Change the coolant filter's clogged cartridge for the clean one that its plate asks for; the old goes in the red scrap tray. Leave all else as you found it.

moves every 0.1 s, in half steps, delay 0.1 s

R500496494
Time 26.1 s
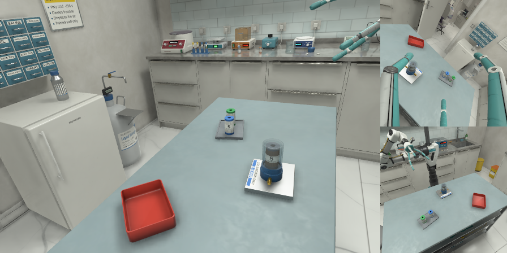C527 R592533421415549518516492598175t500404700i583548700m417548700e701551458

B501502504
B504508515
B508515530
B511523544
B513530556
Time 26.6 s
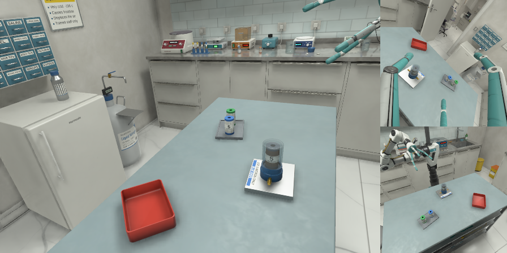C527 R583533414414549512510493599175t500404700i583548700m417548700e693550457

R495490485 B516535565
R494488483 B517538571
R494488486 B518539575
R497488489 B517538575
B517536571
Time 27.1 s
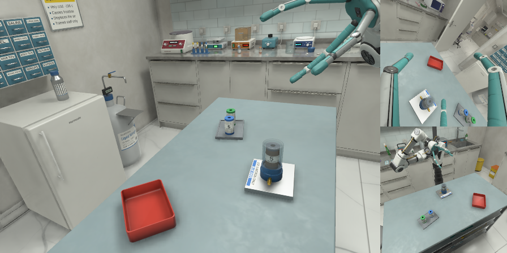C527 R547533372413549491485493599175t500404700i583548700m417548700e648547444

B515532563
R501496499 B513527554
R504498501 B510521542
R504498504 B506514528
R506498505 B503506512
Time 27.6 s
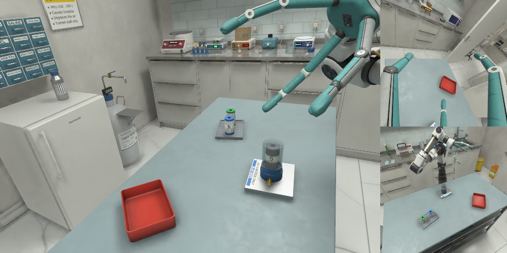C527 R526532334417549474466492594175t500404700i583548700m417548700e606550423

R506498505
hold
hold
hold
hold
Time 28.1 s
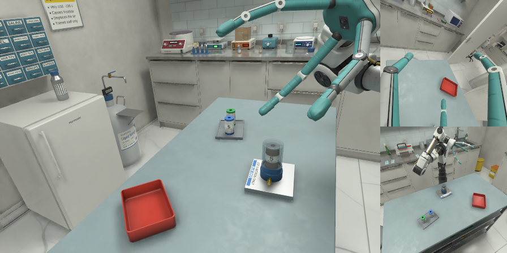C527 R525533334417549472465493593175t500404700i583548700m417548700e600553420

B500500500
R501496493500500500500
R500500494497502497500
R500504494494504495500e481520494
R500508494490506491500e477520490
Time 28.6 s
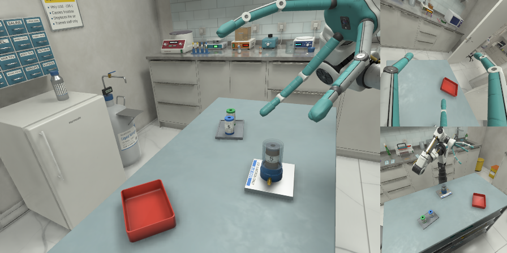C527 R525533333417549473465494594175t500404700i583548700m417548700e601551420

R498512493487510488500e474518490
R498518493485514484500e473514491
R497522492482516481500e473514491
R498524490479518478500e468512487
R497528492478522474500e467510489
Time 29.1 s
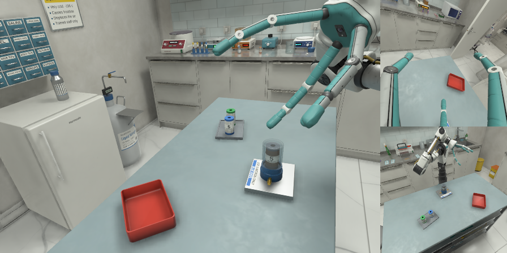C527 R525539333421556474476510596175t500404700i583548700m417548700e598552419

R497530492476526473500e473498489
R498530490477530471500e474492493
R498532493477532471500e484486494
R500532494477534471500e490484496
R501534499479538473500e499476499
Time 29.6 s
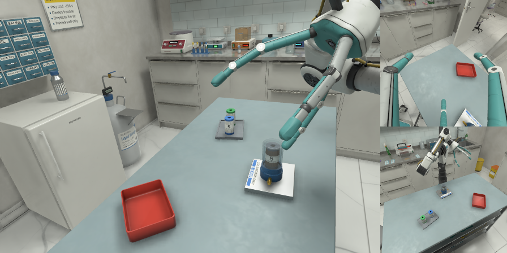C527 R524546333429567479498528596175t500404700i583548700m417548700e590551416

R504534501482540473500e499476501
R504532504483542474500e500470500
R506530508485542475500e501476501
R506526511486542479500e504474501
R508524512488542481500e504476501
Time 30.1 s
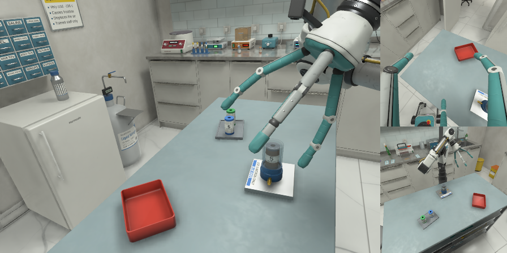C527 R525555335438578489533538586175t500404700i583548700m417548700e586546414

R508522512491540483500e504474501
R509518514492538485500
R508516515495536487500
R508512515495532490500
R505510513497528492500
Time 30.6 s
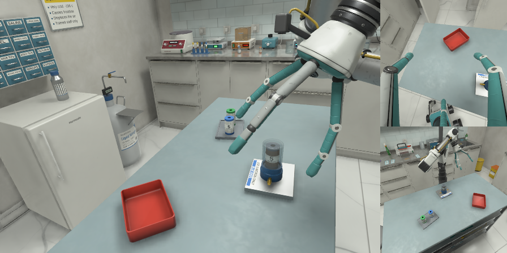C527 R527560339447585501561538570175t500404700i583548700m417548700e584542413

R508506510498522493500
R507504507498516496500
R504502504500510497500
hold
hold
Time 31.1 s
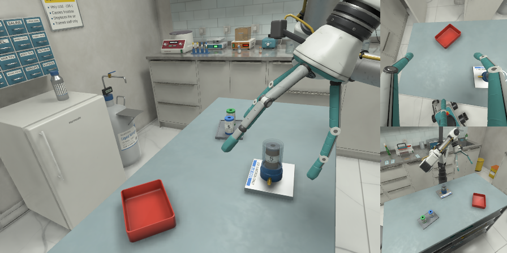C527 R528562342451587507571536560175t500404700i583548700m417548700e582542412

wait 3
R504496496
R507494495
hold
hold
R503496497
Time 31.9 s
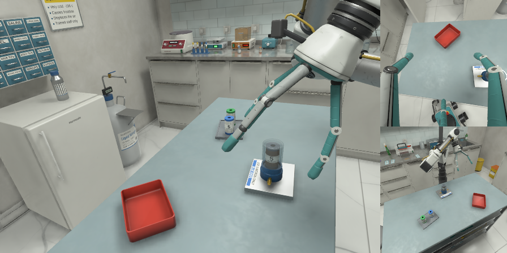C527 R528562342451587507572536560175t500404700i583548700m417548700e581542411

hold
hold
R509504511499508499500t500503500i497499500m503499500
R513512528497516497500t500509500i492496500m508496500
R521522551494526495500t500512500i490494500m510494500
R527530568493532493500t500511500i491494500m509494500
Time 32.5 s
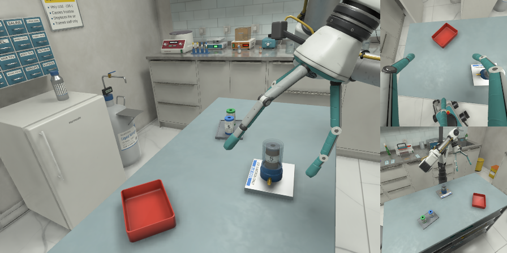C527 R530563345452587509575536555166t500410700i577545700m423545700e583542412

R532534578491536492500t500511500i491494500m509494500
R534538582491540489500t500511500i490495500m510495500
R531536582490540488500t500511500i490495500m510495500
R531536582489540485500t500511500i490495500m510495500
R529534581488538484500t500511500i491494500m509494500
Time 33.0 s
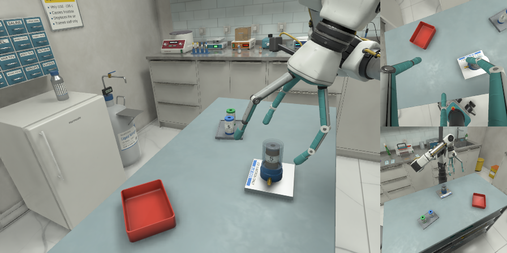C527 R536572363462592514590533529131t500429700i562536700m438536700e601544420

R526534578486538482500t500511500i491494500m509494500
R523532575485536481500t500511500i490494500m510494500
R523530573483534480500t500511500i490494500m510494500
R523528570483532477500t500511500i490494500m510494500
R524528568483532477500t500512500i490494500m510494500e547500502
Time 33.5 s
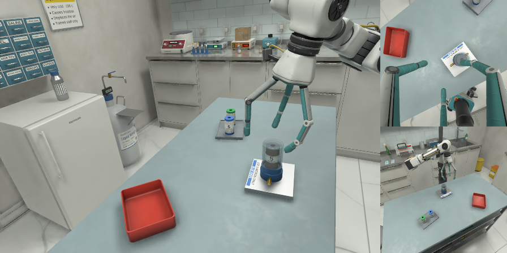C527 R543580381482598510598519498092t500448700i545526700m455526700e622543423

R521528566483530477500t500506499i492496499m508496499
R520524561483528480500t500523496i471484494m529484494
R517520550486524482500t500501500i498499500m502499500
R513514533491518486500
R508506518
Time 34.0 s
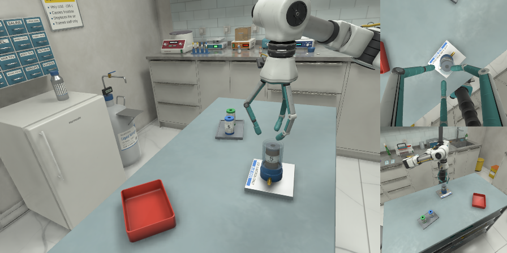C527 R548586393497600501598503478055t500463698i528516698m472516698e627543423

hold
hold
hold
hold
hold
R504516496
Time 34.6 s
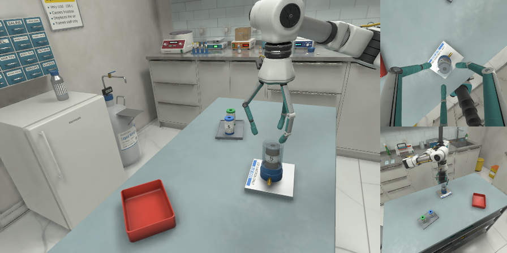C527 R549587394500600500597500475074t500456700i537522700m463522700e628543423

R508538494
R510558495
R506566497
R503564497
R503554497
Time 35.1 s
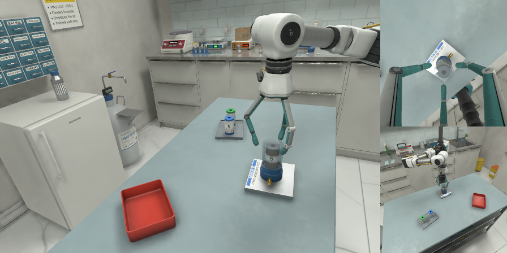C527 R549597394500600501597500475074t500456700i537522700m463522700e631542423

R503532497
hold
hold
hold
Rt500503500i498499500m502499500
Rt500505500i496497500m504497500
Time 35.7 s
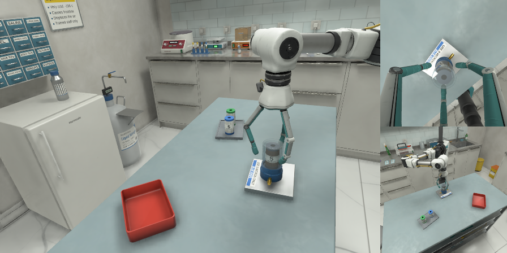C527 R549603394500600500597500475073t500457700i537521700m463521700e633542423

Rt500505500
Rt500505500i496497500m504497500
Rt500505500i495498500m505498500
Rt500505500i495498500m505498500
Rt500505500i495498500m505498500
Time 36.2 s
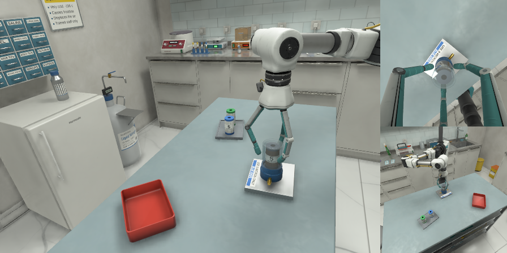C527 R549603394500600500597500475059t500465700i531518700m469518700e633542423

Rt500505500i496497500m504497500
Rt500505500i500499500m504497500
Rt500509498i489493497m511493497
Rt500528490i464479486m535480486
Rt500546481i443468470m555468470
Rt500550478i438465464m561465464
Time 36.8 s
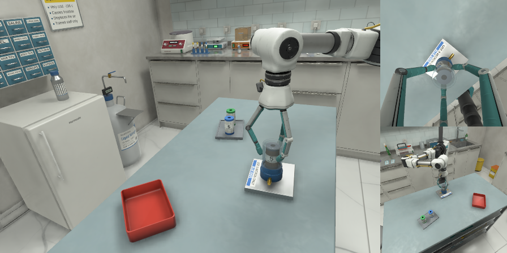C527 R549603394500600500597500475049t500471698i528516699m474516699e633542423

R504500498500496500500i438465464
R504504498500490500500t500548479
R504504498500478500500e503504500
R504504498500466500500i439465465
R504500496500458500500
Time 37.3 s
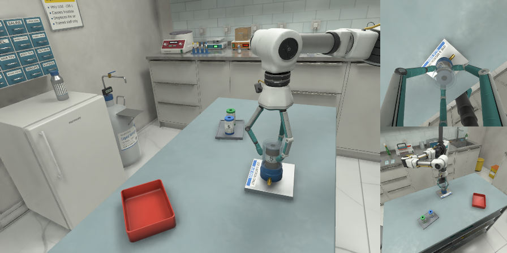C527 R549603394500600500599500483048t500472698i526518698m472514699e633542423

R504496496500456500500t500547480i443462466m564470465
R504496493500466500500i446459467m567473464
Ri449457468m569476464
hold
Ri449456468m570477464
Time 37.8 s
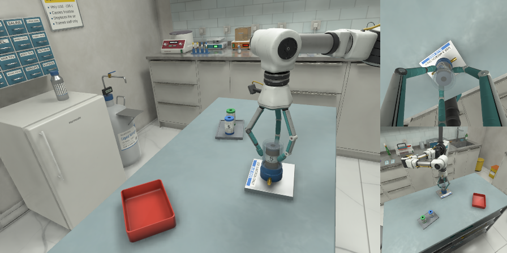C527 R549603395500600500600500505048t500472698i522520698m469511699e633542423

hold
hold
R504500496501492501500i445458466m568474463
R504504496501484501500
R504504498500472500500i441462465m564470464
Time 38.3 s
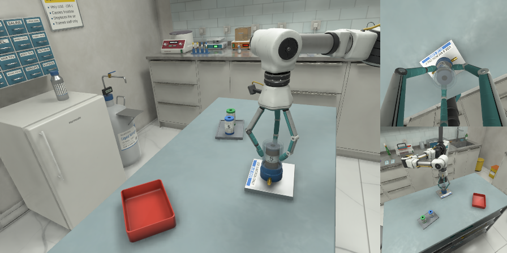C527 R549603394500600500600500507048t500472698i528515699m475517698e633542423

R504504501500462500500e507508501
R504502504500456500500i434468465m556465467
R503502506500454500500i431471464m552462468
R502498507500454500500i430472464m552461468
R502496507500456500500
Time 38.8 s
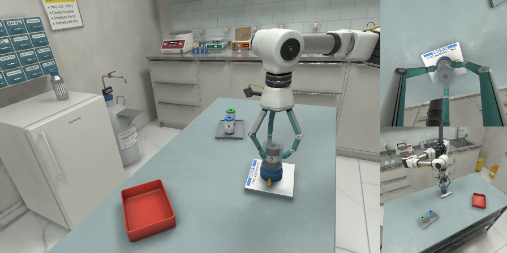C527 R549603393500600501594500535048t500473697i533513699m479520698e633543423

R503496506500468500500i431469462m555463466
hold
R503496503t500546481i435467464m560466465
hold
hold
R503496500499484501500t500539485i445471473m554471472
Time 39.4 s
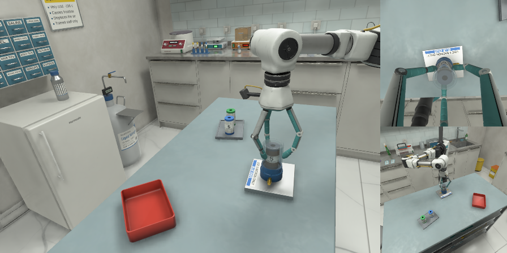C527 R549603393500600500586500551048t500473697i528517698m474516699e632543423

R504496498500464500500t500531490i453476481m546476480
R506496497501430501500t500527492i458479484m541479483
R506496497501402501500t500523494i462482487m537482486e506502500
R506496497501382501500t500521495i465484489m534483488
R507496498500376500500t500519496i467485490m532485489
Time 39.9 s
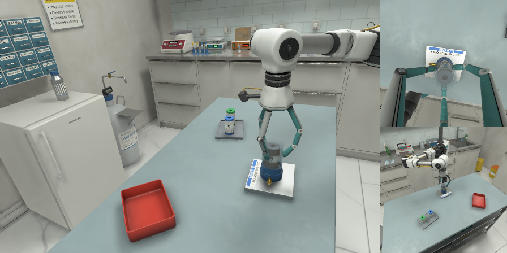C527 R549603393500600500564500577049t500472698i528517699m474517699e633543423

R506496500500374500500t500518496i468486491m530486490e506504500
R506496500500374500500i469487491m529486490
R504496498500374500500t500517496m528487491
R504496498500374500500i470488492e503504500
R503496500500374500500t500516496i471488492m528487491
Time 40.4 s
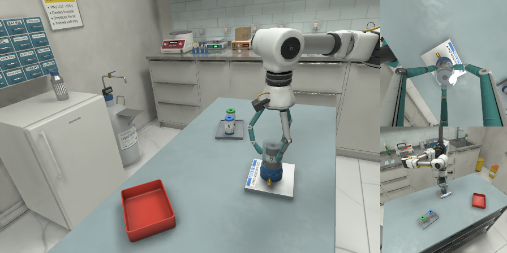C527 R550603393500600500475500597049t500472698i529518699m474517699e633543423

R504496501500374500500m528487491
R504496501500374500500t500515497i472487492m528488491e503506500
R503496500500376500500
R503496500500392500500
R503496500501414501500
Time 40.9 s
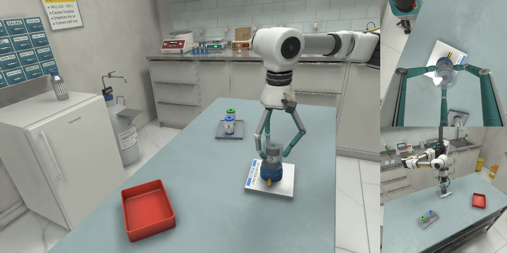C527 R550603394500600500407500537050t500472699i528518699m473517699e634544423

R501496499501448501500
R501496499500474500500
R501496499500492500500
hold
hold
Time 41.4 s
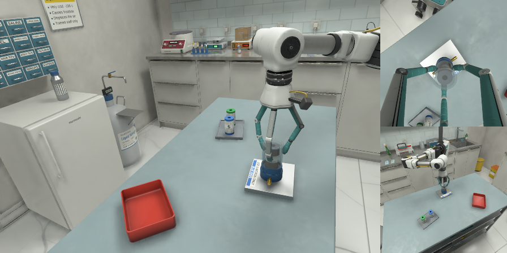C527 R550603394500600500400500498050t500472699i528518699m473517699e634544423

hold
R500496497t500511498i479490495m521492494
R497496494500502500500t500504500i493497499m507497499
R497496494500504500500t500499500i501500500m499500500
R498496496500510500500i501501500m499501500
R500498497500528500500t500499499i502502500m499502500
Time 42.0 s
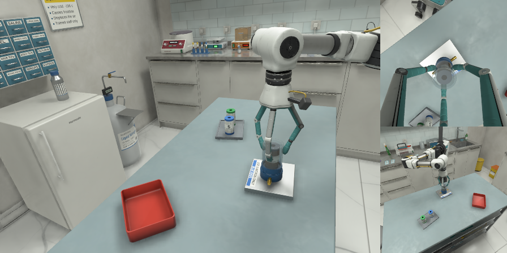C527 R550603394500600500400500500053t500469699i529518699m471517700e633544423

R501498496500552500500t500499500i502502500m499502500
R501498496501586501500t500495500i504503500m496502500e503502500
R501496496501612501500t500493500i503501500
R501496499499628501500t500494500i502500500
R503496500499632501500t500498500m498500500e506500500
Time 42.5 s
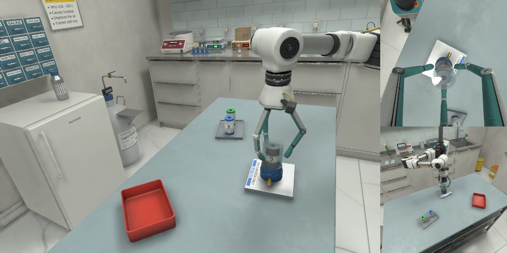C527 R549603394500600501414500551063t500462699i533520699m468520699e632544423

R503498500499634501500
R504498498500634500500
R503498497500636500500
R503496497500636500500e503500500
R501496499500636500500
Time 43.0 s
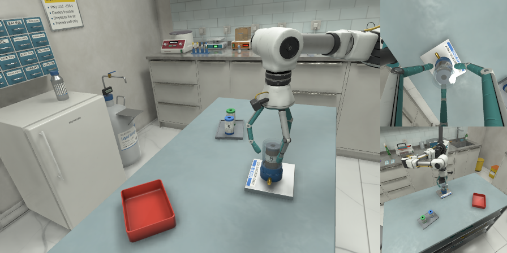C527 R550603394500600500498500600064t500462699i533520699m467519699e633543423

R501496499500634500500
R501498499500634500500e503498500
R503498497500634500500
R503498497500636500500
R503496497500636500500e507500501
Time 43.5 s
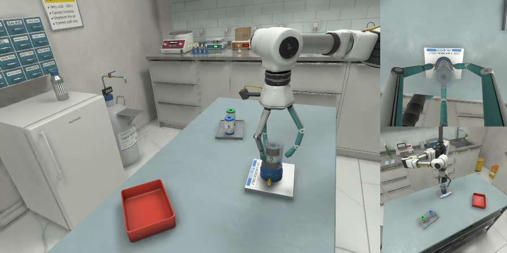C527 R550603394500600500584500555064t500462699i533520699m467519699e633543423

R503496497501636501500
R501496499501634501500
R501498499500634500500
R501498499499636501500e501498499
R503498497499636501500
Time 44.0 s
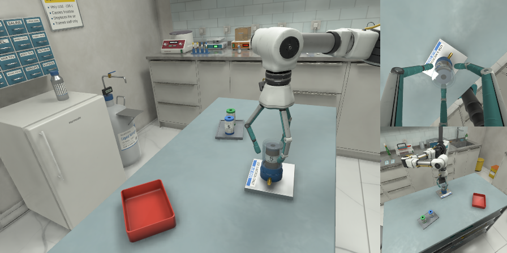C527 R549603394500600500590500457064t500462699i533520699m467519699e633542423

R503498497500636500500
R503496497500634500500e503498500
R501496499500634500500
R501496499500634500500
R503498497500632500500e503496500
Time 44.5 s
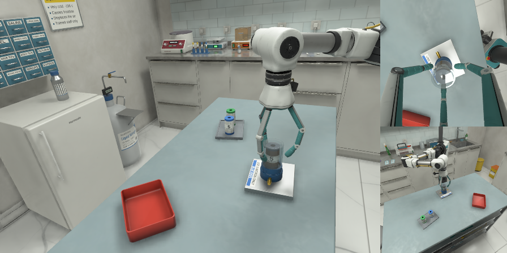C527 R549603394500600500511500401064t500462699i533520699m467519699e633541423

R503498497500614500500
R503498497500588500500
R501496499499554501500
hold
hold
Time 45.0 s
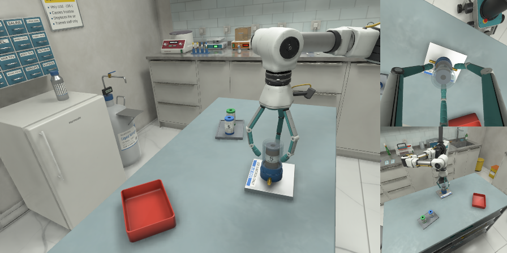C527 R550603394500600500445500417064t500462699i533520699m467519699e633540423

R503498497
hold
Rt500502500i498498500m502498500
Rt500504500i496497500m504497500
Rt500504500
Rt500504500i496498500m504498500
Rt500504500i496498500m504498500
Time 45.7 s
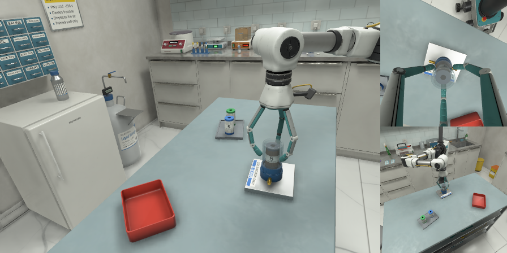C527 R550603394499600500444500417055t500466699i529517699m471517699e634540423

Rt500504500i496498500m504498500
Rt500499500i496498500m500501500
Rt500504499i495497499m506497499
Rt500512497i486492496m515491496
Rt500520495i478487493m524486492
R501496499500496500500t500520495i476486492m525485492
R503496500500478500500
R503496500501452499500e501504501
R503496500501416499500m524485492
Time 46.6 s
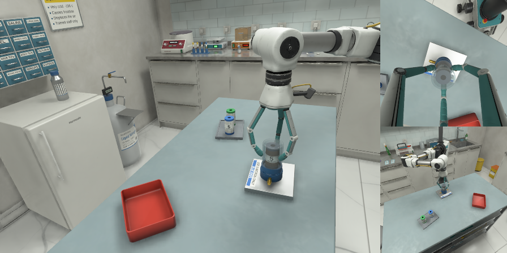C527 R550603394499600500450499414050t500469698i526516699m473516699e634540423

R501496499500388500500e497506500
R501496499500372500500
R503496497501366501500e500510500
R503496497501364501500
R503496497501362501500
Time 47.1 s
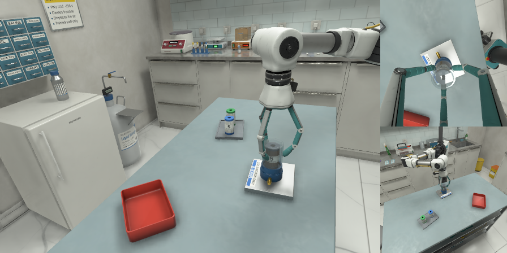C527 R550603394500600500532500405049t500469698i526516699m473516699e634541423

R500496497500362500500
R500496497501364501500e500504500
R501496496501364501500
R501496496501364501500
R501496496501364501500
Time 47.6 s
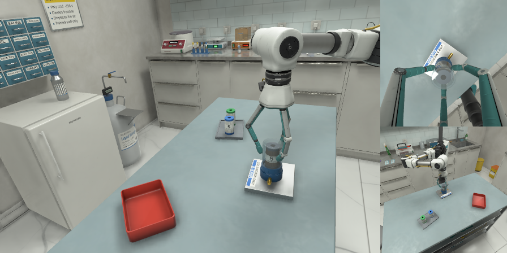C527 R550603394500600500598500478049t500469698i526516699m473516699e633542423

R501496496500364500500e500504500
R503496494500364500500
R503496494500362500500
R503496494501362501500t500518496i477485492m523483492e503504500
R504496496501362501500
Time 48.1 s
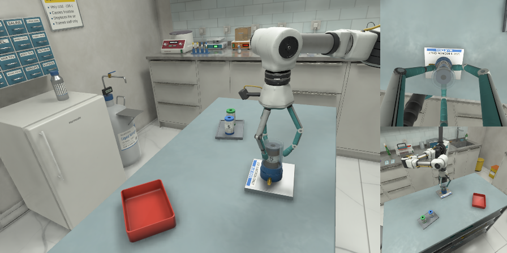C527 R549603394500600500569500572049t500469698i526516699m473516699e633543423

R504496496501364501500
R504496496500364500500e503504500
R504496496500364500500
R504496496500364500500
R506496497500364500500e503506500
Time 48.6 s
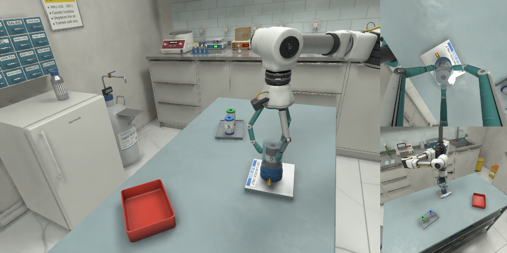C527 R549603394500600500474500597049t500469698i526516699m473516699e633543423

R506496497500364500500
R506496497500364500500
R506496497500366500500
R506496497501386499500e504504501
R506496497501410499500
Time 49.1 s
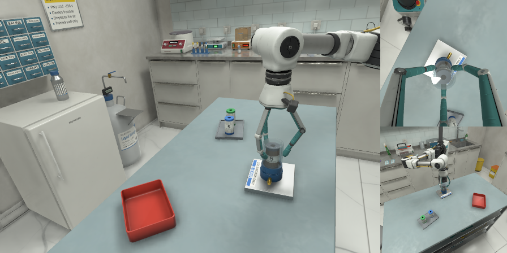C527 R549602394499600500404499529049t500469698i526516699m472516699e633544423

R504496498500446500500
R504496498500474500500
hold
hold
hold
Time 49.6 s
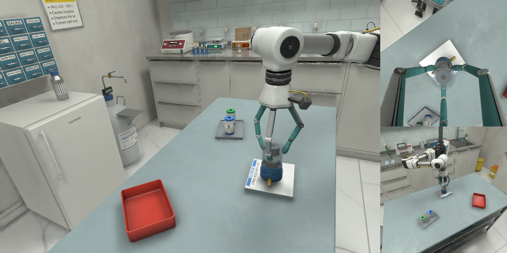C527 R549602394500600500400500498049t500469698i526516699m472516699e633544423

R504496498500502500500t500509498i489492497m512492497
R504496498500504500500t500499500i500500501m500500501
R504496498500506500500i501500500m499500500
R504496498500510500500t500498500i501501500m499500500
R503498497500528500500t500498500i501501499m499500499
R501498499500552500500t500497500i502501500m498500500
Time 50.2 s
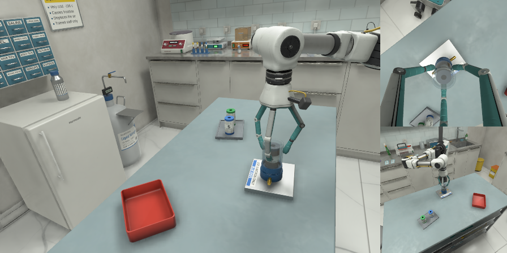C527 R550602394500600500400500502054t500467699i528517699m470518700e633544423

R501498499500584500500i503502500m497501500e504504501
R501496499500610500500t500498500i502501500m497501500
R501496499500628500500i503501500
R503496497500634500500t500498501
R503498497499636501500e504496498
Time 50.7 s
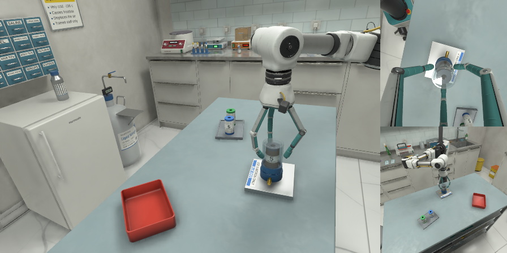C527 R550602394500600500426500567061t500464699i531519699m467519700e633544423

R503498497499634501500i501500500
R501498499499634501500t500499500i501500500
R501496499500634500500e503498500
R501496499500636500500
R503496497500636500500
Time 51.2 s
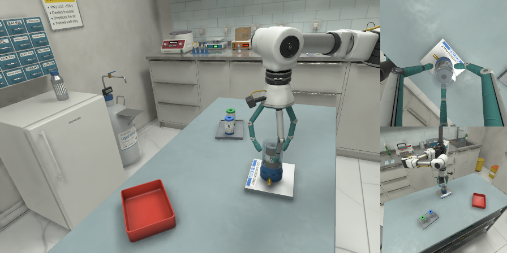C527 R550602394500600500518500598064t500461699i533519699m467519699e633543423

R504498498500636500500e503502500
R504498498500634500500
R501498499500634500500
R501498499500634500500
R503496497500636500500e503498500
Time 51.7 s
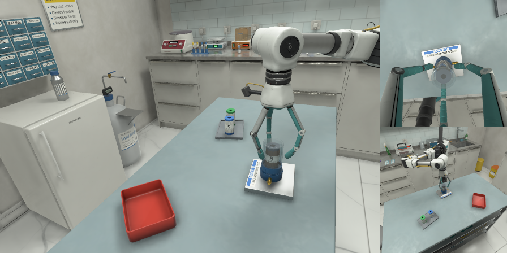C527 R550602394500600500593500536064t500461699i533519699m467519699e633543423

R503496497500636500500
R503496497500636500500
R501498499500634500500
R501498499500634500500e503498500
R501496499500636500500
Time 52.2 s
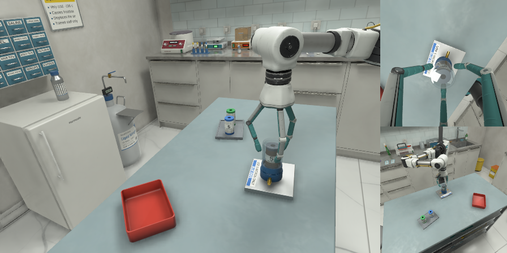C527 R550602394500600500580500440064t500461699i533519699m467519699e633542423

R503498497500636500500
R503496497500636500500e503500500
R503498497500634500500
R501496499500630500500
R501498499500612500500
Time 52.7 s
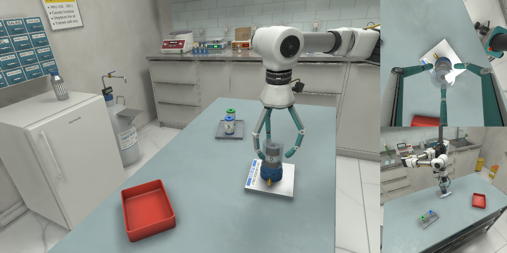C527 R550602394500600500491500400064t500461699i533519699m467519699e633541423

R503496497500588500500
R503496497500554500500
R503498497500526500500
hold
hold
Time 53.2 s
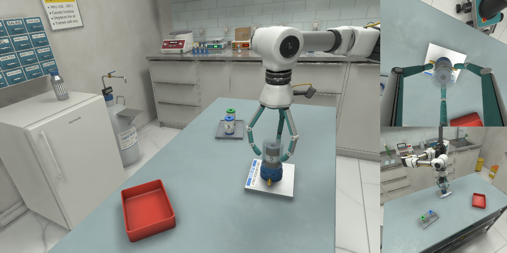C527 R550602394500600500444500417064t500461699i533519699m467519699e633540423

hold
Rt500503500i498499500m503499500
Rt500505500i496498500m504498500
Rm504498500
Rt500505500i496498500m504497500
Rt500505500i496498500m504497500
Rt500501500i496498500m501500500
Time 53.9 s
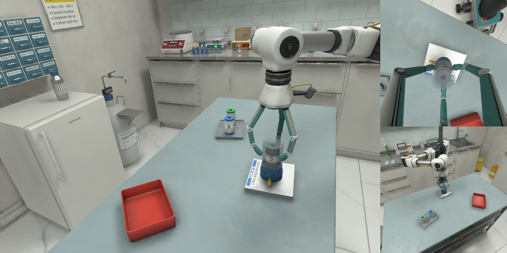C527 R550602394500600500444500417053t500467700i528517699m471517700e633540423

Rt500501500i499499500m502499500
Rt500508498i491494498m511494497
Rt500516496i482489495m520488494
Rt500521494i475486492m526485491
R503496497500496500500i476486492m525485492
R503496497500478500500e504508501
R501496499500452500500i477485492
R501496499501416501500
R501494499501388501500
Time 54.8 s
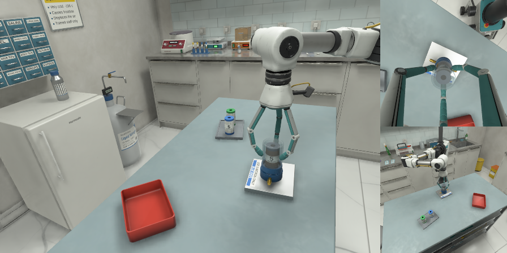C527 R550603394500600500459500409050t500469699i526516699m472516699e633541423

R501494499501372501500e503504500
R501496499500366500500
R500496497500364500500
R501494496500362500500e501506501
R501494496501362501500
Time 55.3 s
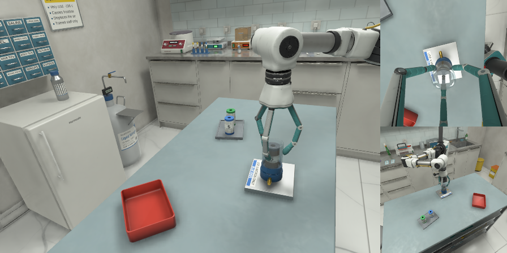C527 R550602394500600500551500414050t500469699i526516699m472516699e633541423

R501494496501364501500
R501496496501364501500e500504500
R501496496501364501500
R503494494500364500500
R504494496500364500500e503504500
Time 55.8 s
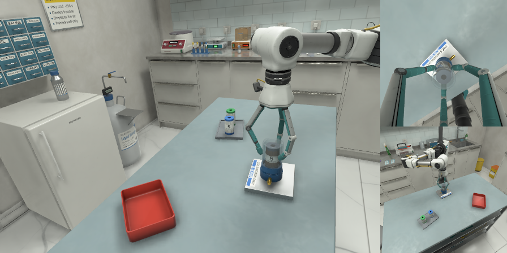C527 R549602394500600500600500509050t500469699i527516699m473516699e633542423

R504494496500364500500
R504494496501362501500
R504494496501362501500e503504500
R504494496500364500500t500518496i476484492
R504496496500364500500
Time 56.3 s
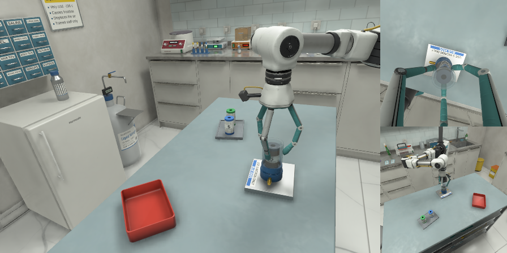C527 R549602394500600500553500585050t500469699i527516699m473516699e633543423

R504496496500364500500e503504500
R506494497500364500500
R506494497500364500500
R506494497500364500500e503506500
R506494497500364500500
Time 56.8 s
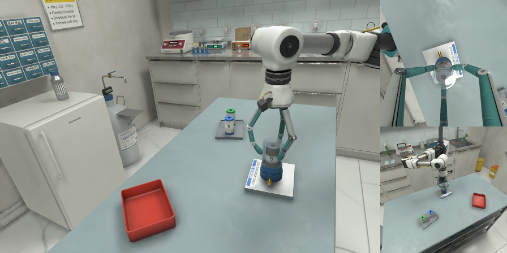C527 R549602394500600500455500589050t500470699i527516699m473516699e633543423

R504494498500364500500
R504496498501368499500
R504496498501386501500
R504496498501410501500e501504499
R504494498500446500500
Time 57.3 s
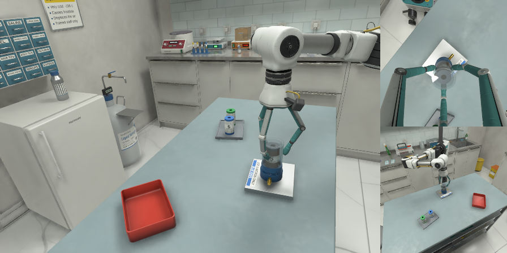C527 R550602394500600500401499515050t500470699i527516699m472516699e633544423

R504496498500474500500
hold
hold
hold
R501496499t500513497i481488494m519489495
R501496499500504500500t500505499i494496499m506496499
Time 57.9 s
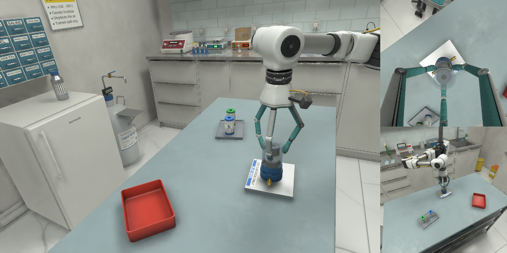C527 R550602394499600500400499498050t500470699i527516699m472516699e633544423

R501496499500506500500t500499500i501500500m499500500
R503496497500510500500t500499500i501501500m499501500
R503496497500528500500t500499500i501501500m498501500
R503496497500552500500t500498500i501501500m498501500
R501496499500584500500t500495500i504502500m496502500
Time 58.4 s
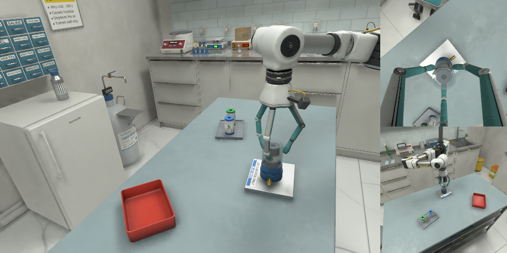C527 R550602394500600500400500509055t500467699i529517699m470518700e633544423

R501496499500610500500t500495500e500500500
R501496499500628500500m498501500
R501498499500634500500t500498501m499500500
R503498497500634500500e503500500
R503498497500634500500
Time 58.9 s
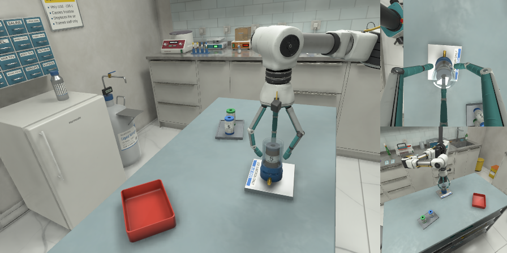C527 R550602394500600500441500581064t500462699i533519699m467519700e633544423

R503496497499634501500
R501496499499636501500e506500500
R503496497500636500500
R501498499500636500500
R501498499500634500500
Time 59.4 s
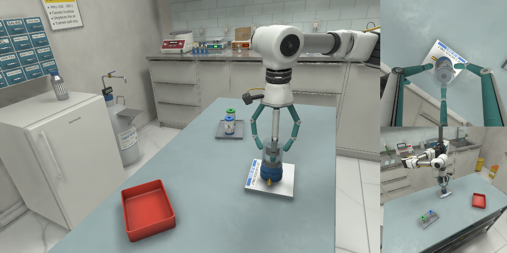C527 R550602394500600500538500593064t500461700i533519699m467519700e633544423

R503498497500634500500e506496500
R504496498500634500500
R503496497500636500500
R501496499500636500500e503500500
R503498497500636500500
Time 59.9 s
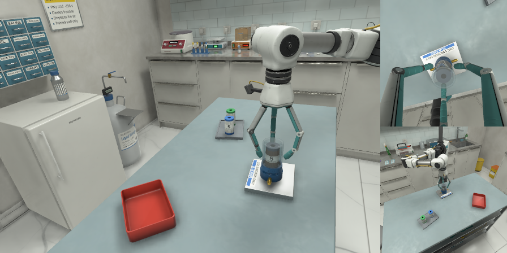C527 R550602394500600500599500517064t500461700i533519699m467519700e633542423

R503498497500634500500
R503498497500634500500e503498500
R501496499500634500500
R501496499500636500500
R501498499500636500500e503498500
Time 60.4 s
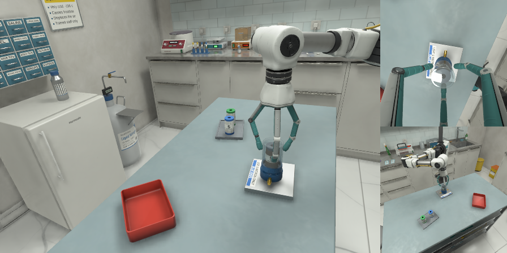C527 R550602394500600500566500425064t500461700i533519699m467519700e633542423

R503498497500636500500
R503496497500634500500
R501496499500632500500e504500501
R501496499500614500500
R503498497500588500500
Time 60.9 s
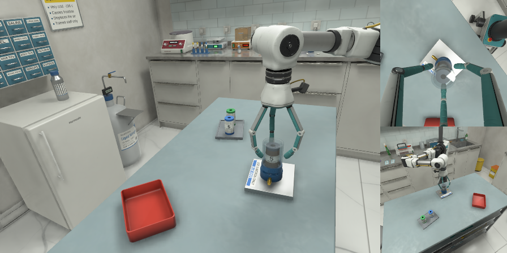C527 R550602394500600500472500404064t500461700i533519699m467519700e633541423

R503498497500552500500
hold
R501496499500508500500
hold
hold
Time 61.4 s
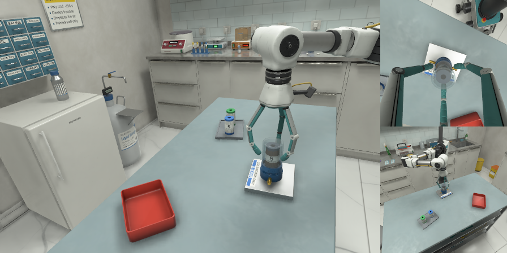C527 R550602394500600500443500417064t500461700i533519699m467519700e633541423

Rt500503500i498499500m502498500
Rt500506500i496498500m504497500
hold
Rt500506500i496498500m505498500
Rt500506500i496497500m505498500
Rt500501500i496497500m501500500
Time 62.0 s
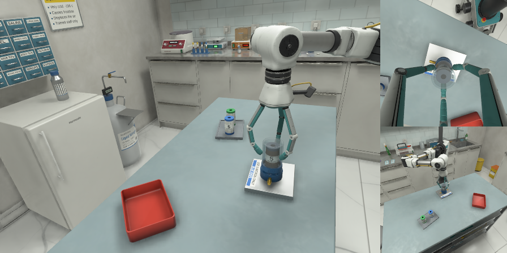C527 R550602394500600500443500418051t500469699i527516699m472517699e633541423

Rt500502499i498499499m502499499
Rt500510497i490494497m511493497
Rt500518495i481489494m521487494
Rt500522494i475486492m526484492
R503496497500496503500
R503496497501476501500
R503496497500450500500t500520495
R501496499500416500500i477485493
R501496499500390500500e500508500
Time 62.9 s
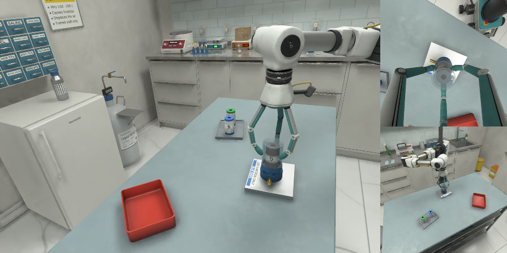C527 R550602394500600500454500411050t500470699i526516699m472516699e633541423

R501496499501372501500
R500496497501366501500
R501496496500364500500
R501496496500364500500e500502500
R501496496501362499500
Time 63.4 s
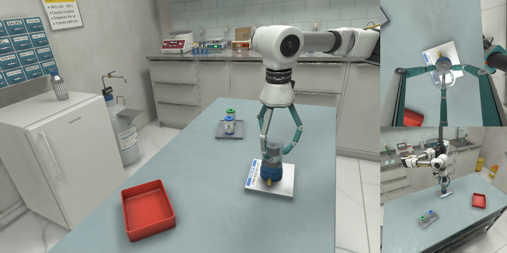C527 R550602394500600500551500414049t500469699i526516699m472516699e633541423

R501496496501362501500
R501496496501364501500e500506500
R503496494501364501500
R503496494500364500500
R504496496500362500500e503504500
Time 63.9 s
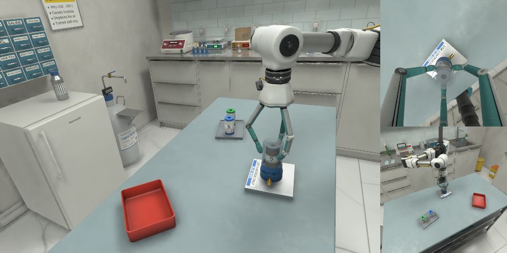C527 R549602394500600500599500488050t500470699i527516699m472516699e633542423

R504496496500364500500
R504496496501364501500
R504496496501364501500e501502499
R504496496500362500500
R504496496500362500500
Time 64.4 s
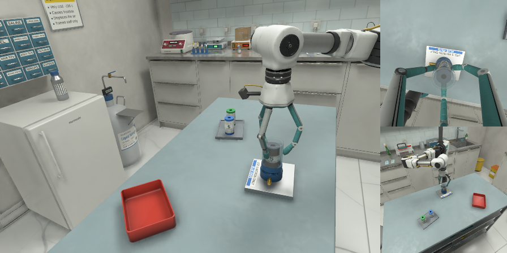C527 R549602394499600500562500579050t500470699i527516699m473517699e633543423

R506496497500364500500e503508500
R506494497500364500500
R506494497500364500500
R504492498500364500500
R504490498501364501500e503506500
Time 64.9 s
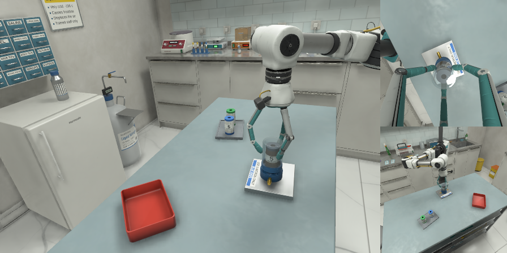C527 R550601394500600500455500589050t500470699i527516699m472517699e633544423

R504490498501364501500
R504490498500368500500
R504490498501386499500
R504492498501410499500i476486492m524483492
R501498499501446499500
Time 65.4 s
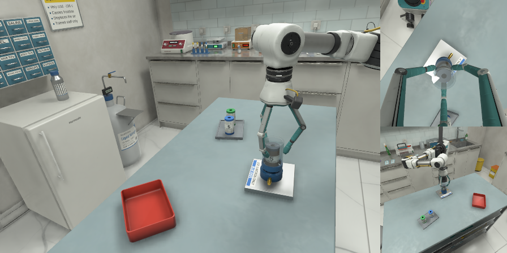C527 R550600394499600500402500522050t500470699i527516699m472517699e633544423

R501498499500474500500
hold
hold
hold
R503474497
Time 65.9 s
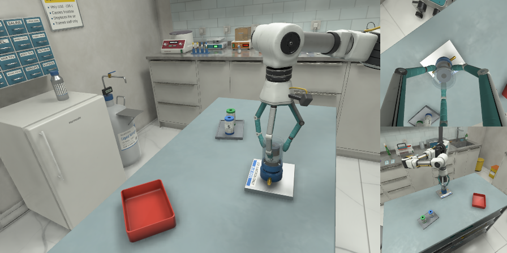C527 R550600394500600500400500498049t500470699i526516699m472516699e633544423

R503450497
R503424497e480508501
R503410497
R503396497
R501392499e466482499
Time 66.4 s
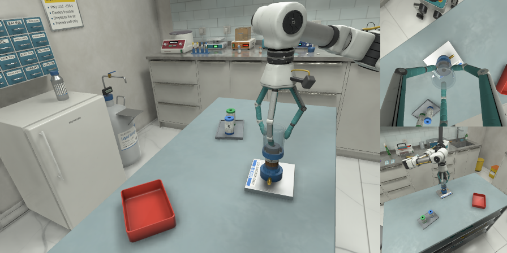C527 R550588394499600500400499498049t500470699i526516699m472516699e630545423

R493406502500504500500e470466497
R485424505501506499500e477450495
R466460510501512499500e477458495
R446498518500520500500e470470494
R426536525501526501500e466488496
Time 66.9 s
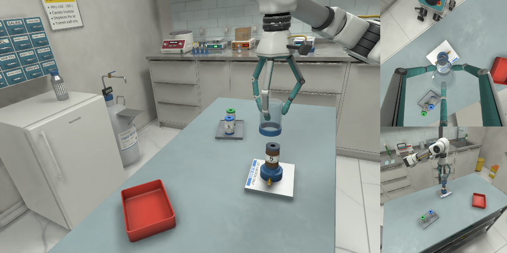C527 R546572395500600500400500503049t500470699i526516699m472516699e622538423

R416564529501530501500
R415582531501528501500
R419594529500528503500
R426596528500526503500
R433596526501524501500
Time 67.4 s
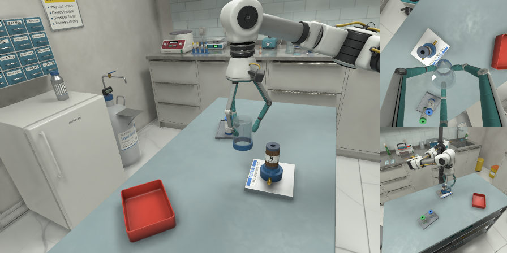C527 R528588402500600500403500524049t500470699i526516699m472516699e612541422

R443582521501520501500
R455566513501516501500
R473538508
R489516503501506501500
hold
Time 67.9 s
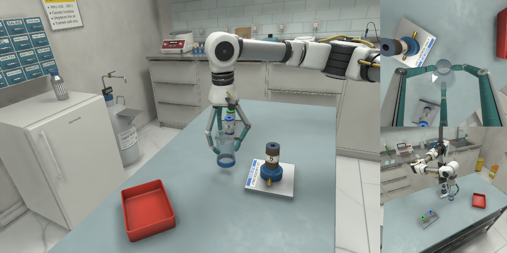C527 R517604406500600500407500536049t500470699i526516699m472516699e604548421

hold
hold
R503508497t500519496i476485492
R503522497
R503534497
R503536497
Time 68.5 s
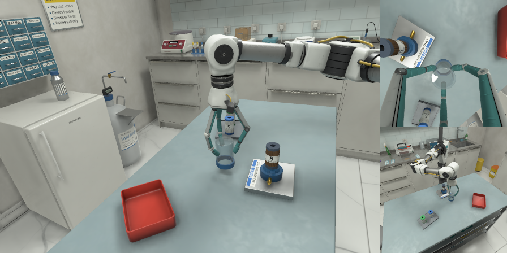C527 R517606406500600500407500537050t500469699i526516699m472516699e604548421

R501528499
R501520499
R504510498
hold
R503498497
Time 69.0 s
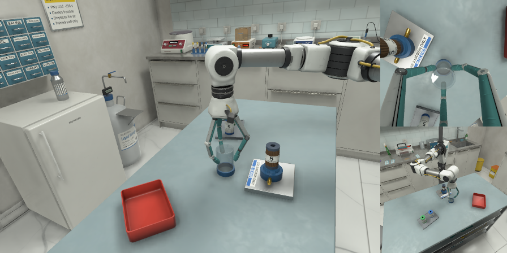C527 R517613406500600500407500537050t500469699i526515699m472516699e605548421

hold
hold
R501496499
hold
R501494499
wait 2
R501496499
Rt499519495i477485491m525484491
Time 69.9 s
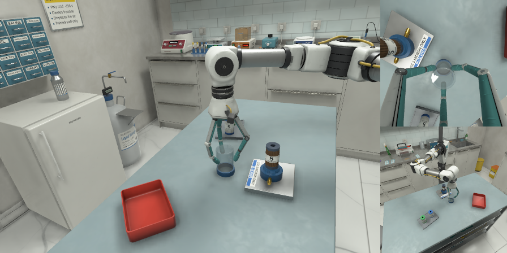C527 R517613406500600500407500537050t500469699i526515699m472516699e605548421

hold
Rt500515497i483488494m519488494
Rt500505499i494496499m507496499
Rt500499500i500501500m499500500
Rt500499500i501501500m499501500
Rt500499500i501501500m498501500
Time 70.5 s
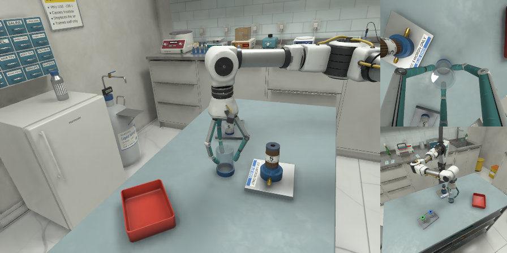C527 R517613407500600500407500537052t500468699i527516699m471516700e605548421

Rt500498500i502501500
Rt500494500i505503500m496502500
Rt500492500i507504500m494504500
Rm495503500
hold
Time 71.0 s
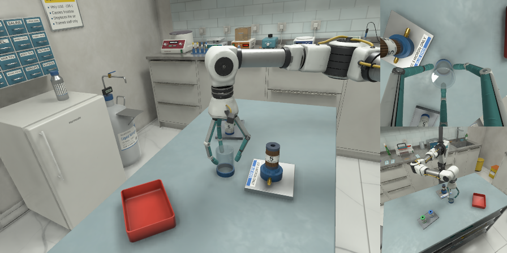C527 R517613407500600500407500537063t500462699i532519699m467519700e605548421

R501494499
R503476497
R503452497
R507422495
R514402494
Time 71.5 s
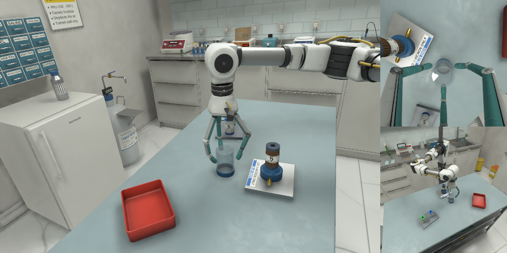C527 R517609406500600500407500537069t500459699i535521699m464521700e605548421

R539402484
R567418474
R595442464
R610460457e607418508
R615476454e615422502
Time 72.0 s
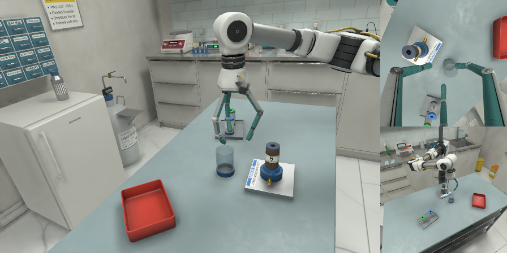C527 R526592403500600501407499537069t500459699i535521699m464521700e611541422

R611484455
R592490462497500500500
R569494471
R537496483
R518498492
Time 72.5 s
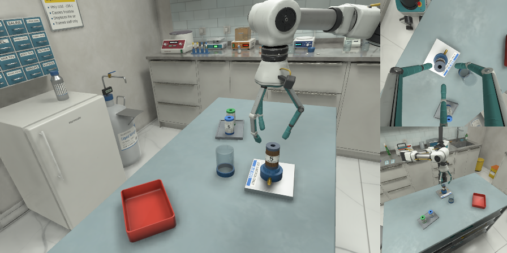C527 R548588395499600501407499537069t500459699i535521699m464521700e633527421

hold
hold
hold
R501512499t500503500i498499500m503499500
R501528499t500505500i496497500m504498500
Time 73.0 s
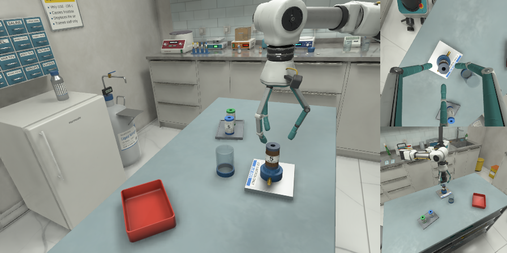C527 R550588394499600500407499537069t500459699i535521699m464521700e635526421

R501546499m504498500
R501552499t500504500i496497500m504497500
R503550497t500505499i495497499m506496499
R503540497t500502500i499499500m502499500
R503524497t500505499i494496499m507496498
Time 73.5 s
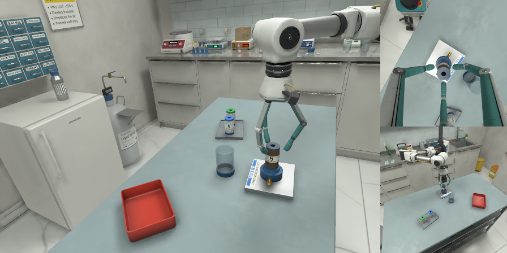C527 R549599394500600500407500537054t500466699i529516699m471516699e635527421

Rt500499501i501501501m499501501
hold
Rm496502501
Rt500499500
Rt500503500i498498500m503498500
Rt500506500i496497500m505497500
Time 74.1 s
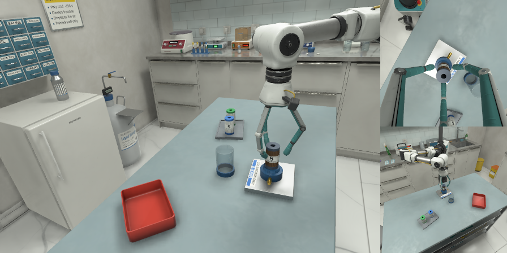C527 R550601394499600500407500537055t500466700i529517699m471517700e635527421

hold
Rt500506500i496498500m505497500
Rt500506500i496498500m505497500
Rt500506500i496498500m505497500
Rt500506500i496498500m505497500
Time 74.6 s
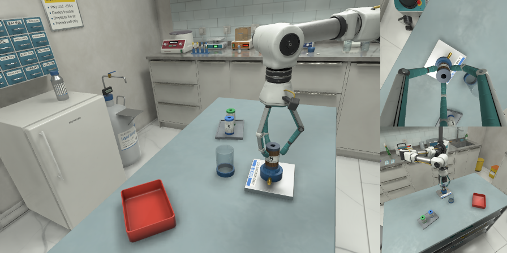C527 R550601394499600500407500537038t500476700i523513699m478513700e635527421

Rt500501500i496498500m501500500
Ri496498500
R501498499t500508498i492496498m510494497
Rt500521493i479488492m525485491
Rt500527490i472484487m532481486
R501494499t500525491i472484488
R501484499t500526491i470483487m532480486
R501470499t500528490i466481485m536478483
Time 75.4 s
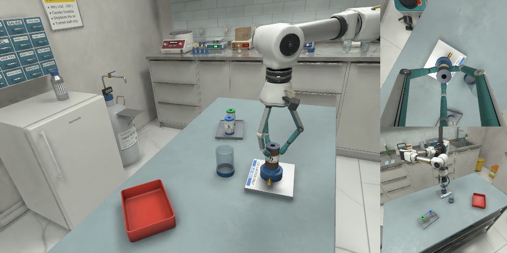C527 R550601394500600500407500537032t500479699i519511699m480512700e635527421

R501460499t500531488i462480482m540476480
R503452497t500532487i460479480m542475478
R503448497
R501436496m542474478
R493424493502500504500
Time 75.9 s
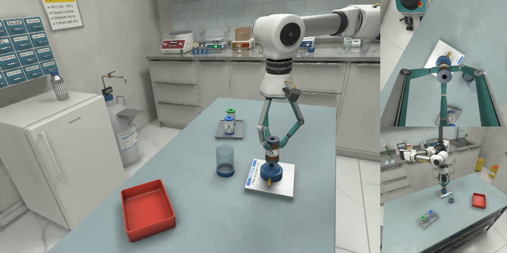C527 R550595394499600500407500537031t500480698i519510699m480512700e635526420

R483420489503500508500
R458446484508502518500e473516506
R438470476511504526500t500523492i468484486m533479485e468522506
R419494470514506535500t500520494i470486488m530480487e465524506
R409504466516506539500m531480486e465524506
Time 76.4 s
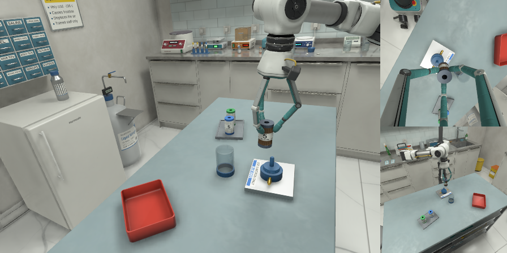C527 R543582392490599504408490537031t500481698i519511699m480512700e631528421

R403510463516506542500e461524505
R402512462515506543500e456530503
R402512462515506543500t500523492i469485487m534480485
R399514462515506540500t500522493i471486488m532481486
R393516463511506532500t500525491i467484485m536479483
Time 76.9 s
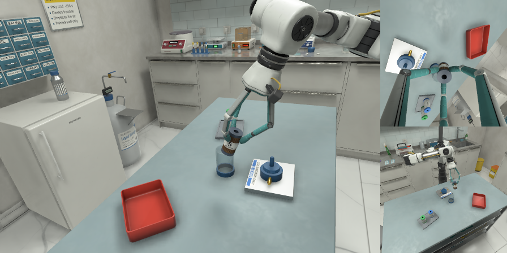C527 R520584386462591516418459539031t500480698i519511699m479512700e620535422

R385520463505506518500t500521493i471486488m532481486
R379520466497506497500e352610463
R378524468489506479500
R382522469483506468500t500524492i467484485m536479483
R385526469483506463500t500528490i463482483m540477480
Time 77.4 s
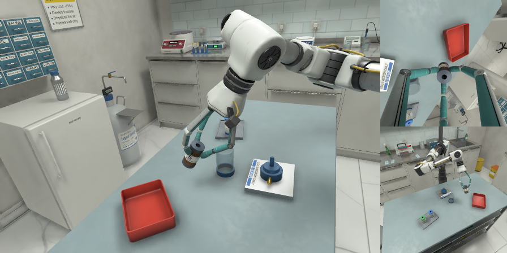C527 R494588379455587520423451542031t500480698i519511699m479512700e591555416

R388526468481506461500t500531488i459480480m544475477e354514402
R388526468481506461500e368476401
R393522472483506463500t500530489m543475478e379448398
R400520476484506467500e390444389
R418514480487506472500
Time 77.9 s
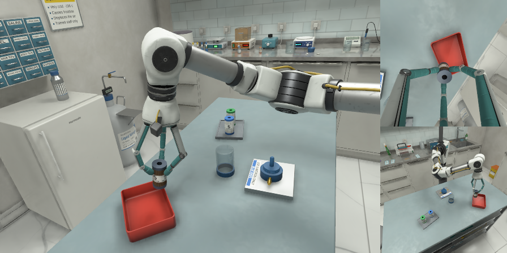C527 R470596372485599507415484550031t500481698i519511699m479512700e559558395

R438512484491504481500
R467506492495502490500
hold
Rt500523493i466485486m535479484
Rt500519494i470487488m532482486
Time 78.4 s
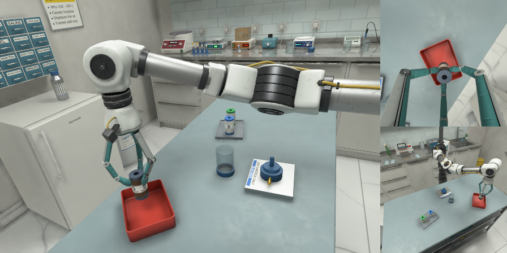C527 R458598368500600500415500553031t500481698i519511699m479512700e545550377

Rm533481485
R503498497
hold
hold
R506498497
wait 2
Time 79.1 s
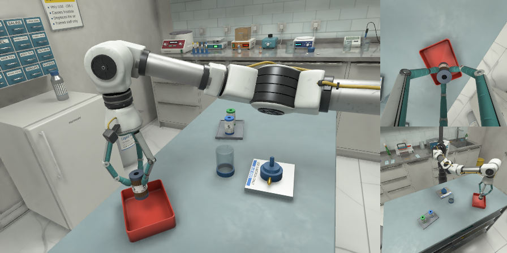C527 R458599369499600500415499553031t500480698i519512699m479512700e545550377

hold
R503518497t499520494m534482485
R503538497
R504558498
R503562500
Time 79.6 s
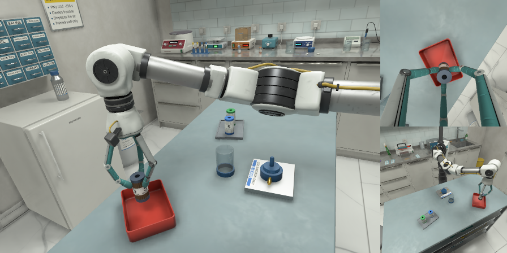C527 R458602369499600500415499553031t500480698i519512699m479512700e545552378

R504552498
R503538497
R503518497
hold
R504498498
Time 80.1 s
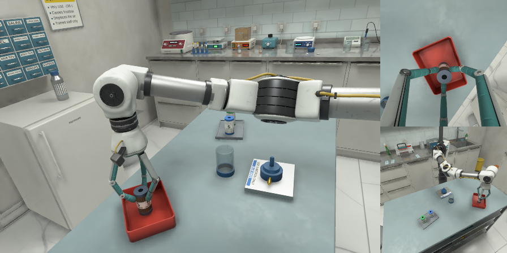C527 R458613369500600500415499553031t500480698i519512699m479512700e547558379

hold
Rt499519495m535482485
Rt499514496i477490491m527486489
Rt500505499i492497498m509495498
Rt500500499i500501500m499500500
Rt500499500i501501500m499501500
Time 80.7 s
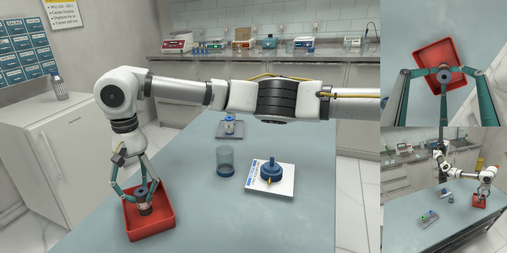C527 R458613369499600500415499553032t500480699i519512699m479512700e547558379

Rt500498500i501501500m499501500
Rt500498500i502501500m499501500
Rt500494500i505502500m496502500
Rt500489500i509505500m492504499
Rt500490500i508504500
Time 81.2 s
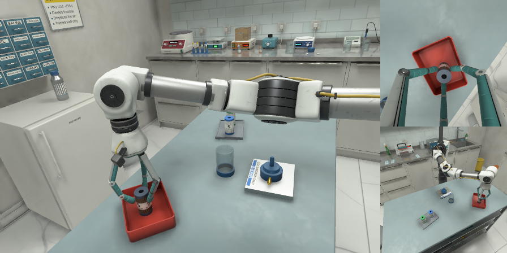C527 R458613369499600500415499553043t500474699i524514699m475515700e547558379

hold
Rt500498500
hold
R503494497
R503474497
R506452500
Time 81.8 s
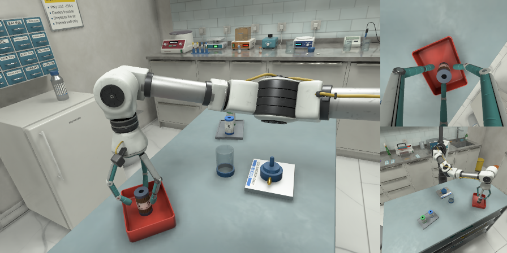C527 R458613369500600500415499553058t500466699i530518699m469518699e547558379

R513426509502504504500
R527416524505508510500
R543428548507514520500
R560452568508518527500
R572476582511522532500
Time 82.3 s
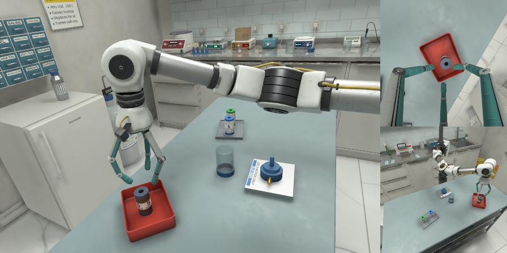C527 R462598374492600503419492557058t500466699i530518699m469518699e550553385

R578486587513524533500
R578490587513526533500
R578490587512526535500
R578490587512526535500
R579490585512526535500
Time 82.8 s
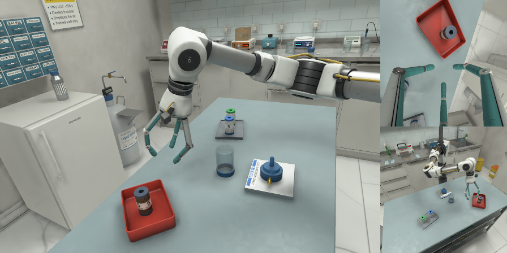C527 R477596395469593517436466569058t500465699i530518699m469518699e577556409

R581492587513526533500
R579494588511526532500
R578496595505526524500
R578496598498528511500
R574498603487528496500
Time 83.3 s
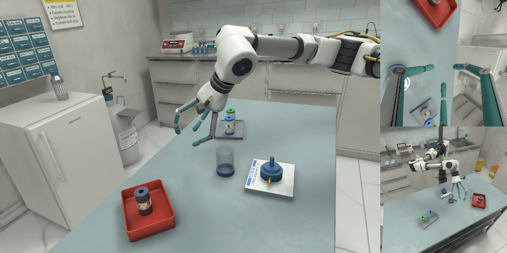C527 R492594416453582532461448576058t500465699i530518699m469518699e608545422

R570502601481528485500
R566504600475526480500
R565504597472526477500
R565504597472526474500
R565506597472526474500
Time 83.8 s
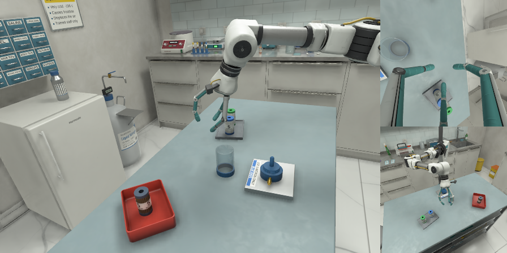C527 R508596438469592526473466590058t500465699i530518699m469518699e620538423

R564506596472526474500
R564506596472526474500
R563504595473524476500
R559506589475522477500
R550506573481518480500
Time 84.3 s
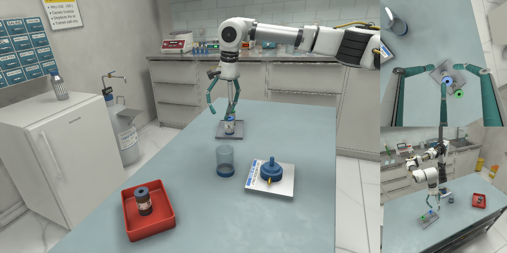C527 R523598459491599508487490599058t500465699i530518699m469518699e615540422

R541504550485514484500
R525502526492508490500
hold
R507498501501502499500
R506496497
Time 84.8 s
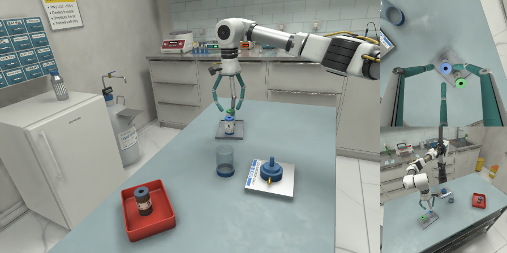C527 R530600467500600499495501600058t500465699i530518699m469518699e606546421

hold
R503498497
R499510499
R494526500
R496544502
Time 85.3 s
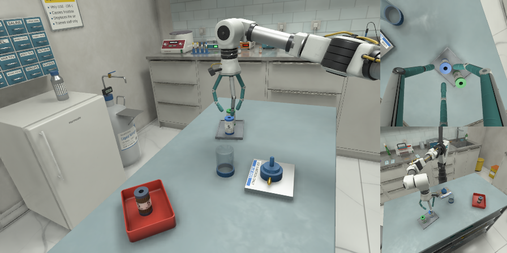C527 R529601467500600500495500600058t500465699i530518699m469518699e606546421

R499552501
R501550499
R503540497
R503524497
hold
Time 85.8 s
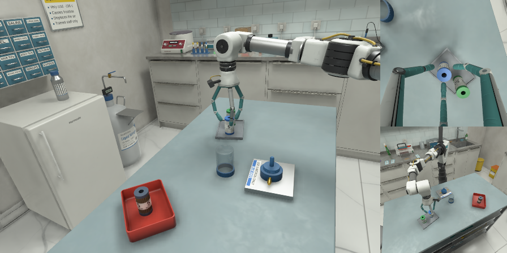C527 R528611468500600500495500600058t500465699i530518699m469518699e606547421

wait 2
Rt500502500i498499500m502499500
Rt500504500i496497500m504498500
hold
Rt500504500i496497500m504498500
Rt500504500i496498500m504498500
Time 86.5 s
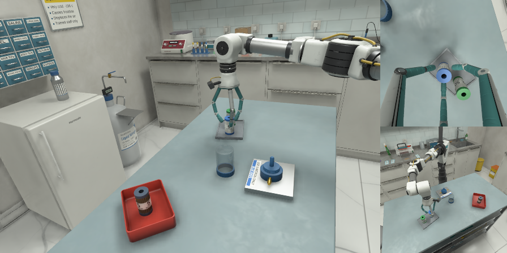C527 R528612468500600500495500600050t500469699i527515699m472516699e606547421

Ri496498500m504498500
Rt500503500i496498500m504498500
Rt500503500i496498500m504498500
Rt500503500i496498500m504498500
Rt500503500i496498500m504498500
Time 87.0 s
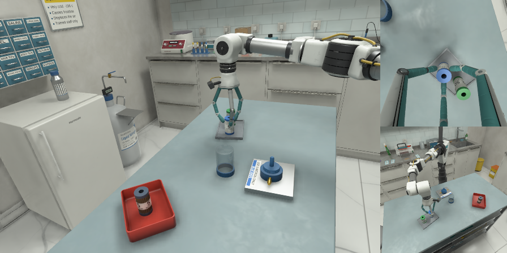C527 R528612468500600500495500600037t500475699i521512699m478513699e606547421

Rt500503501i496498500m504497500
Rt500503501i501500500m499500500
Rt500502500i496498499m504498499
Rt500507497i489493496m511494496
Rt500511496i482489494m518489494
Rt500512496i482490494m518490494
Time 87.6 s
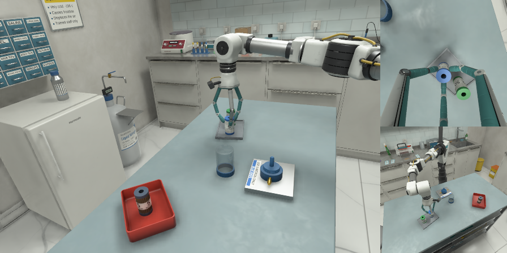C527 R528612468500600500495500600033t500477699i519511699m480512699e606547421

R504492496
R505474494501500501500
R508454488504500504500
R514438470510500509500e549470509
R521434444518500513500
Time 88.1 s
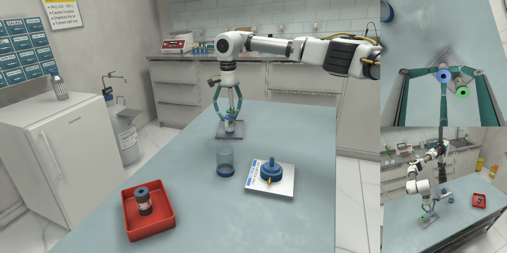C527 R528609468499600501495499600032t500478699i519511699m480512699e607546421

R530444419525500520500
R535458402528500526500
R539470389528500528500
R539474386528500528500e619450482
R538476384527500527500
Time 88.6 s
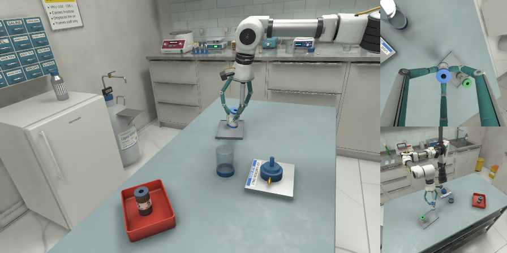C527 R533598453484597520497480598032t500478699i519511699m480512699e633530421

R537474382527498524500
R537474379515498513500
R534474379500500503500
R530478387485500489500e493500502
R528480395475500480500
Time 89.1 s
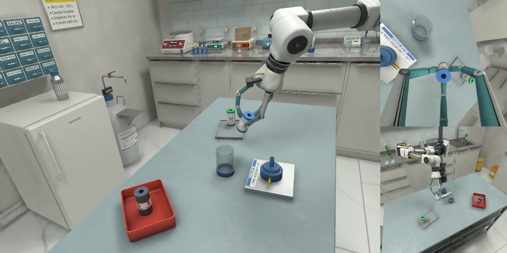C527 R540592429471589535500464593032t500478699i519511699m480512699e649522417

R525482401468500473500
R525482404465500471500
R524484405465500471500
R523484410468498473500
R519488425475498477500i482492494
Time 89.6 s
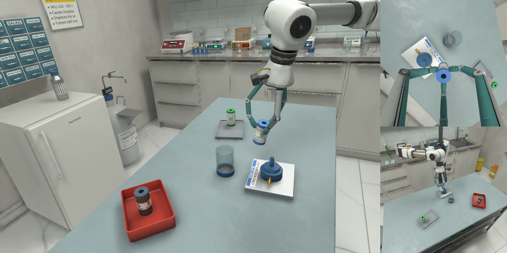C527 R546589406488598514496485599032t500478699i519511699m480512699e641524419

R516490444481500482500
R511492467488500489500
hold
R503496494
hold
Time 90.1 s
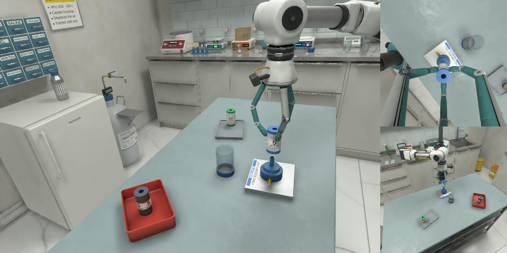C527 R550588394500600500495500600032t500478699i518511699m480512699e635526420

hold
hold
hold
R501510499t500516495i477487491m524488492
R500524500t500531487i459477478m542477479
R500530500t500546477i442467462m558468463
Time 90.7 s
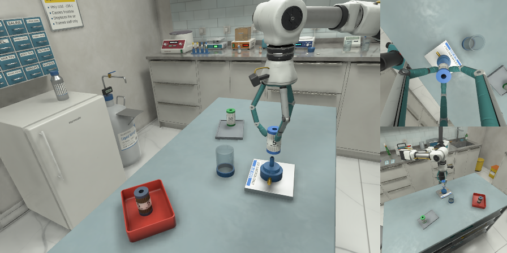C527 R550589394500600500495500600031t500479698i518511699m481512699e635526420

R503528500i441467461m558466462
R501524499i441466460m558465461e504508501
R503526497t500542480i441465460
R501530499m559464461
R503536497
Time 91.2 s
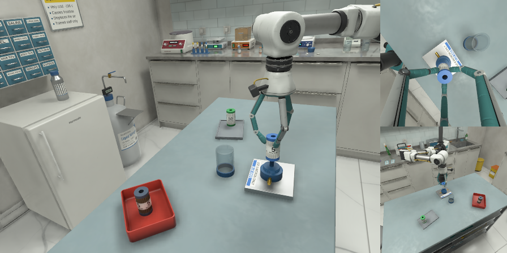C527 R549595394499600500495500600029t500482696i518512699m481514699e635527421

R503544497
R503550497
R503550497
R503546497
R504534498t500543479i442465461m557464462
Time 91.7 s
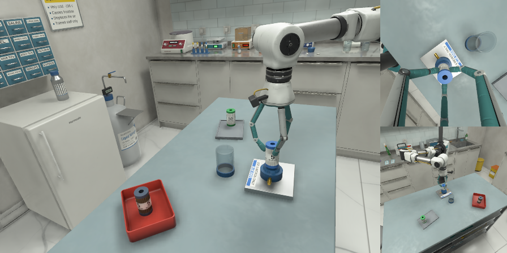C527 R549602394499600500495500600029t500482696i518512699m481514698e635527421

R503530500
R501514501
R501500501
R501498501
hold
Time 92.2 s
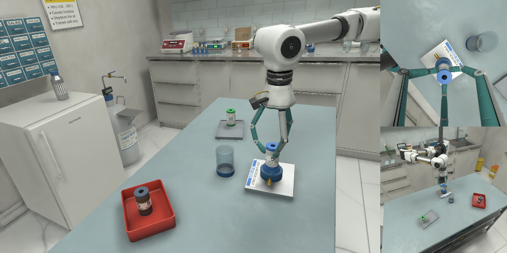C527 R550602393499600501495499600029t500481696i518511698m482513698e635527421

hold
hold
R503496500
R503494500
hold
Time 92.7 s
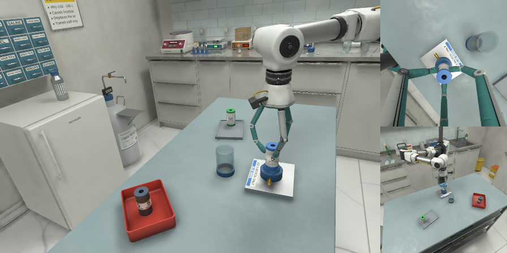C527 R549602394499600500495500600029t500480696i518511698m482512698e635527421

hold
Rt500534486i454473475m545473475
Rt500512496i483490494m517490494
Rt500499500i500500501m499500500
Rt500499500i501501500m499501500
Rt500499500i501501500m499501500
R503496497t500499500i501501499m499501500
Rt500494501i505503500m494503500
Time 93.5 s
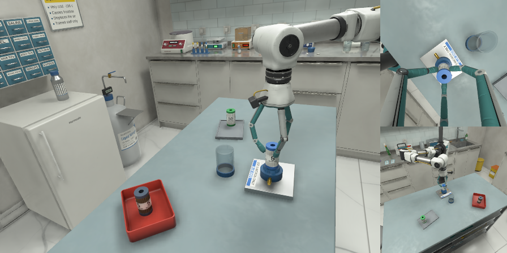C527 R550602394500600500495500600036t500477696i521513699m479514699e635527420

Rt500484502i513508500m488505500
Rt500480502i516509500m485507500
Rt500486502i512506500m489505501
hold
hold
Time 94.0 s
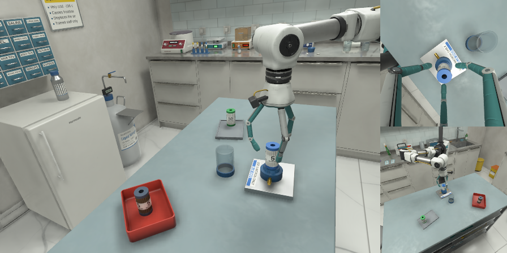C527 R550602394500600500495500600072t500457699i537521699m464521699e635527420

R501494499m499500500
R501476499
R501456499
R494436500500494500500
R487430502500488500500
R473444508500478500500
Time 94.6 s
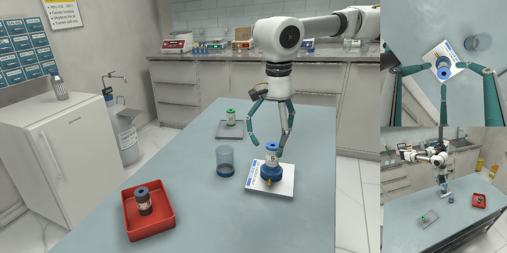C527 R549596394500600500494500600074t500457699i538521699m463522700e635527420

R462468512500470500500
R453492516500462500500
R448504518500458500500
R446508521501456501500
R447510519501456501500
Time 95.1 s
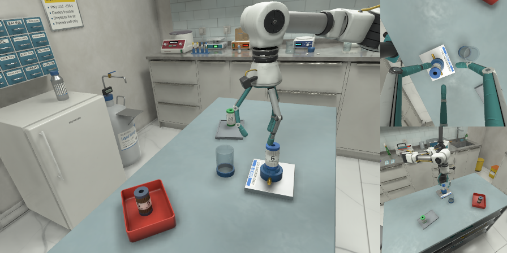C527 R541589397500600499471500596074t500457699i538521699m463522700e626531422

R447510519501456501500
R447514519503456500500
R447514519503456500500
R446516518500456500500
R448514518500458500500
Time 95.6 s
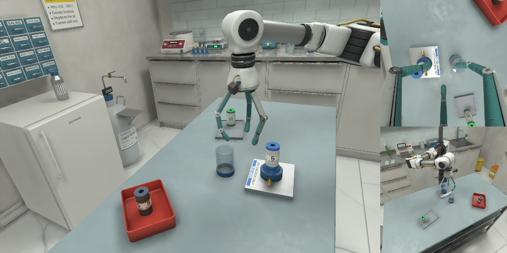C527 R529593402500600500441500581074t500457699i538521699m463522700e614540422

R451514518501460501500
R461512513501468501500
R472508510501476501500
R485502505
R494498500501494501500
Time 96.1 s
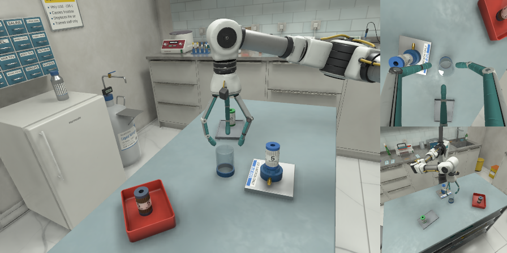C527 R518596406500600500422500562074t500457699i538521699m463522700e603548420

hold
hold
R501518499
R500538497
R500560497
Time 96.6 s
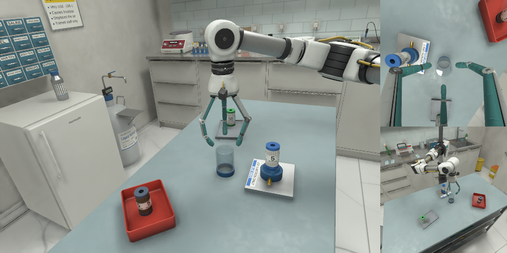C527 R517597406500600500420500560074t500457699i538521699m463521700e603549420

R501566499
R503564497
R503554497
R503534497
hold
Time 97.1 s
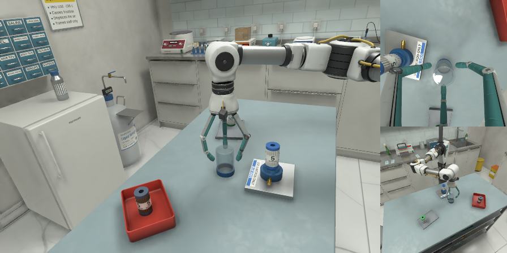C527 R517611406500600500420500560074t500457699i538521699m463521700e605547421

hold
hold
Rt500503500i498499500m503499500
Rt500505500i496498500m504498500
Rt500505500m504497500
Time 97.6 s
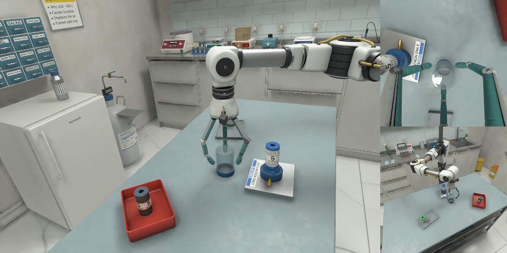C527 R517613406500600500420500560072t500458699i537521699m464521700e606547421

Rt500505500i496498500m504497500
Rt500505500i496498500m504497500
Rt500505500i496498500m505498500
Rt500505500i496498500m505498500
Rt500505500i496498500m505498500
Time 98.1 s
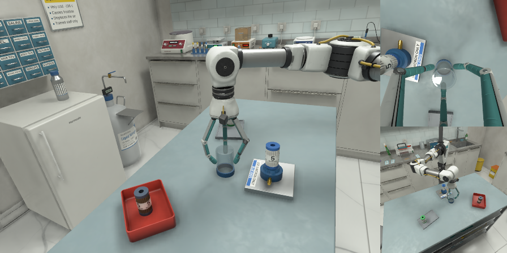C527 R517613406500600500420500560057t500466699i531518699m470517700e606547421

Rt500505500i496498500m505497500
Rt500502500i498499500m503498499
Rt500507498i491495498m510494497
Rt500512497i484490496m516490495
R501494499t500514496i481489495m518489495
R501474499
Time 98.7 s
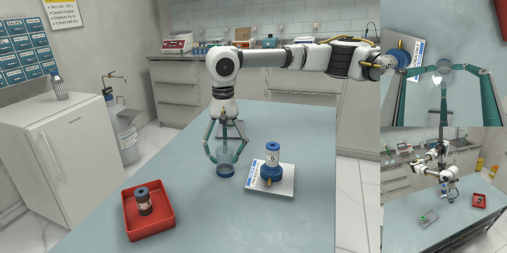C527 R517613406500600500420500560051t500470699i529517699m473516699e606547421

R501448499
R503414497t500512497m518490495
R506386497i483489495
R518374492500494500500
R536374484500484500500
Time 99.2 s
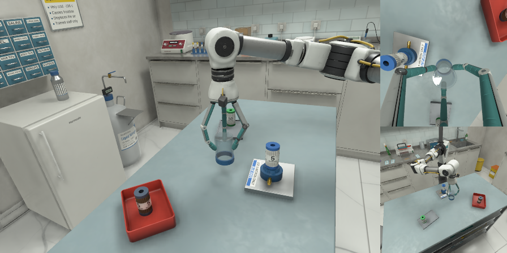C527 R517598406499600500420499560050t500470699i529517699m473516699e604548421

R563396476501472499500
R583418468501462499500
R596444463501456499500e580442513
R600460461500454500500e595440511
R599478460499456499500e606430505
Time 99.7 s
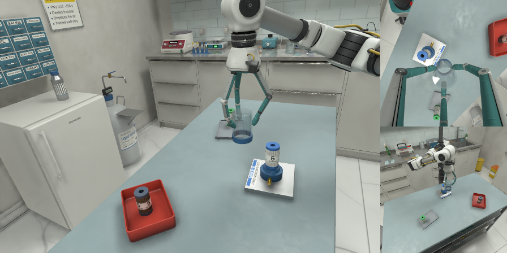C527 R532579401499600501408499539050t500470699i529517699m473516699e610542422

R594488462499458499500e605432498
R578494468499466499500
R557496476499474499500
R532496486499484499500
hold
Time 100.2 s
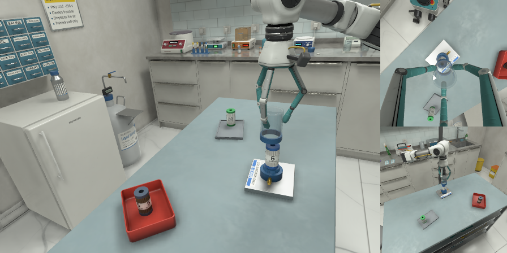C527 R549577394499600501401499512050t500470699i529517699m473516699e631530421

R506498497
hold
hold
R501514499t500515497i479487494m521488494
R500532500t500517495i476486492m524486492
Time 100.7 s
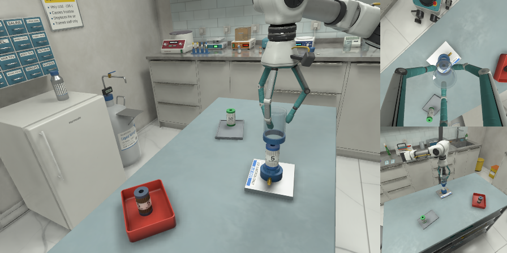C527 R550577394500600500401500511050t500470699i529517699m473516699e631529421

R501556501t500518495i475485492
R501570501m524486492
R501578499
R503576497
R503562497
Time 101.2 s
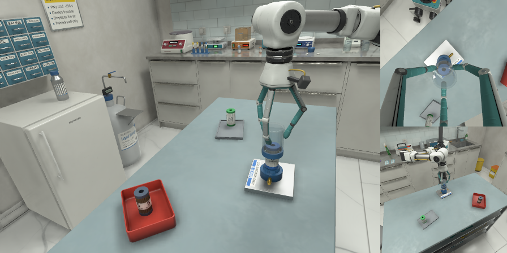C527 R550591394500600500401500511050t500471698i528517699m473516699e634529421

R503544497
R503532497
R503524497500504500500
R503516497499516501500
R504504498499536501500
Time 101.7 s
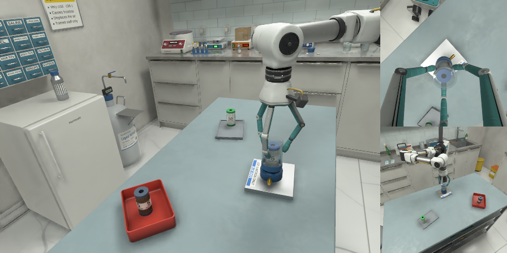C527 R550601394500600500401500512050t500471698i528517699m473516699e635529421

R503498497499570501500
R503498497500604500500e501494499
R501498496500626500500
R501498496500634500500
R501498496500636500500
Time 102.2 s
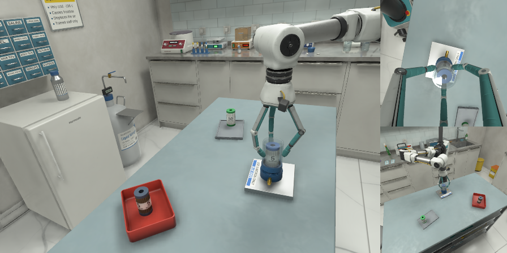C527 R550602394499600500428500569050t500470698i528516699m474516699e636527421

R501498496500636500500
R501498496500638500500e500488497
R501498496499638501500
R503498497499638501500
R503496497499636501500
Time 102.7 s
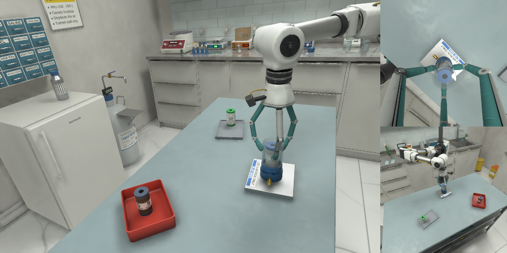C527 R550602394499600500522500597050t500470698i529516699m474516699e635524420

R501496499500636500500
R500496497499636499500e496484496
R500496497499636501500
R501496499499636501500t500518496i474487492m523486493
R501496499499636501500
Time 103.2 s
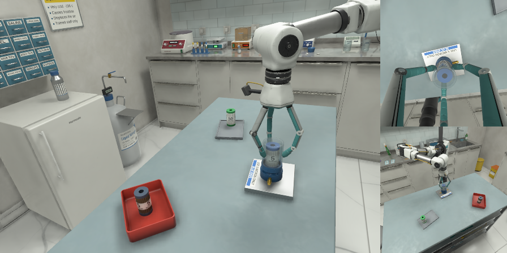C527 R549602394500600500595500532050t500470698i529516699m474516699e635519418

R501496499500638500500e498478493
R501496499500638500500
R501496499500638500500
R501496499499636501500
R503496500499636501500
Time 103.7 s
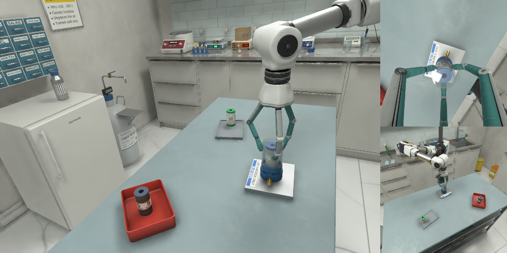C527 R549602394500600500576500435050t500470699i529516699m474515699e635513416

R504496498499636501500
R504496498500636500500e496464483
R503496497500636500500
R503496497500636500500
R504496498499638501500
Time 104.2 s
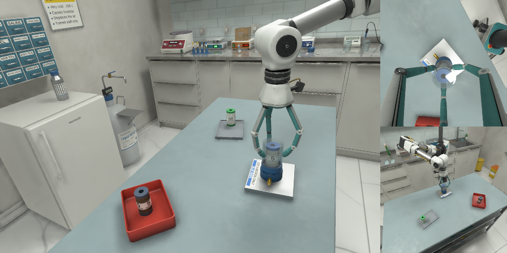C527 R549602394500600500485500401050t500470699i528516699m474515699e634504412

R504496498500634500500
R504496498500614500500e492462476
R503496497500588500500
R503494497501554501500
hold
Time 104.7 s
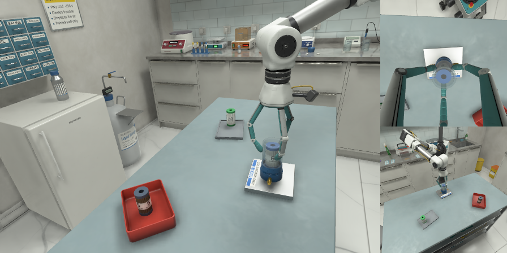C527 R550602394500600500415500447050t500470699i528516699m473515699e632494406

hold
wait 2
R501496496t500509498i487493497m512493497
R501496496500498500500t500499500i500500501m500500501
R501496496500496500500i501500500m499501500
R501496496500490500500t500499500i501501500m499501500
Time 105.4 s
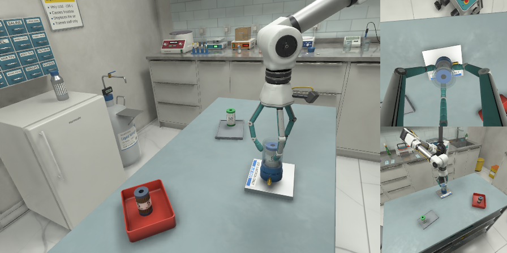C527 R550602394500600500412500452052t500468699i529517699m472516700e632492405

R503496497500472500500t500499499i502501499m499501499
R503496497500448500500t500498500i502502500m498502500
R503496497500418500500t500495500i503502500m496503500
R501498499500394500500
R501498499500380500500i502501500e509558535
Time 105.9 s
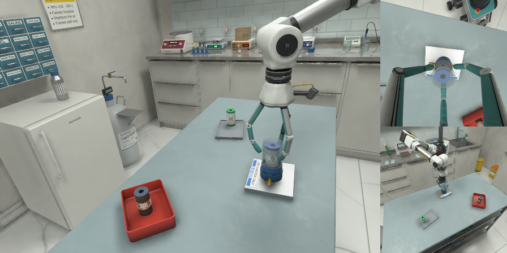C527 R550601394500600500434500425061t500463699i532519699m468518700e633496407

R503498500501376501500
R504498498503374500500
R503498497503374500500
R501498496501374499500t500500501
R501496499500374500500
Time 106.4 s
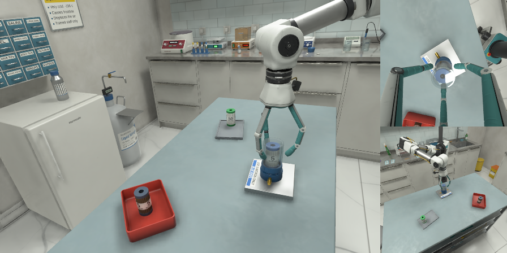C527 R550602394499600500522500402064t500462699i533519699m467519700e635506413

R501496499500374500500
R503496500501372501500
R503498497503372500500e499540516
R503498497501374499500
R503496497501374499500
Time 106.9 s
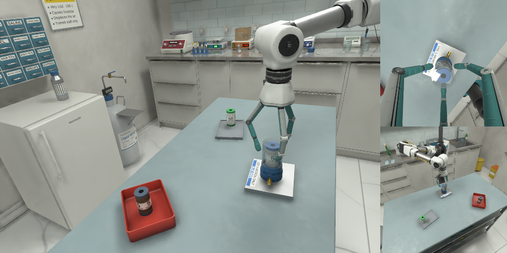C527 R550602394499600500592501462064t500462700i533519699m467519700e636514416

R501496499500374500500
R501496499500374500500
R501498499500374500500
R501498499500374500500
R503496497501372501500
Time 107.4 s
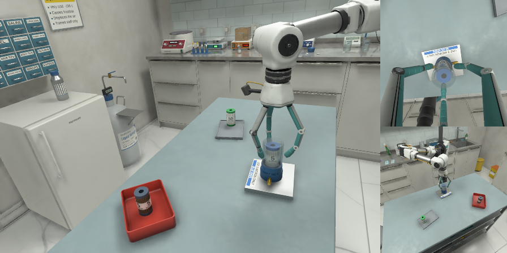C527 R550601394500600500585500553064t500462700i533519699m467519700e635519419

R503496497501372501500e502526507
R503496497500376500500
R501498499500394500500
R501498499500416500500
R503498497500448500500
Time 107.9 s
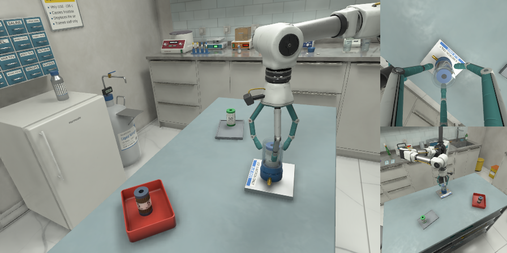C527 R549601394499600500512500599064t500462700i533519699m467519700e635524420

hold
R501496499500492500500
hold
R503496497
Rt500503500i498499501m502499500
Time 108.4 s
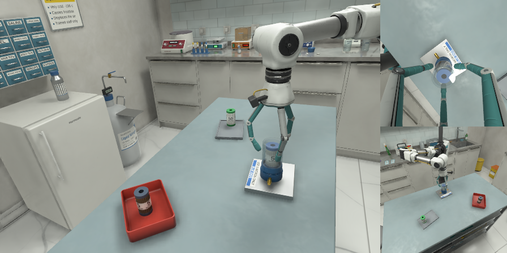C527 R550601394500600500495500600064t500462700i533519699m467519700e635525420

Rt500506500i496498501m504498500
hold
Rt500506500i495497500m504497500
Rt500506500i495497500m504497500
Rt500501500i499499500m504497500
Rt500506498i494496498m506497498
Rt500513496i484490495m515491496
Rt500521494i475485492m524486492
Rt500521494i474485492m525486492
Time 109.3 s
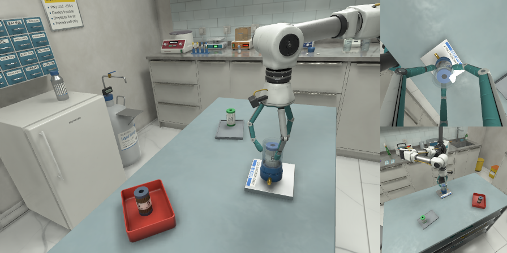C527 R550601394500600500495500600050t500469699i527516699m472516699e635525420

R503496500500504500500i475485492
R503496500500524500500m525485492
R504496498500550500500
R503496497500584500500m524485492
R503496497500610500500e500488497
R501496499500626500500
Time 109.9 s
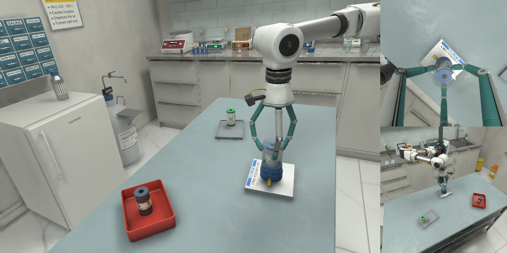C527 R550602394500600500520500598050t500470699i528515699m474517699e635523420

R501496499500632500500i474487492m523484492
R503496500500634500500
R503496500500636500500
R504496498500636500500e501480493
R504496498500636500500
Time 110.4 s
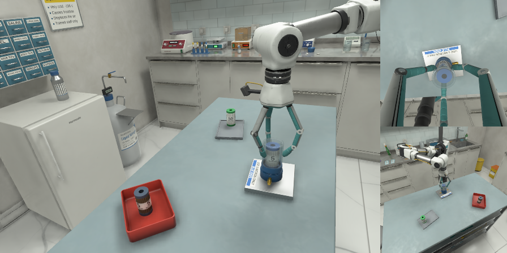C527 R549602394500600500592500538050t500470699i527516699m473516699e635519418

R504496498500634500500
R504496498500634500500
R504496498499634501500e501474490
R503496497500636503500
R503496497500636500500
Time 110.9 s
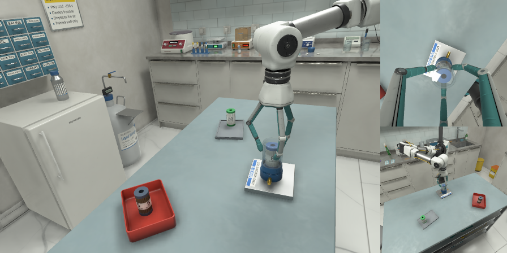C527 R549602394500600500581500442050t500470699i527516699m473516699e635513416

R503496497500636500500
R503496497500634500500
R504496498500634503500m523484492
R503496497499634501500e495462479
R503496497499634501500
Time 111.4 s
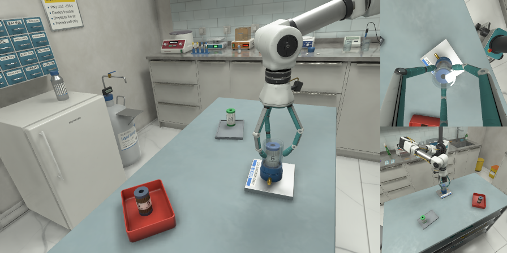C527 R550602394500600500494500400050t500470699i527516699m473516699e634504412

R503496497500634500500
R503496497500632500500e487456472
R503496497500614500500
R503496497499588501500
R503496497500554500500
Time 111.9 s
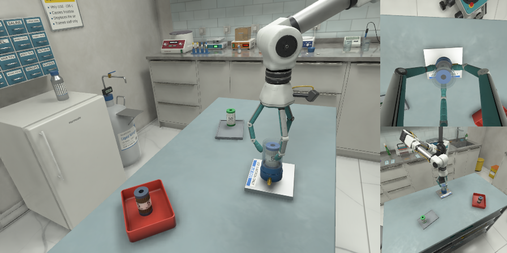C527 R550602394500600500414500450050t500470699i527516699m473516699e632494406

hold
hold
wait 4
R501494499
hold
hold
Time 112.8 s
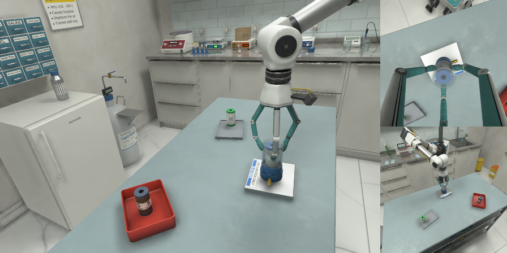C527 R550602394500600500404500471050t500470699i527516699m472516699e631491404

R500494497t500510498i487493497m512492497
R500494497501498501500t500501500i499500500m500500501
R500494497501496501500t500499500i501501500m499501500
R500496497501490501500t500499500i501501500m499501500
R501496499500472500500t500499500i502501500m499501500
R501498499500448500500t500499500i502501500m498501500
R501498499500416500500t500496500i504502500m496502500
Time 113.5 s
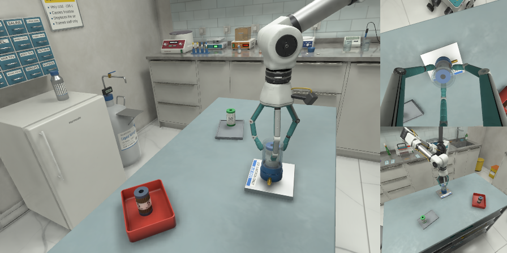C527 R549601394500600500406500465055t500466699i529517700m471517700e631492404

R503498497500390500500t500495500i504502500
R503498497500374500500e512560538
R504498498501370499500t500499500m499501500
R501498499501368499500
R501498499503368500500
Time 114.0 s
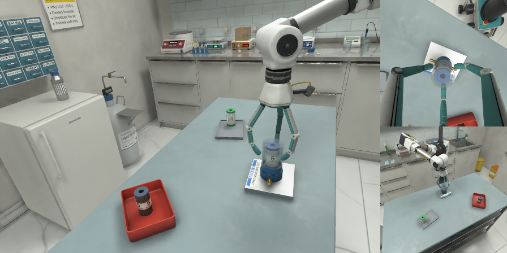C527 R549602394499600500458499409064t500461699i533519700m467519700e634501411

R501496499501368501500
R503496497500368500500
R503496497500366500500e502546521
R501498499501366499500
R501498499501368501500
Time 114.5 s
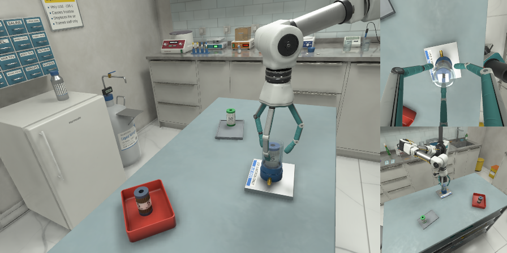C527 R550601394500600500554500416064t500462699i533519700m467519700e635510415

R503498497501368501500
R503496497501368501500
R503496497501368499500
R501498499501368499500e501532511
R501498499501366499500
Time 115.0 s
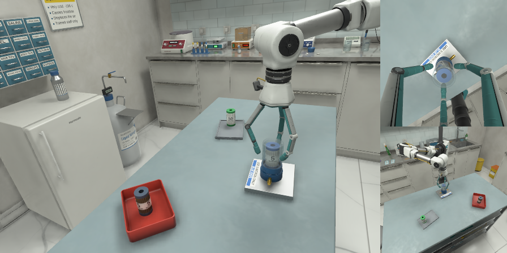C527 R550601394500600500600500509064t500462699i533519700m467519700e635518418

R501498499500366500500
R503496497500368500500
R503498497500368500500
R503498497501370501500
R501496499501388501500e503520506
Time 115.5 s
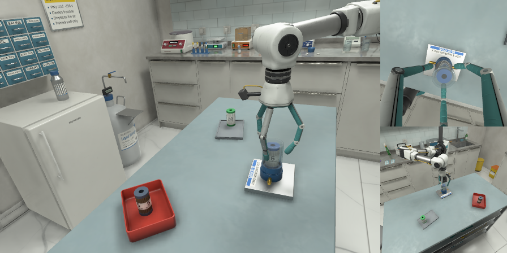C527 R549602394500600500546500589064t500462699i533519700m467519700e635523420

R503496497500412500500
R503496497500448500500
hold
R501498499500492500500
hold
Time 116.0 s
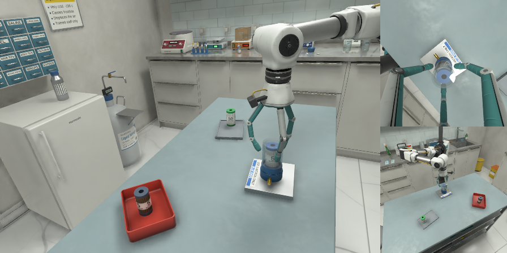C527 R549602394500600500498500600064t500462699i533519700m467519700e635525420

R501498499500500500500
hold
hold
Rt500505500i496497500m505497500
hold
Rt500505500i496497500
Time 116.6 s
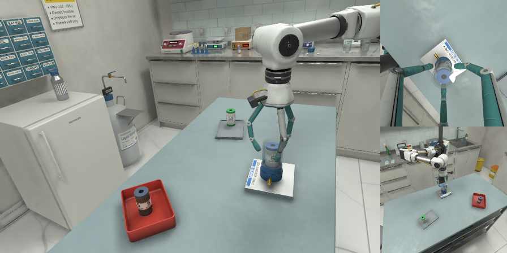C527 R549602394500600500497500600063t500463699i533519700m467519700e635525420

Rt500505500i495497500m505497500
Rt500505500m501500500
Rt500501500i499499500m502499500
Rt500507498i490494497m511494497
Rt500515496i480489494m521488494
Rt500520494i474485491m526485491
Ri475486492
R503496497500512500500
R503496497500534500500
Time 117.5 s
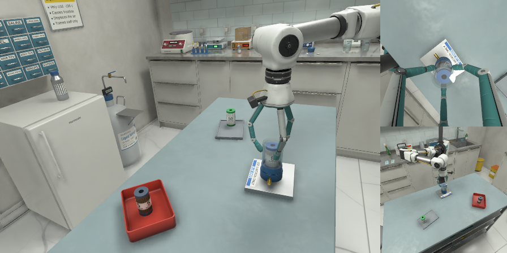C527 R549602394500600500498500600050t500469699i527516699m473516699e635525420

R503496497500566500500m524485492
R503496497500598500500
R501496499500620500500
R501496499500632500500e503486497
R501496499499636501500
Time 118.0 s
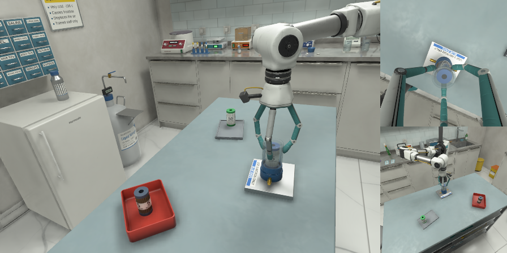C527 R549602394500600500556500583050t500470698i527516699m473516699e635523419

R501496499499636501500
R501496499500634500500
R501496499500634500500
R503496497500634500500e501478493
R503496497499636501500
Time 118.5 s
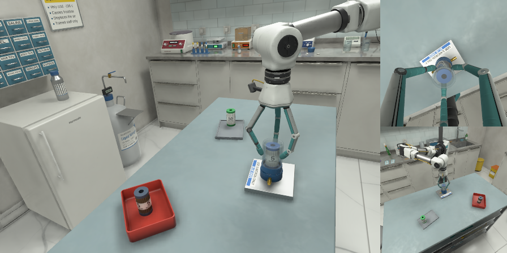C527 R549602394500600500599500487050t500470698i527516699m473516699e635517418

R503496497499636501500
R501496499500636500500
R503496497500634500500e498470487
R503496497500634500500
R503496497500634503500
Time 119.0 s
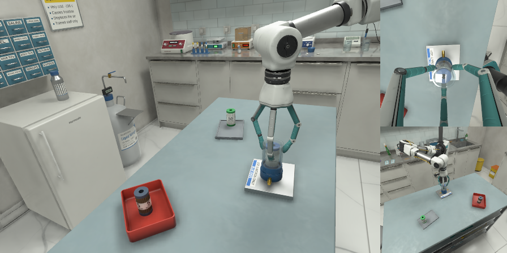C527 R549602394500600500550500413050t500469698i528516699m474516699e635511416

R503496497500634500500
R503496497500636500500e494464483
R503496497500636500500
R503496497500636503500
R503496497500634503500
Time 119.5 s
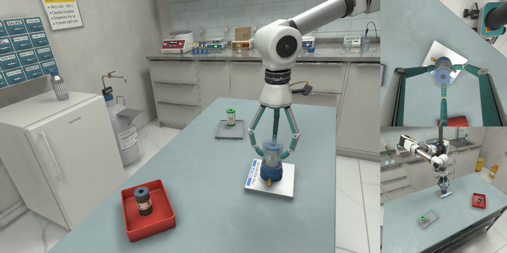C527 R550602394500600500453500412050t500469698i527516699m473516699e634503411

R503496497499622501500t500518496m523484492
R503496497500602500500
R503496497500570500500e491480486
R503496497500538500500
hold
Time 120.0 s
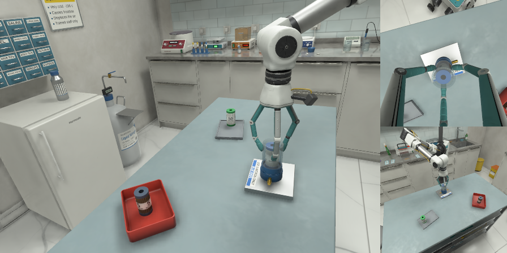C527 R550602394500600500405500470050t500469699i527516699m473516699e631492405

hold
hold
Rt500514497i482489495m518489495
R501496499500498500500t500505499i494496499m506496499
R501496499500496500500t500499500i501500500m499500500
R501496499501490501500t500499500i501501500m499501500
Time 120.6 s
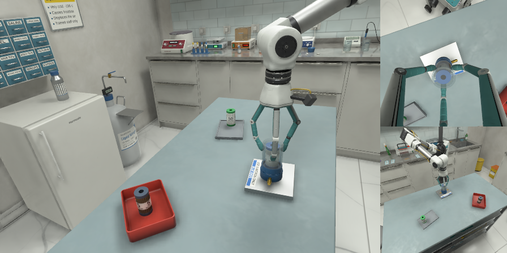C527 R550602394500600500404500473051t500468699i528516699m472516700e631492405

R501496499501472501500t500498500i501501500m499501500
R503496497501448501500t500498500i501501500m498501500
R503498497500416500500t500496500i504502500m496502500
R501498499501390499500t500496500m497502500
R501498499501374499500
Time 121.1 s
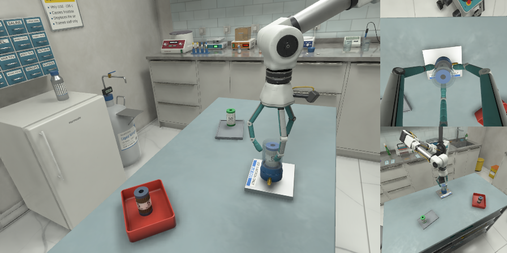C527 R550602394499600500420499440059t500464699i531518700m468518699e633495407

R501498499501366499500t500498501m499501500
R503498497500366500500i501500500e507558531
R503498497500366500500
R501496499500366500500
R501496499503366500500
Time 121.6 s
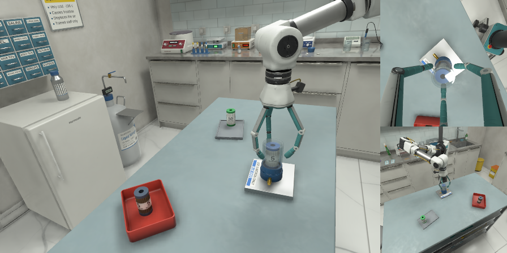C527 R550602394500600500506500400064t500461700i533519699m467519699e635506413

R501496499503366500500
R503498497501366501500
R503498497500366500500
R503498497500366500500e501538514
R501496499501366499500
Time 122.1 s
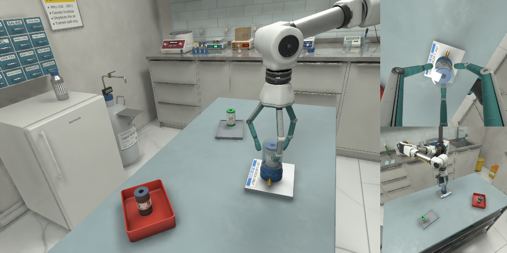C527 R550602394499600500588500452064t500461700i533519699m467519699e635514417

R501496499501366499500
R501498499501366501500
R503498497500366500500
R503498497500366500500
R503496497500366500500e499526507
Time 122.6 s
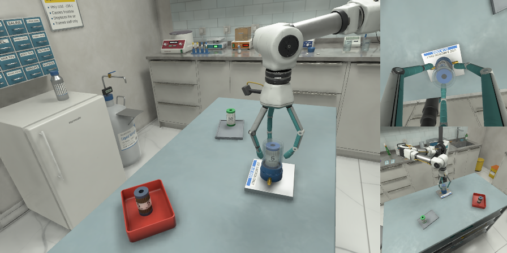C527 R550602394500600500587500549064t500461700i533519699m467519699e635520419

R501498499501364501500
R503496500501364501500
R504496498500366500500
R503496497501370499500
R503498497501388499500
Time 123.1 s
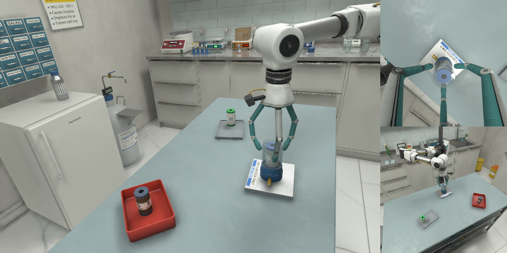C527 R550602394499600500505500600064t500461700i533519699m467519699e636524420

R501498499500412500500
R501498499500446500500e500512503
hold
hold
hold
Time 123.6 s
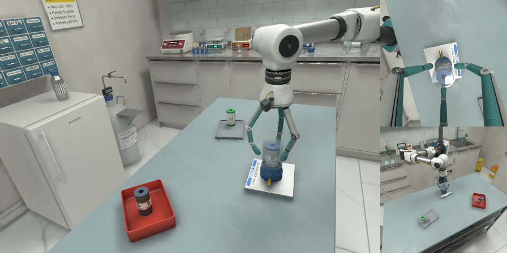C527 R550602394500600500456500590064t500461700i533519699m467519699e635527420

R503496497
Rt500503500i498499500m502499500
Rt500505500i496497500m504498500
Rt500505500m504498500
Rt500505500i496497500m504498500
Rt500506500i495498500m504498500
Rt500501500i495498500m504497500
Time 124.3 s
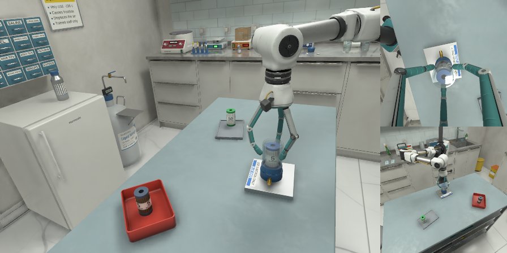C527 R550602394500600500456500590052t500468700i528516700m472516700e635527421

Rt500510497i488494497m512493497
Rt500529490i465479486m536479486
Rt500547480i445468470m555468470
Rt500551477i440465464m561464464
R501496499500504500500t500550479
R501496499500522500500t500549479
R503496497500548500500
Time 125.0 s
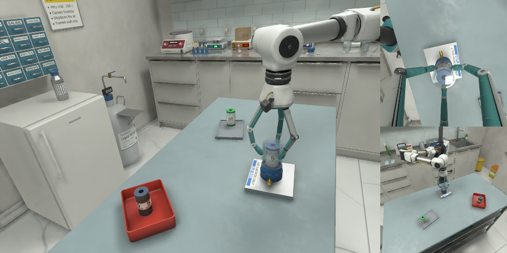C527 R550602394500600500457500590048t500471698i526515699m474517699e635527421

R503496497499580501500m559462464
R501496499499606501500
R501496499499620501500e503488497
R501496499500624500500
R501496499500626500500
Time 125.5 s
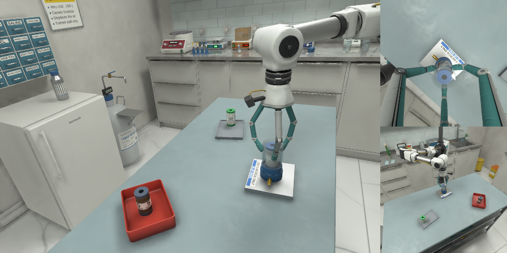C527 R549602394500600500523500597048t500471698i527515699m474517699e635524420

R503496497500626500500
R503496497499626501500
R503496497499626501500i439466465m558461465e504486496
R503496497499626501500
R503496497500626500500
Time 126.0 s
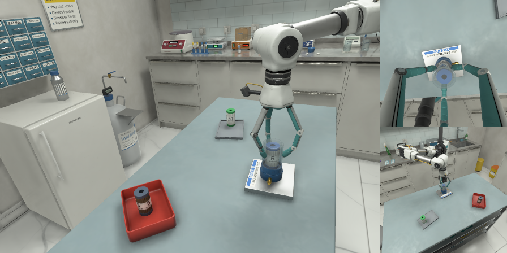C527 R549602394500600500592500538048t500471698i527515699m474517699e635520419

R503496497500626500500
R503496497500626500500
R503496497500626503500
R503496497500626503500e502478491
R503496497499626501500
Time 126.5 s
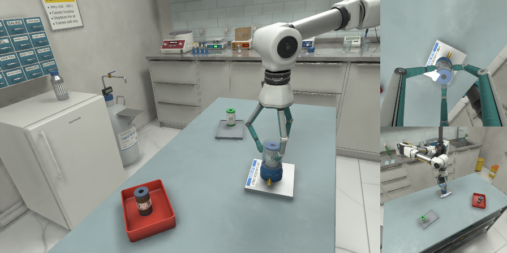C527 R549602394500600500580500440048t500471698i526515699m474517699e635514417

R503498497499626501500
R503500497500626500500
R503502497500626500500
R501504496500626500500e494470486
R503504497500624500500
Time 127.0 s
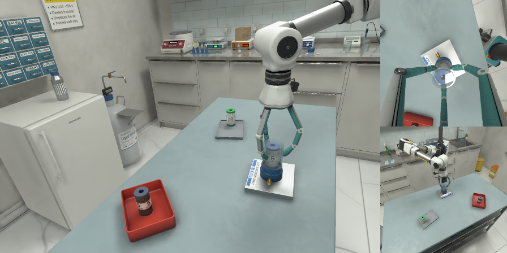C527 R550603394500600500507500400048t500471698i526515699m474517699e634509414

R503504497500612500500t500549480i440467465m558461464
R503504497500594500500
R503504497500574500500
R503504497500558500500e494490495
R503504497500546500500i438470465m555459465
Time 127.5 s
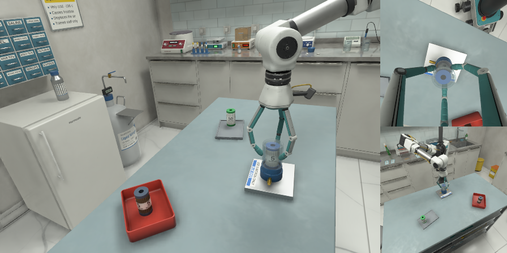C527 R550603394500600500439500421048t500470698i528513698m476518698e633501410

R504504496500536500500
R504504496500524500500i436472465m553457466
hold
Ri434476465m550454466
hold
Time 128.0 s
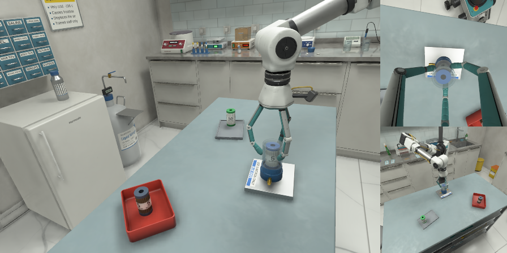C527 R549603394500600500425500434048t500470698i529510698m478519698e633499409

hold
R506504497500516500500i433478465m550452466
R506504497500528500500
R504502496500528500500i432479465m549451465
R504502496
Ri431483465m549450465
Rt501549480i430484465m548449465
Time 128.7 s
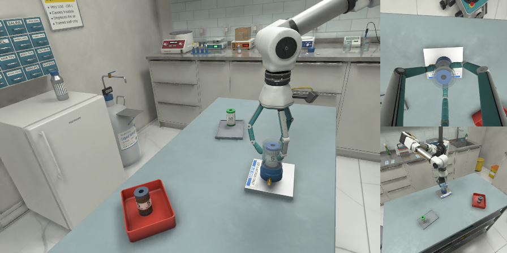C527 R549603394500600500418500443048t500470698i530508698m478519698e632498409

Rt501549480i430485465m548448464
Rt501538487i442482474m544460474
Rt500513497i480495496m515486495
R504500496t500499500i500500501m500501500
R503498494t500499500i501501500m499500500
R504494493t500499500i501502500m498500500
R504476496t500499500i501502500m498500500
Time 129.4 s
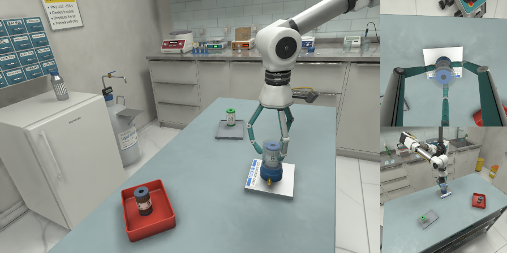C527 R549603394500600500417500444053t500467698i532508699m476521698e632498408

R504452496t500495500i504505500m494501500
R503422497501500501500t500487501i508510501m487503501
R503402497503498503500t500482501i511513501m482505501e526480486
R506404497506494505500t500488501i509511501m487504501e533480484
R510416492510488509500i505506500e537482483
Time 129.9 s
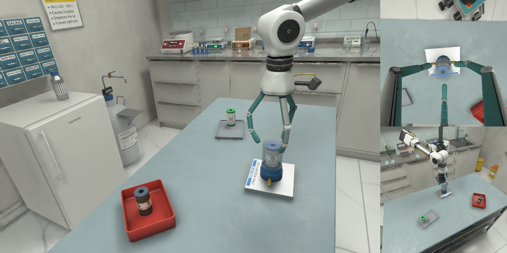C527 R550592394499600501417500445077t500454699i540519700m462524699e636494406

R515436489516482512500e546484479
R516448488521476516500i500501500m499500500e553490481
R516454485524472519500e559508492
R519454485525472520500e560528506
R518456486525472520500e557544517
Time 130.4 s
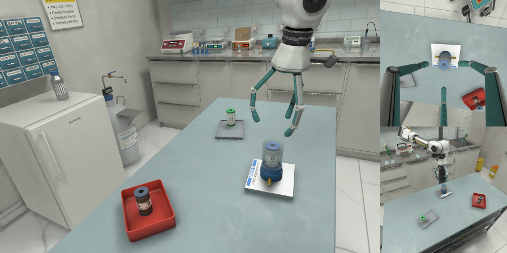C527 R551578393489599512425499434089t500449699i545525700m456526700e646490401

R516460488524474519500e551552522
R512468490519478515500e539550519
R511476491515484511500e526540516
Re515526511
R504492496
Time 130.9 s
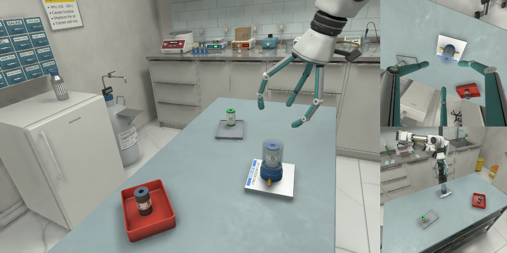C527 R553570391473593524439502421089t500449699i544525700m456526700e657499404

hold
hold
hold
hold
hold
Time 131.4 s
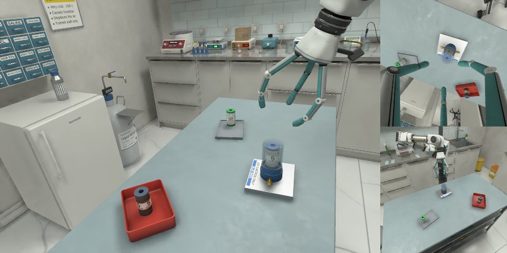C527 R553569391472593525440503420089t500449699i544525700m456526700e657500405

hold
hold
hold
hold
hold
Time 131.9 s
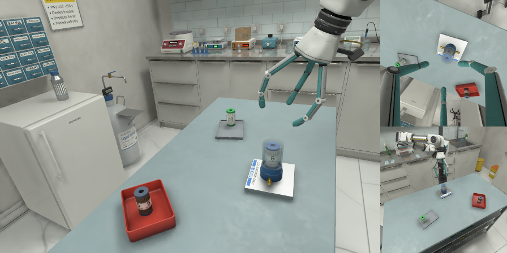C527 R553569391472593525440503420089t500449699i544525700m456526700e657500405

done
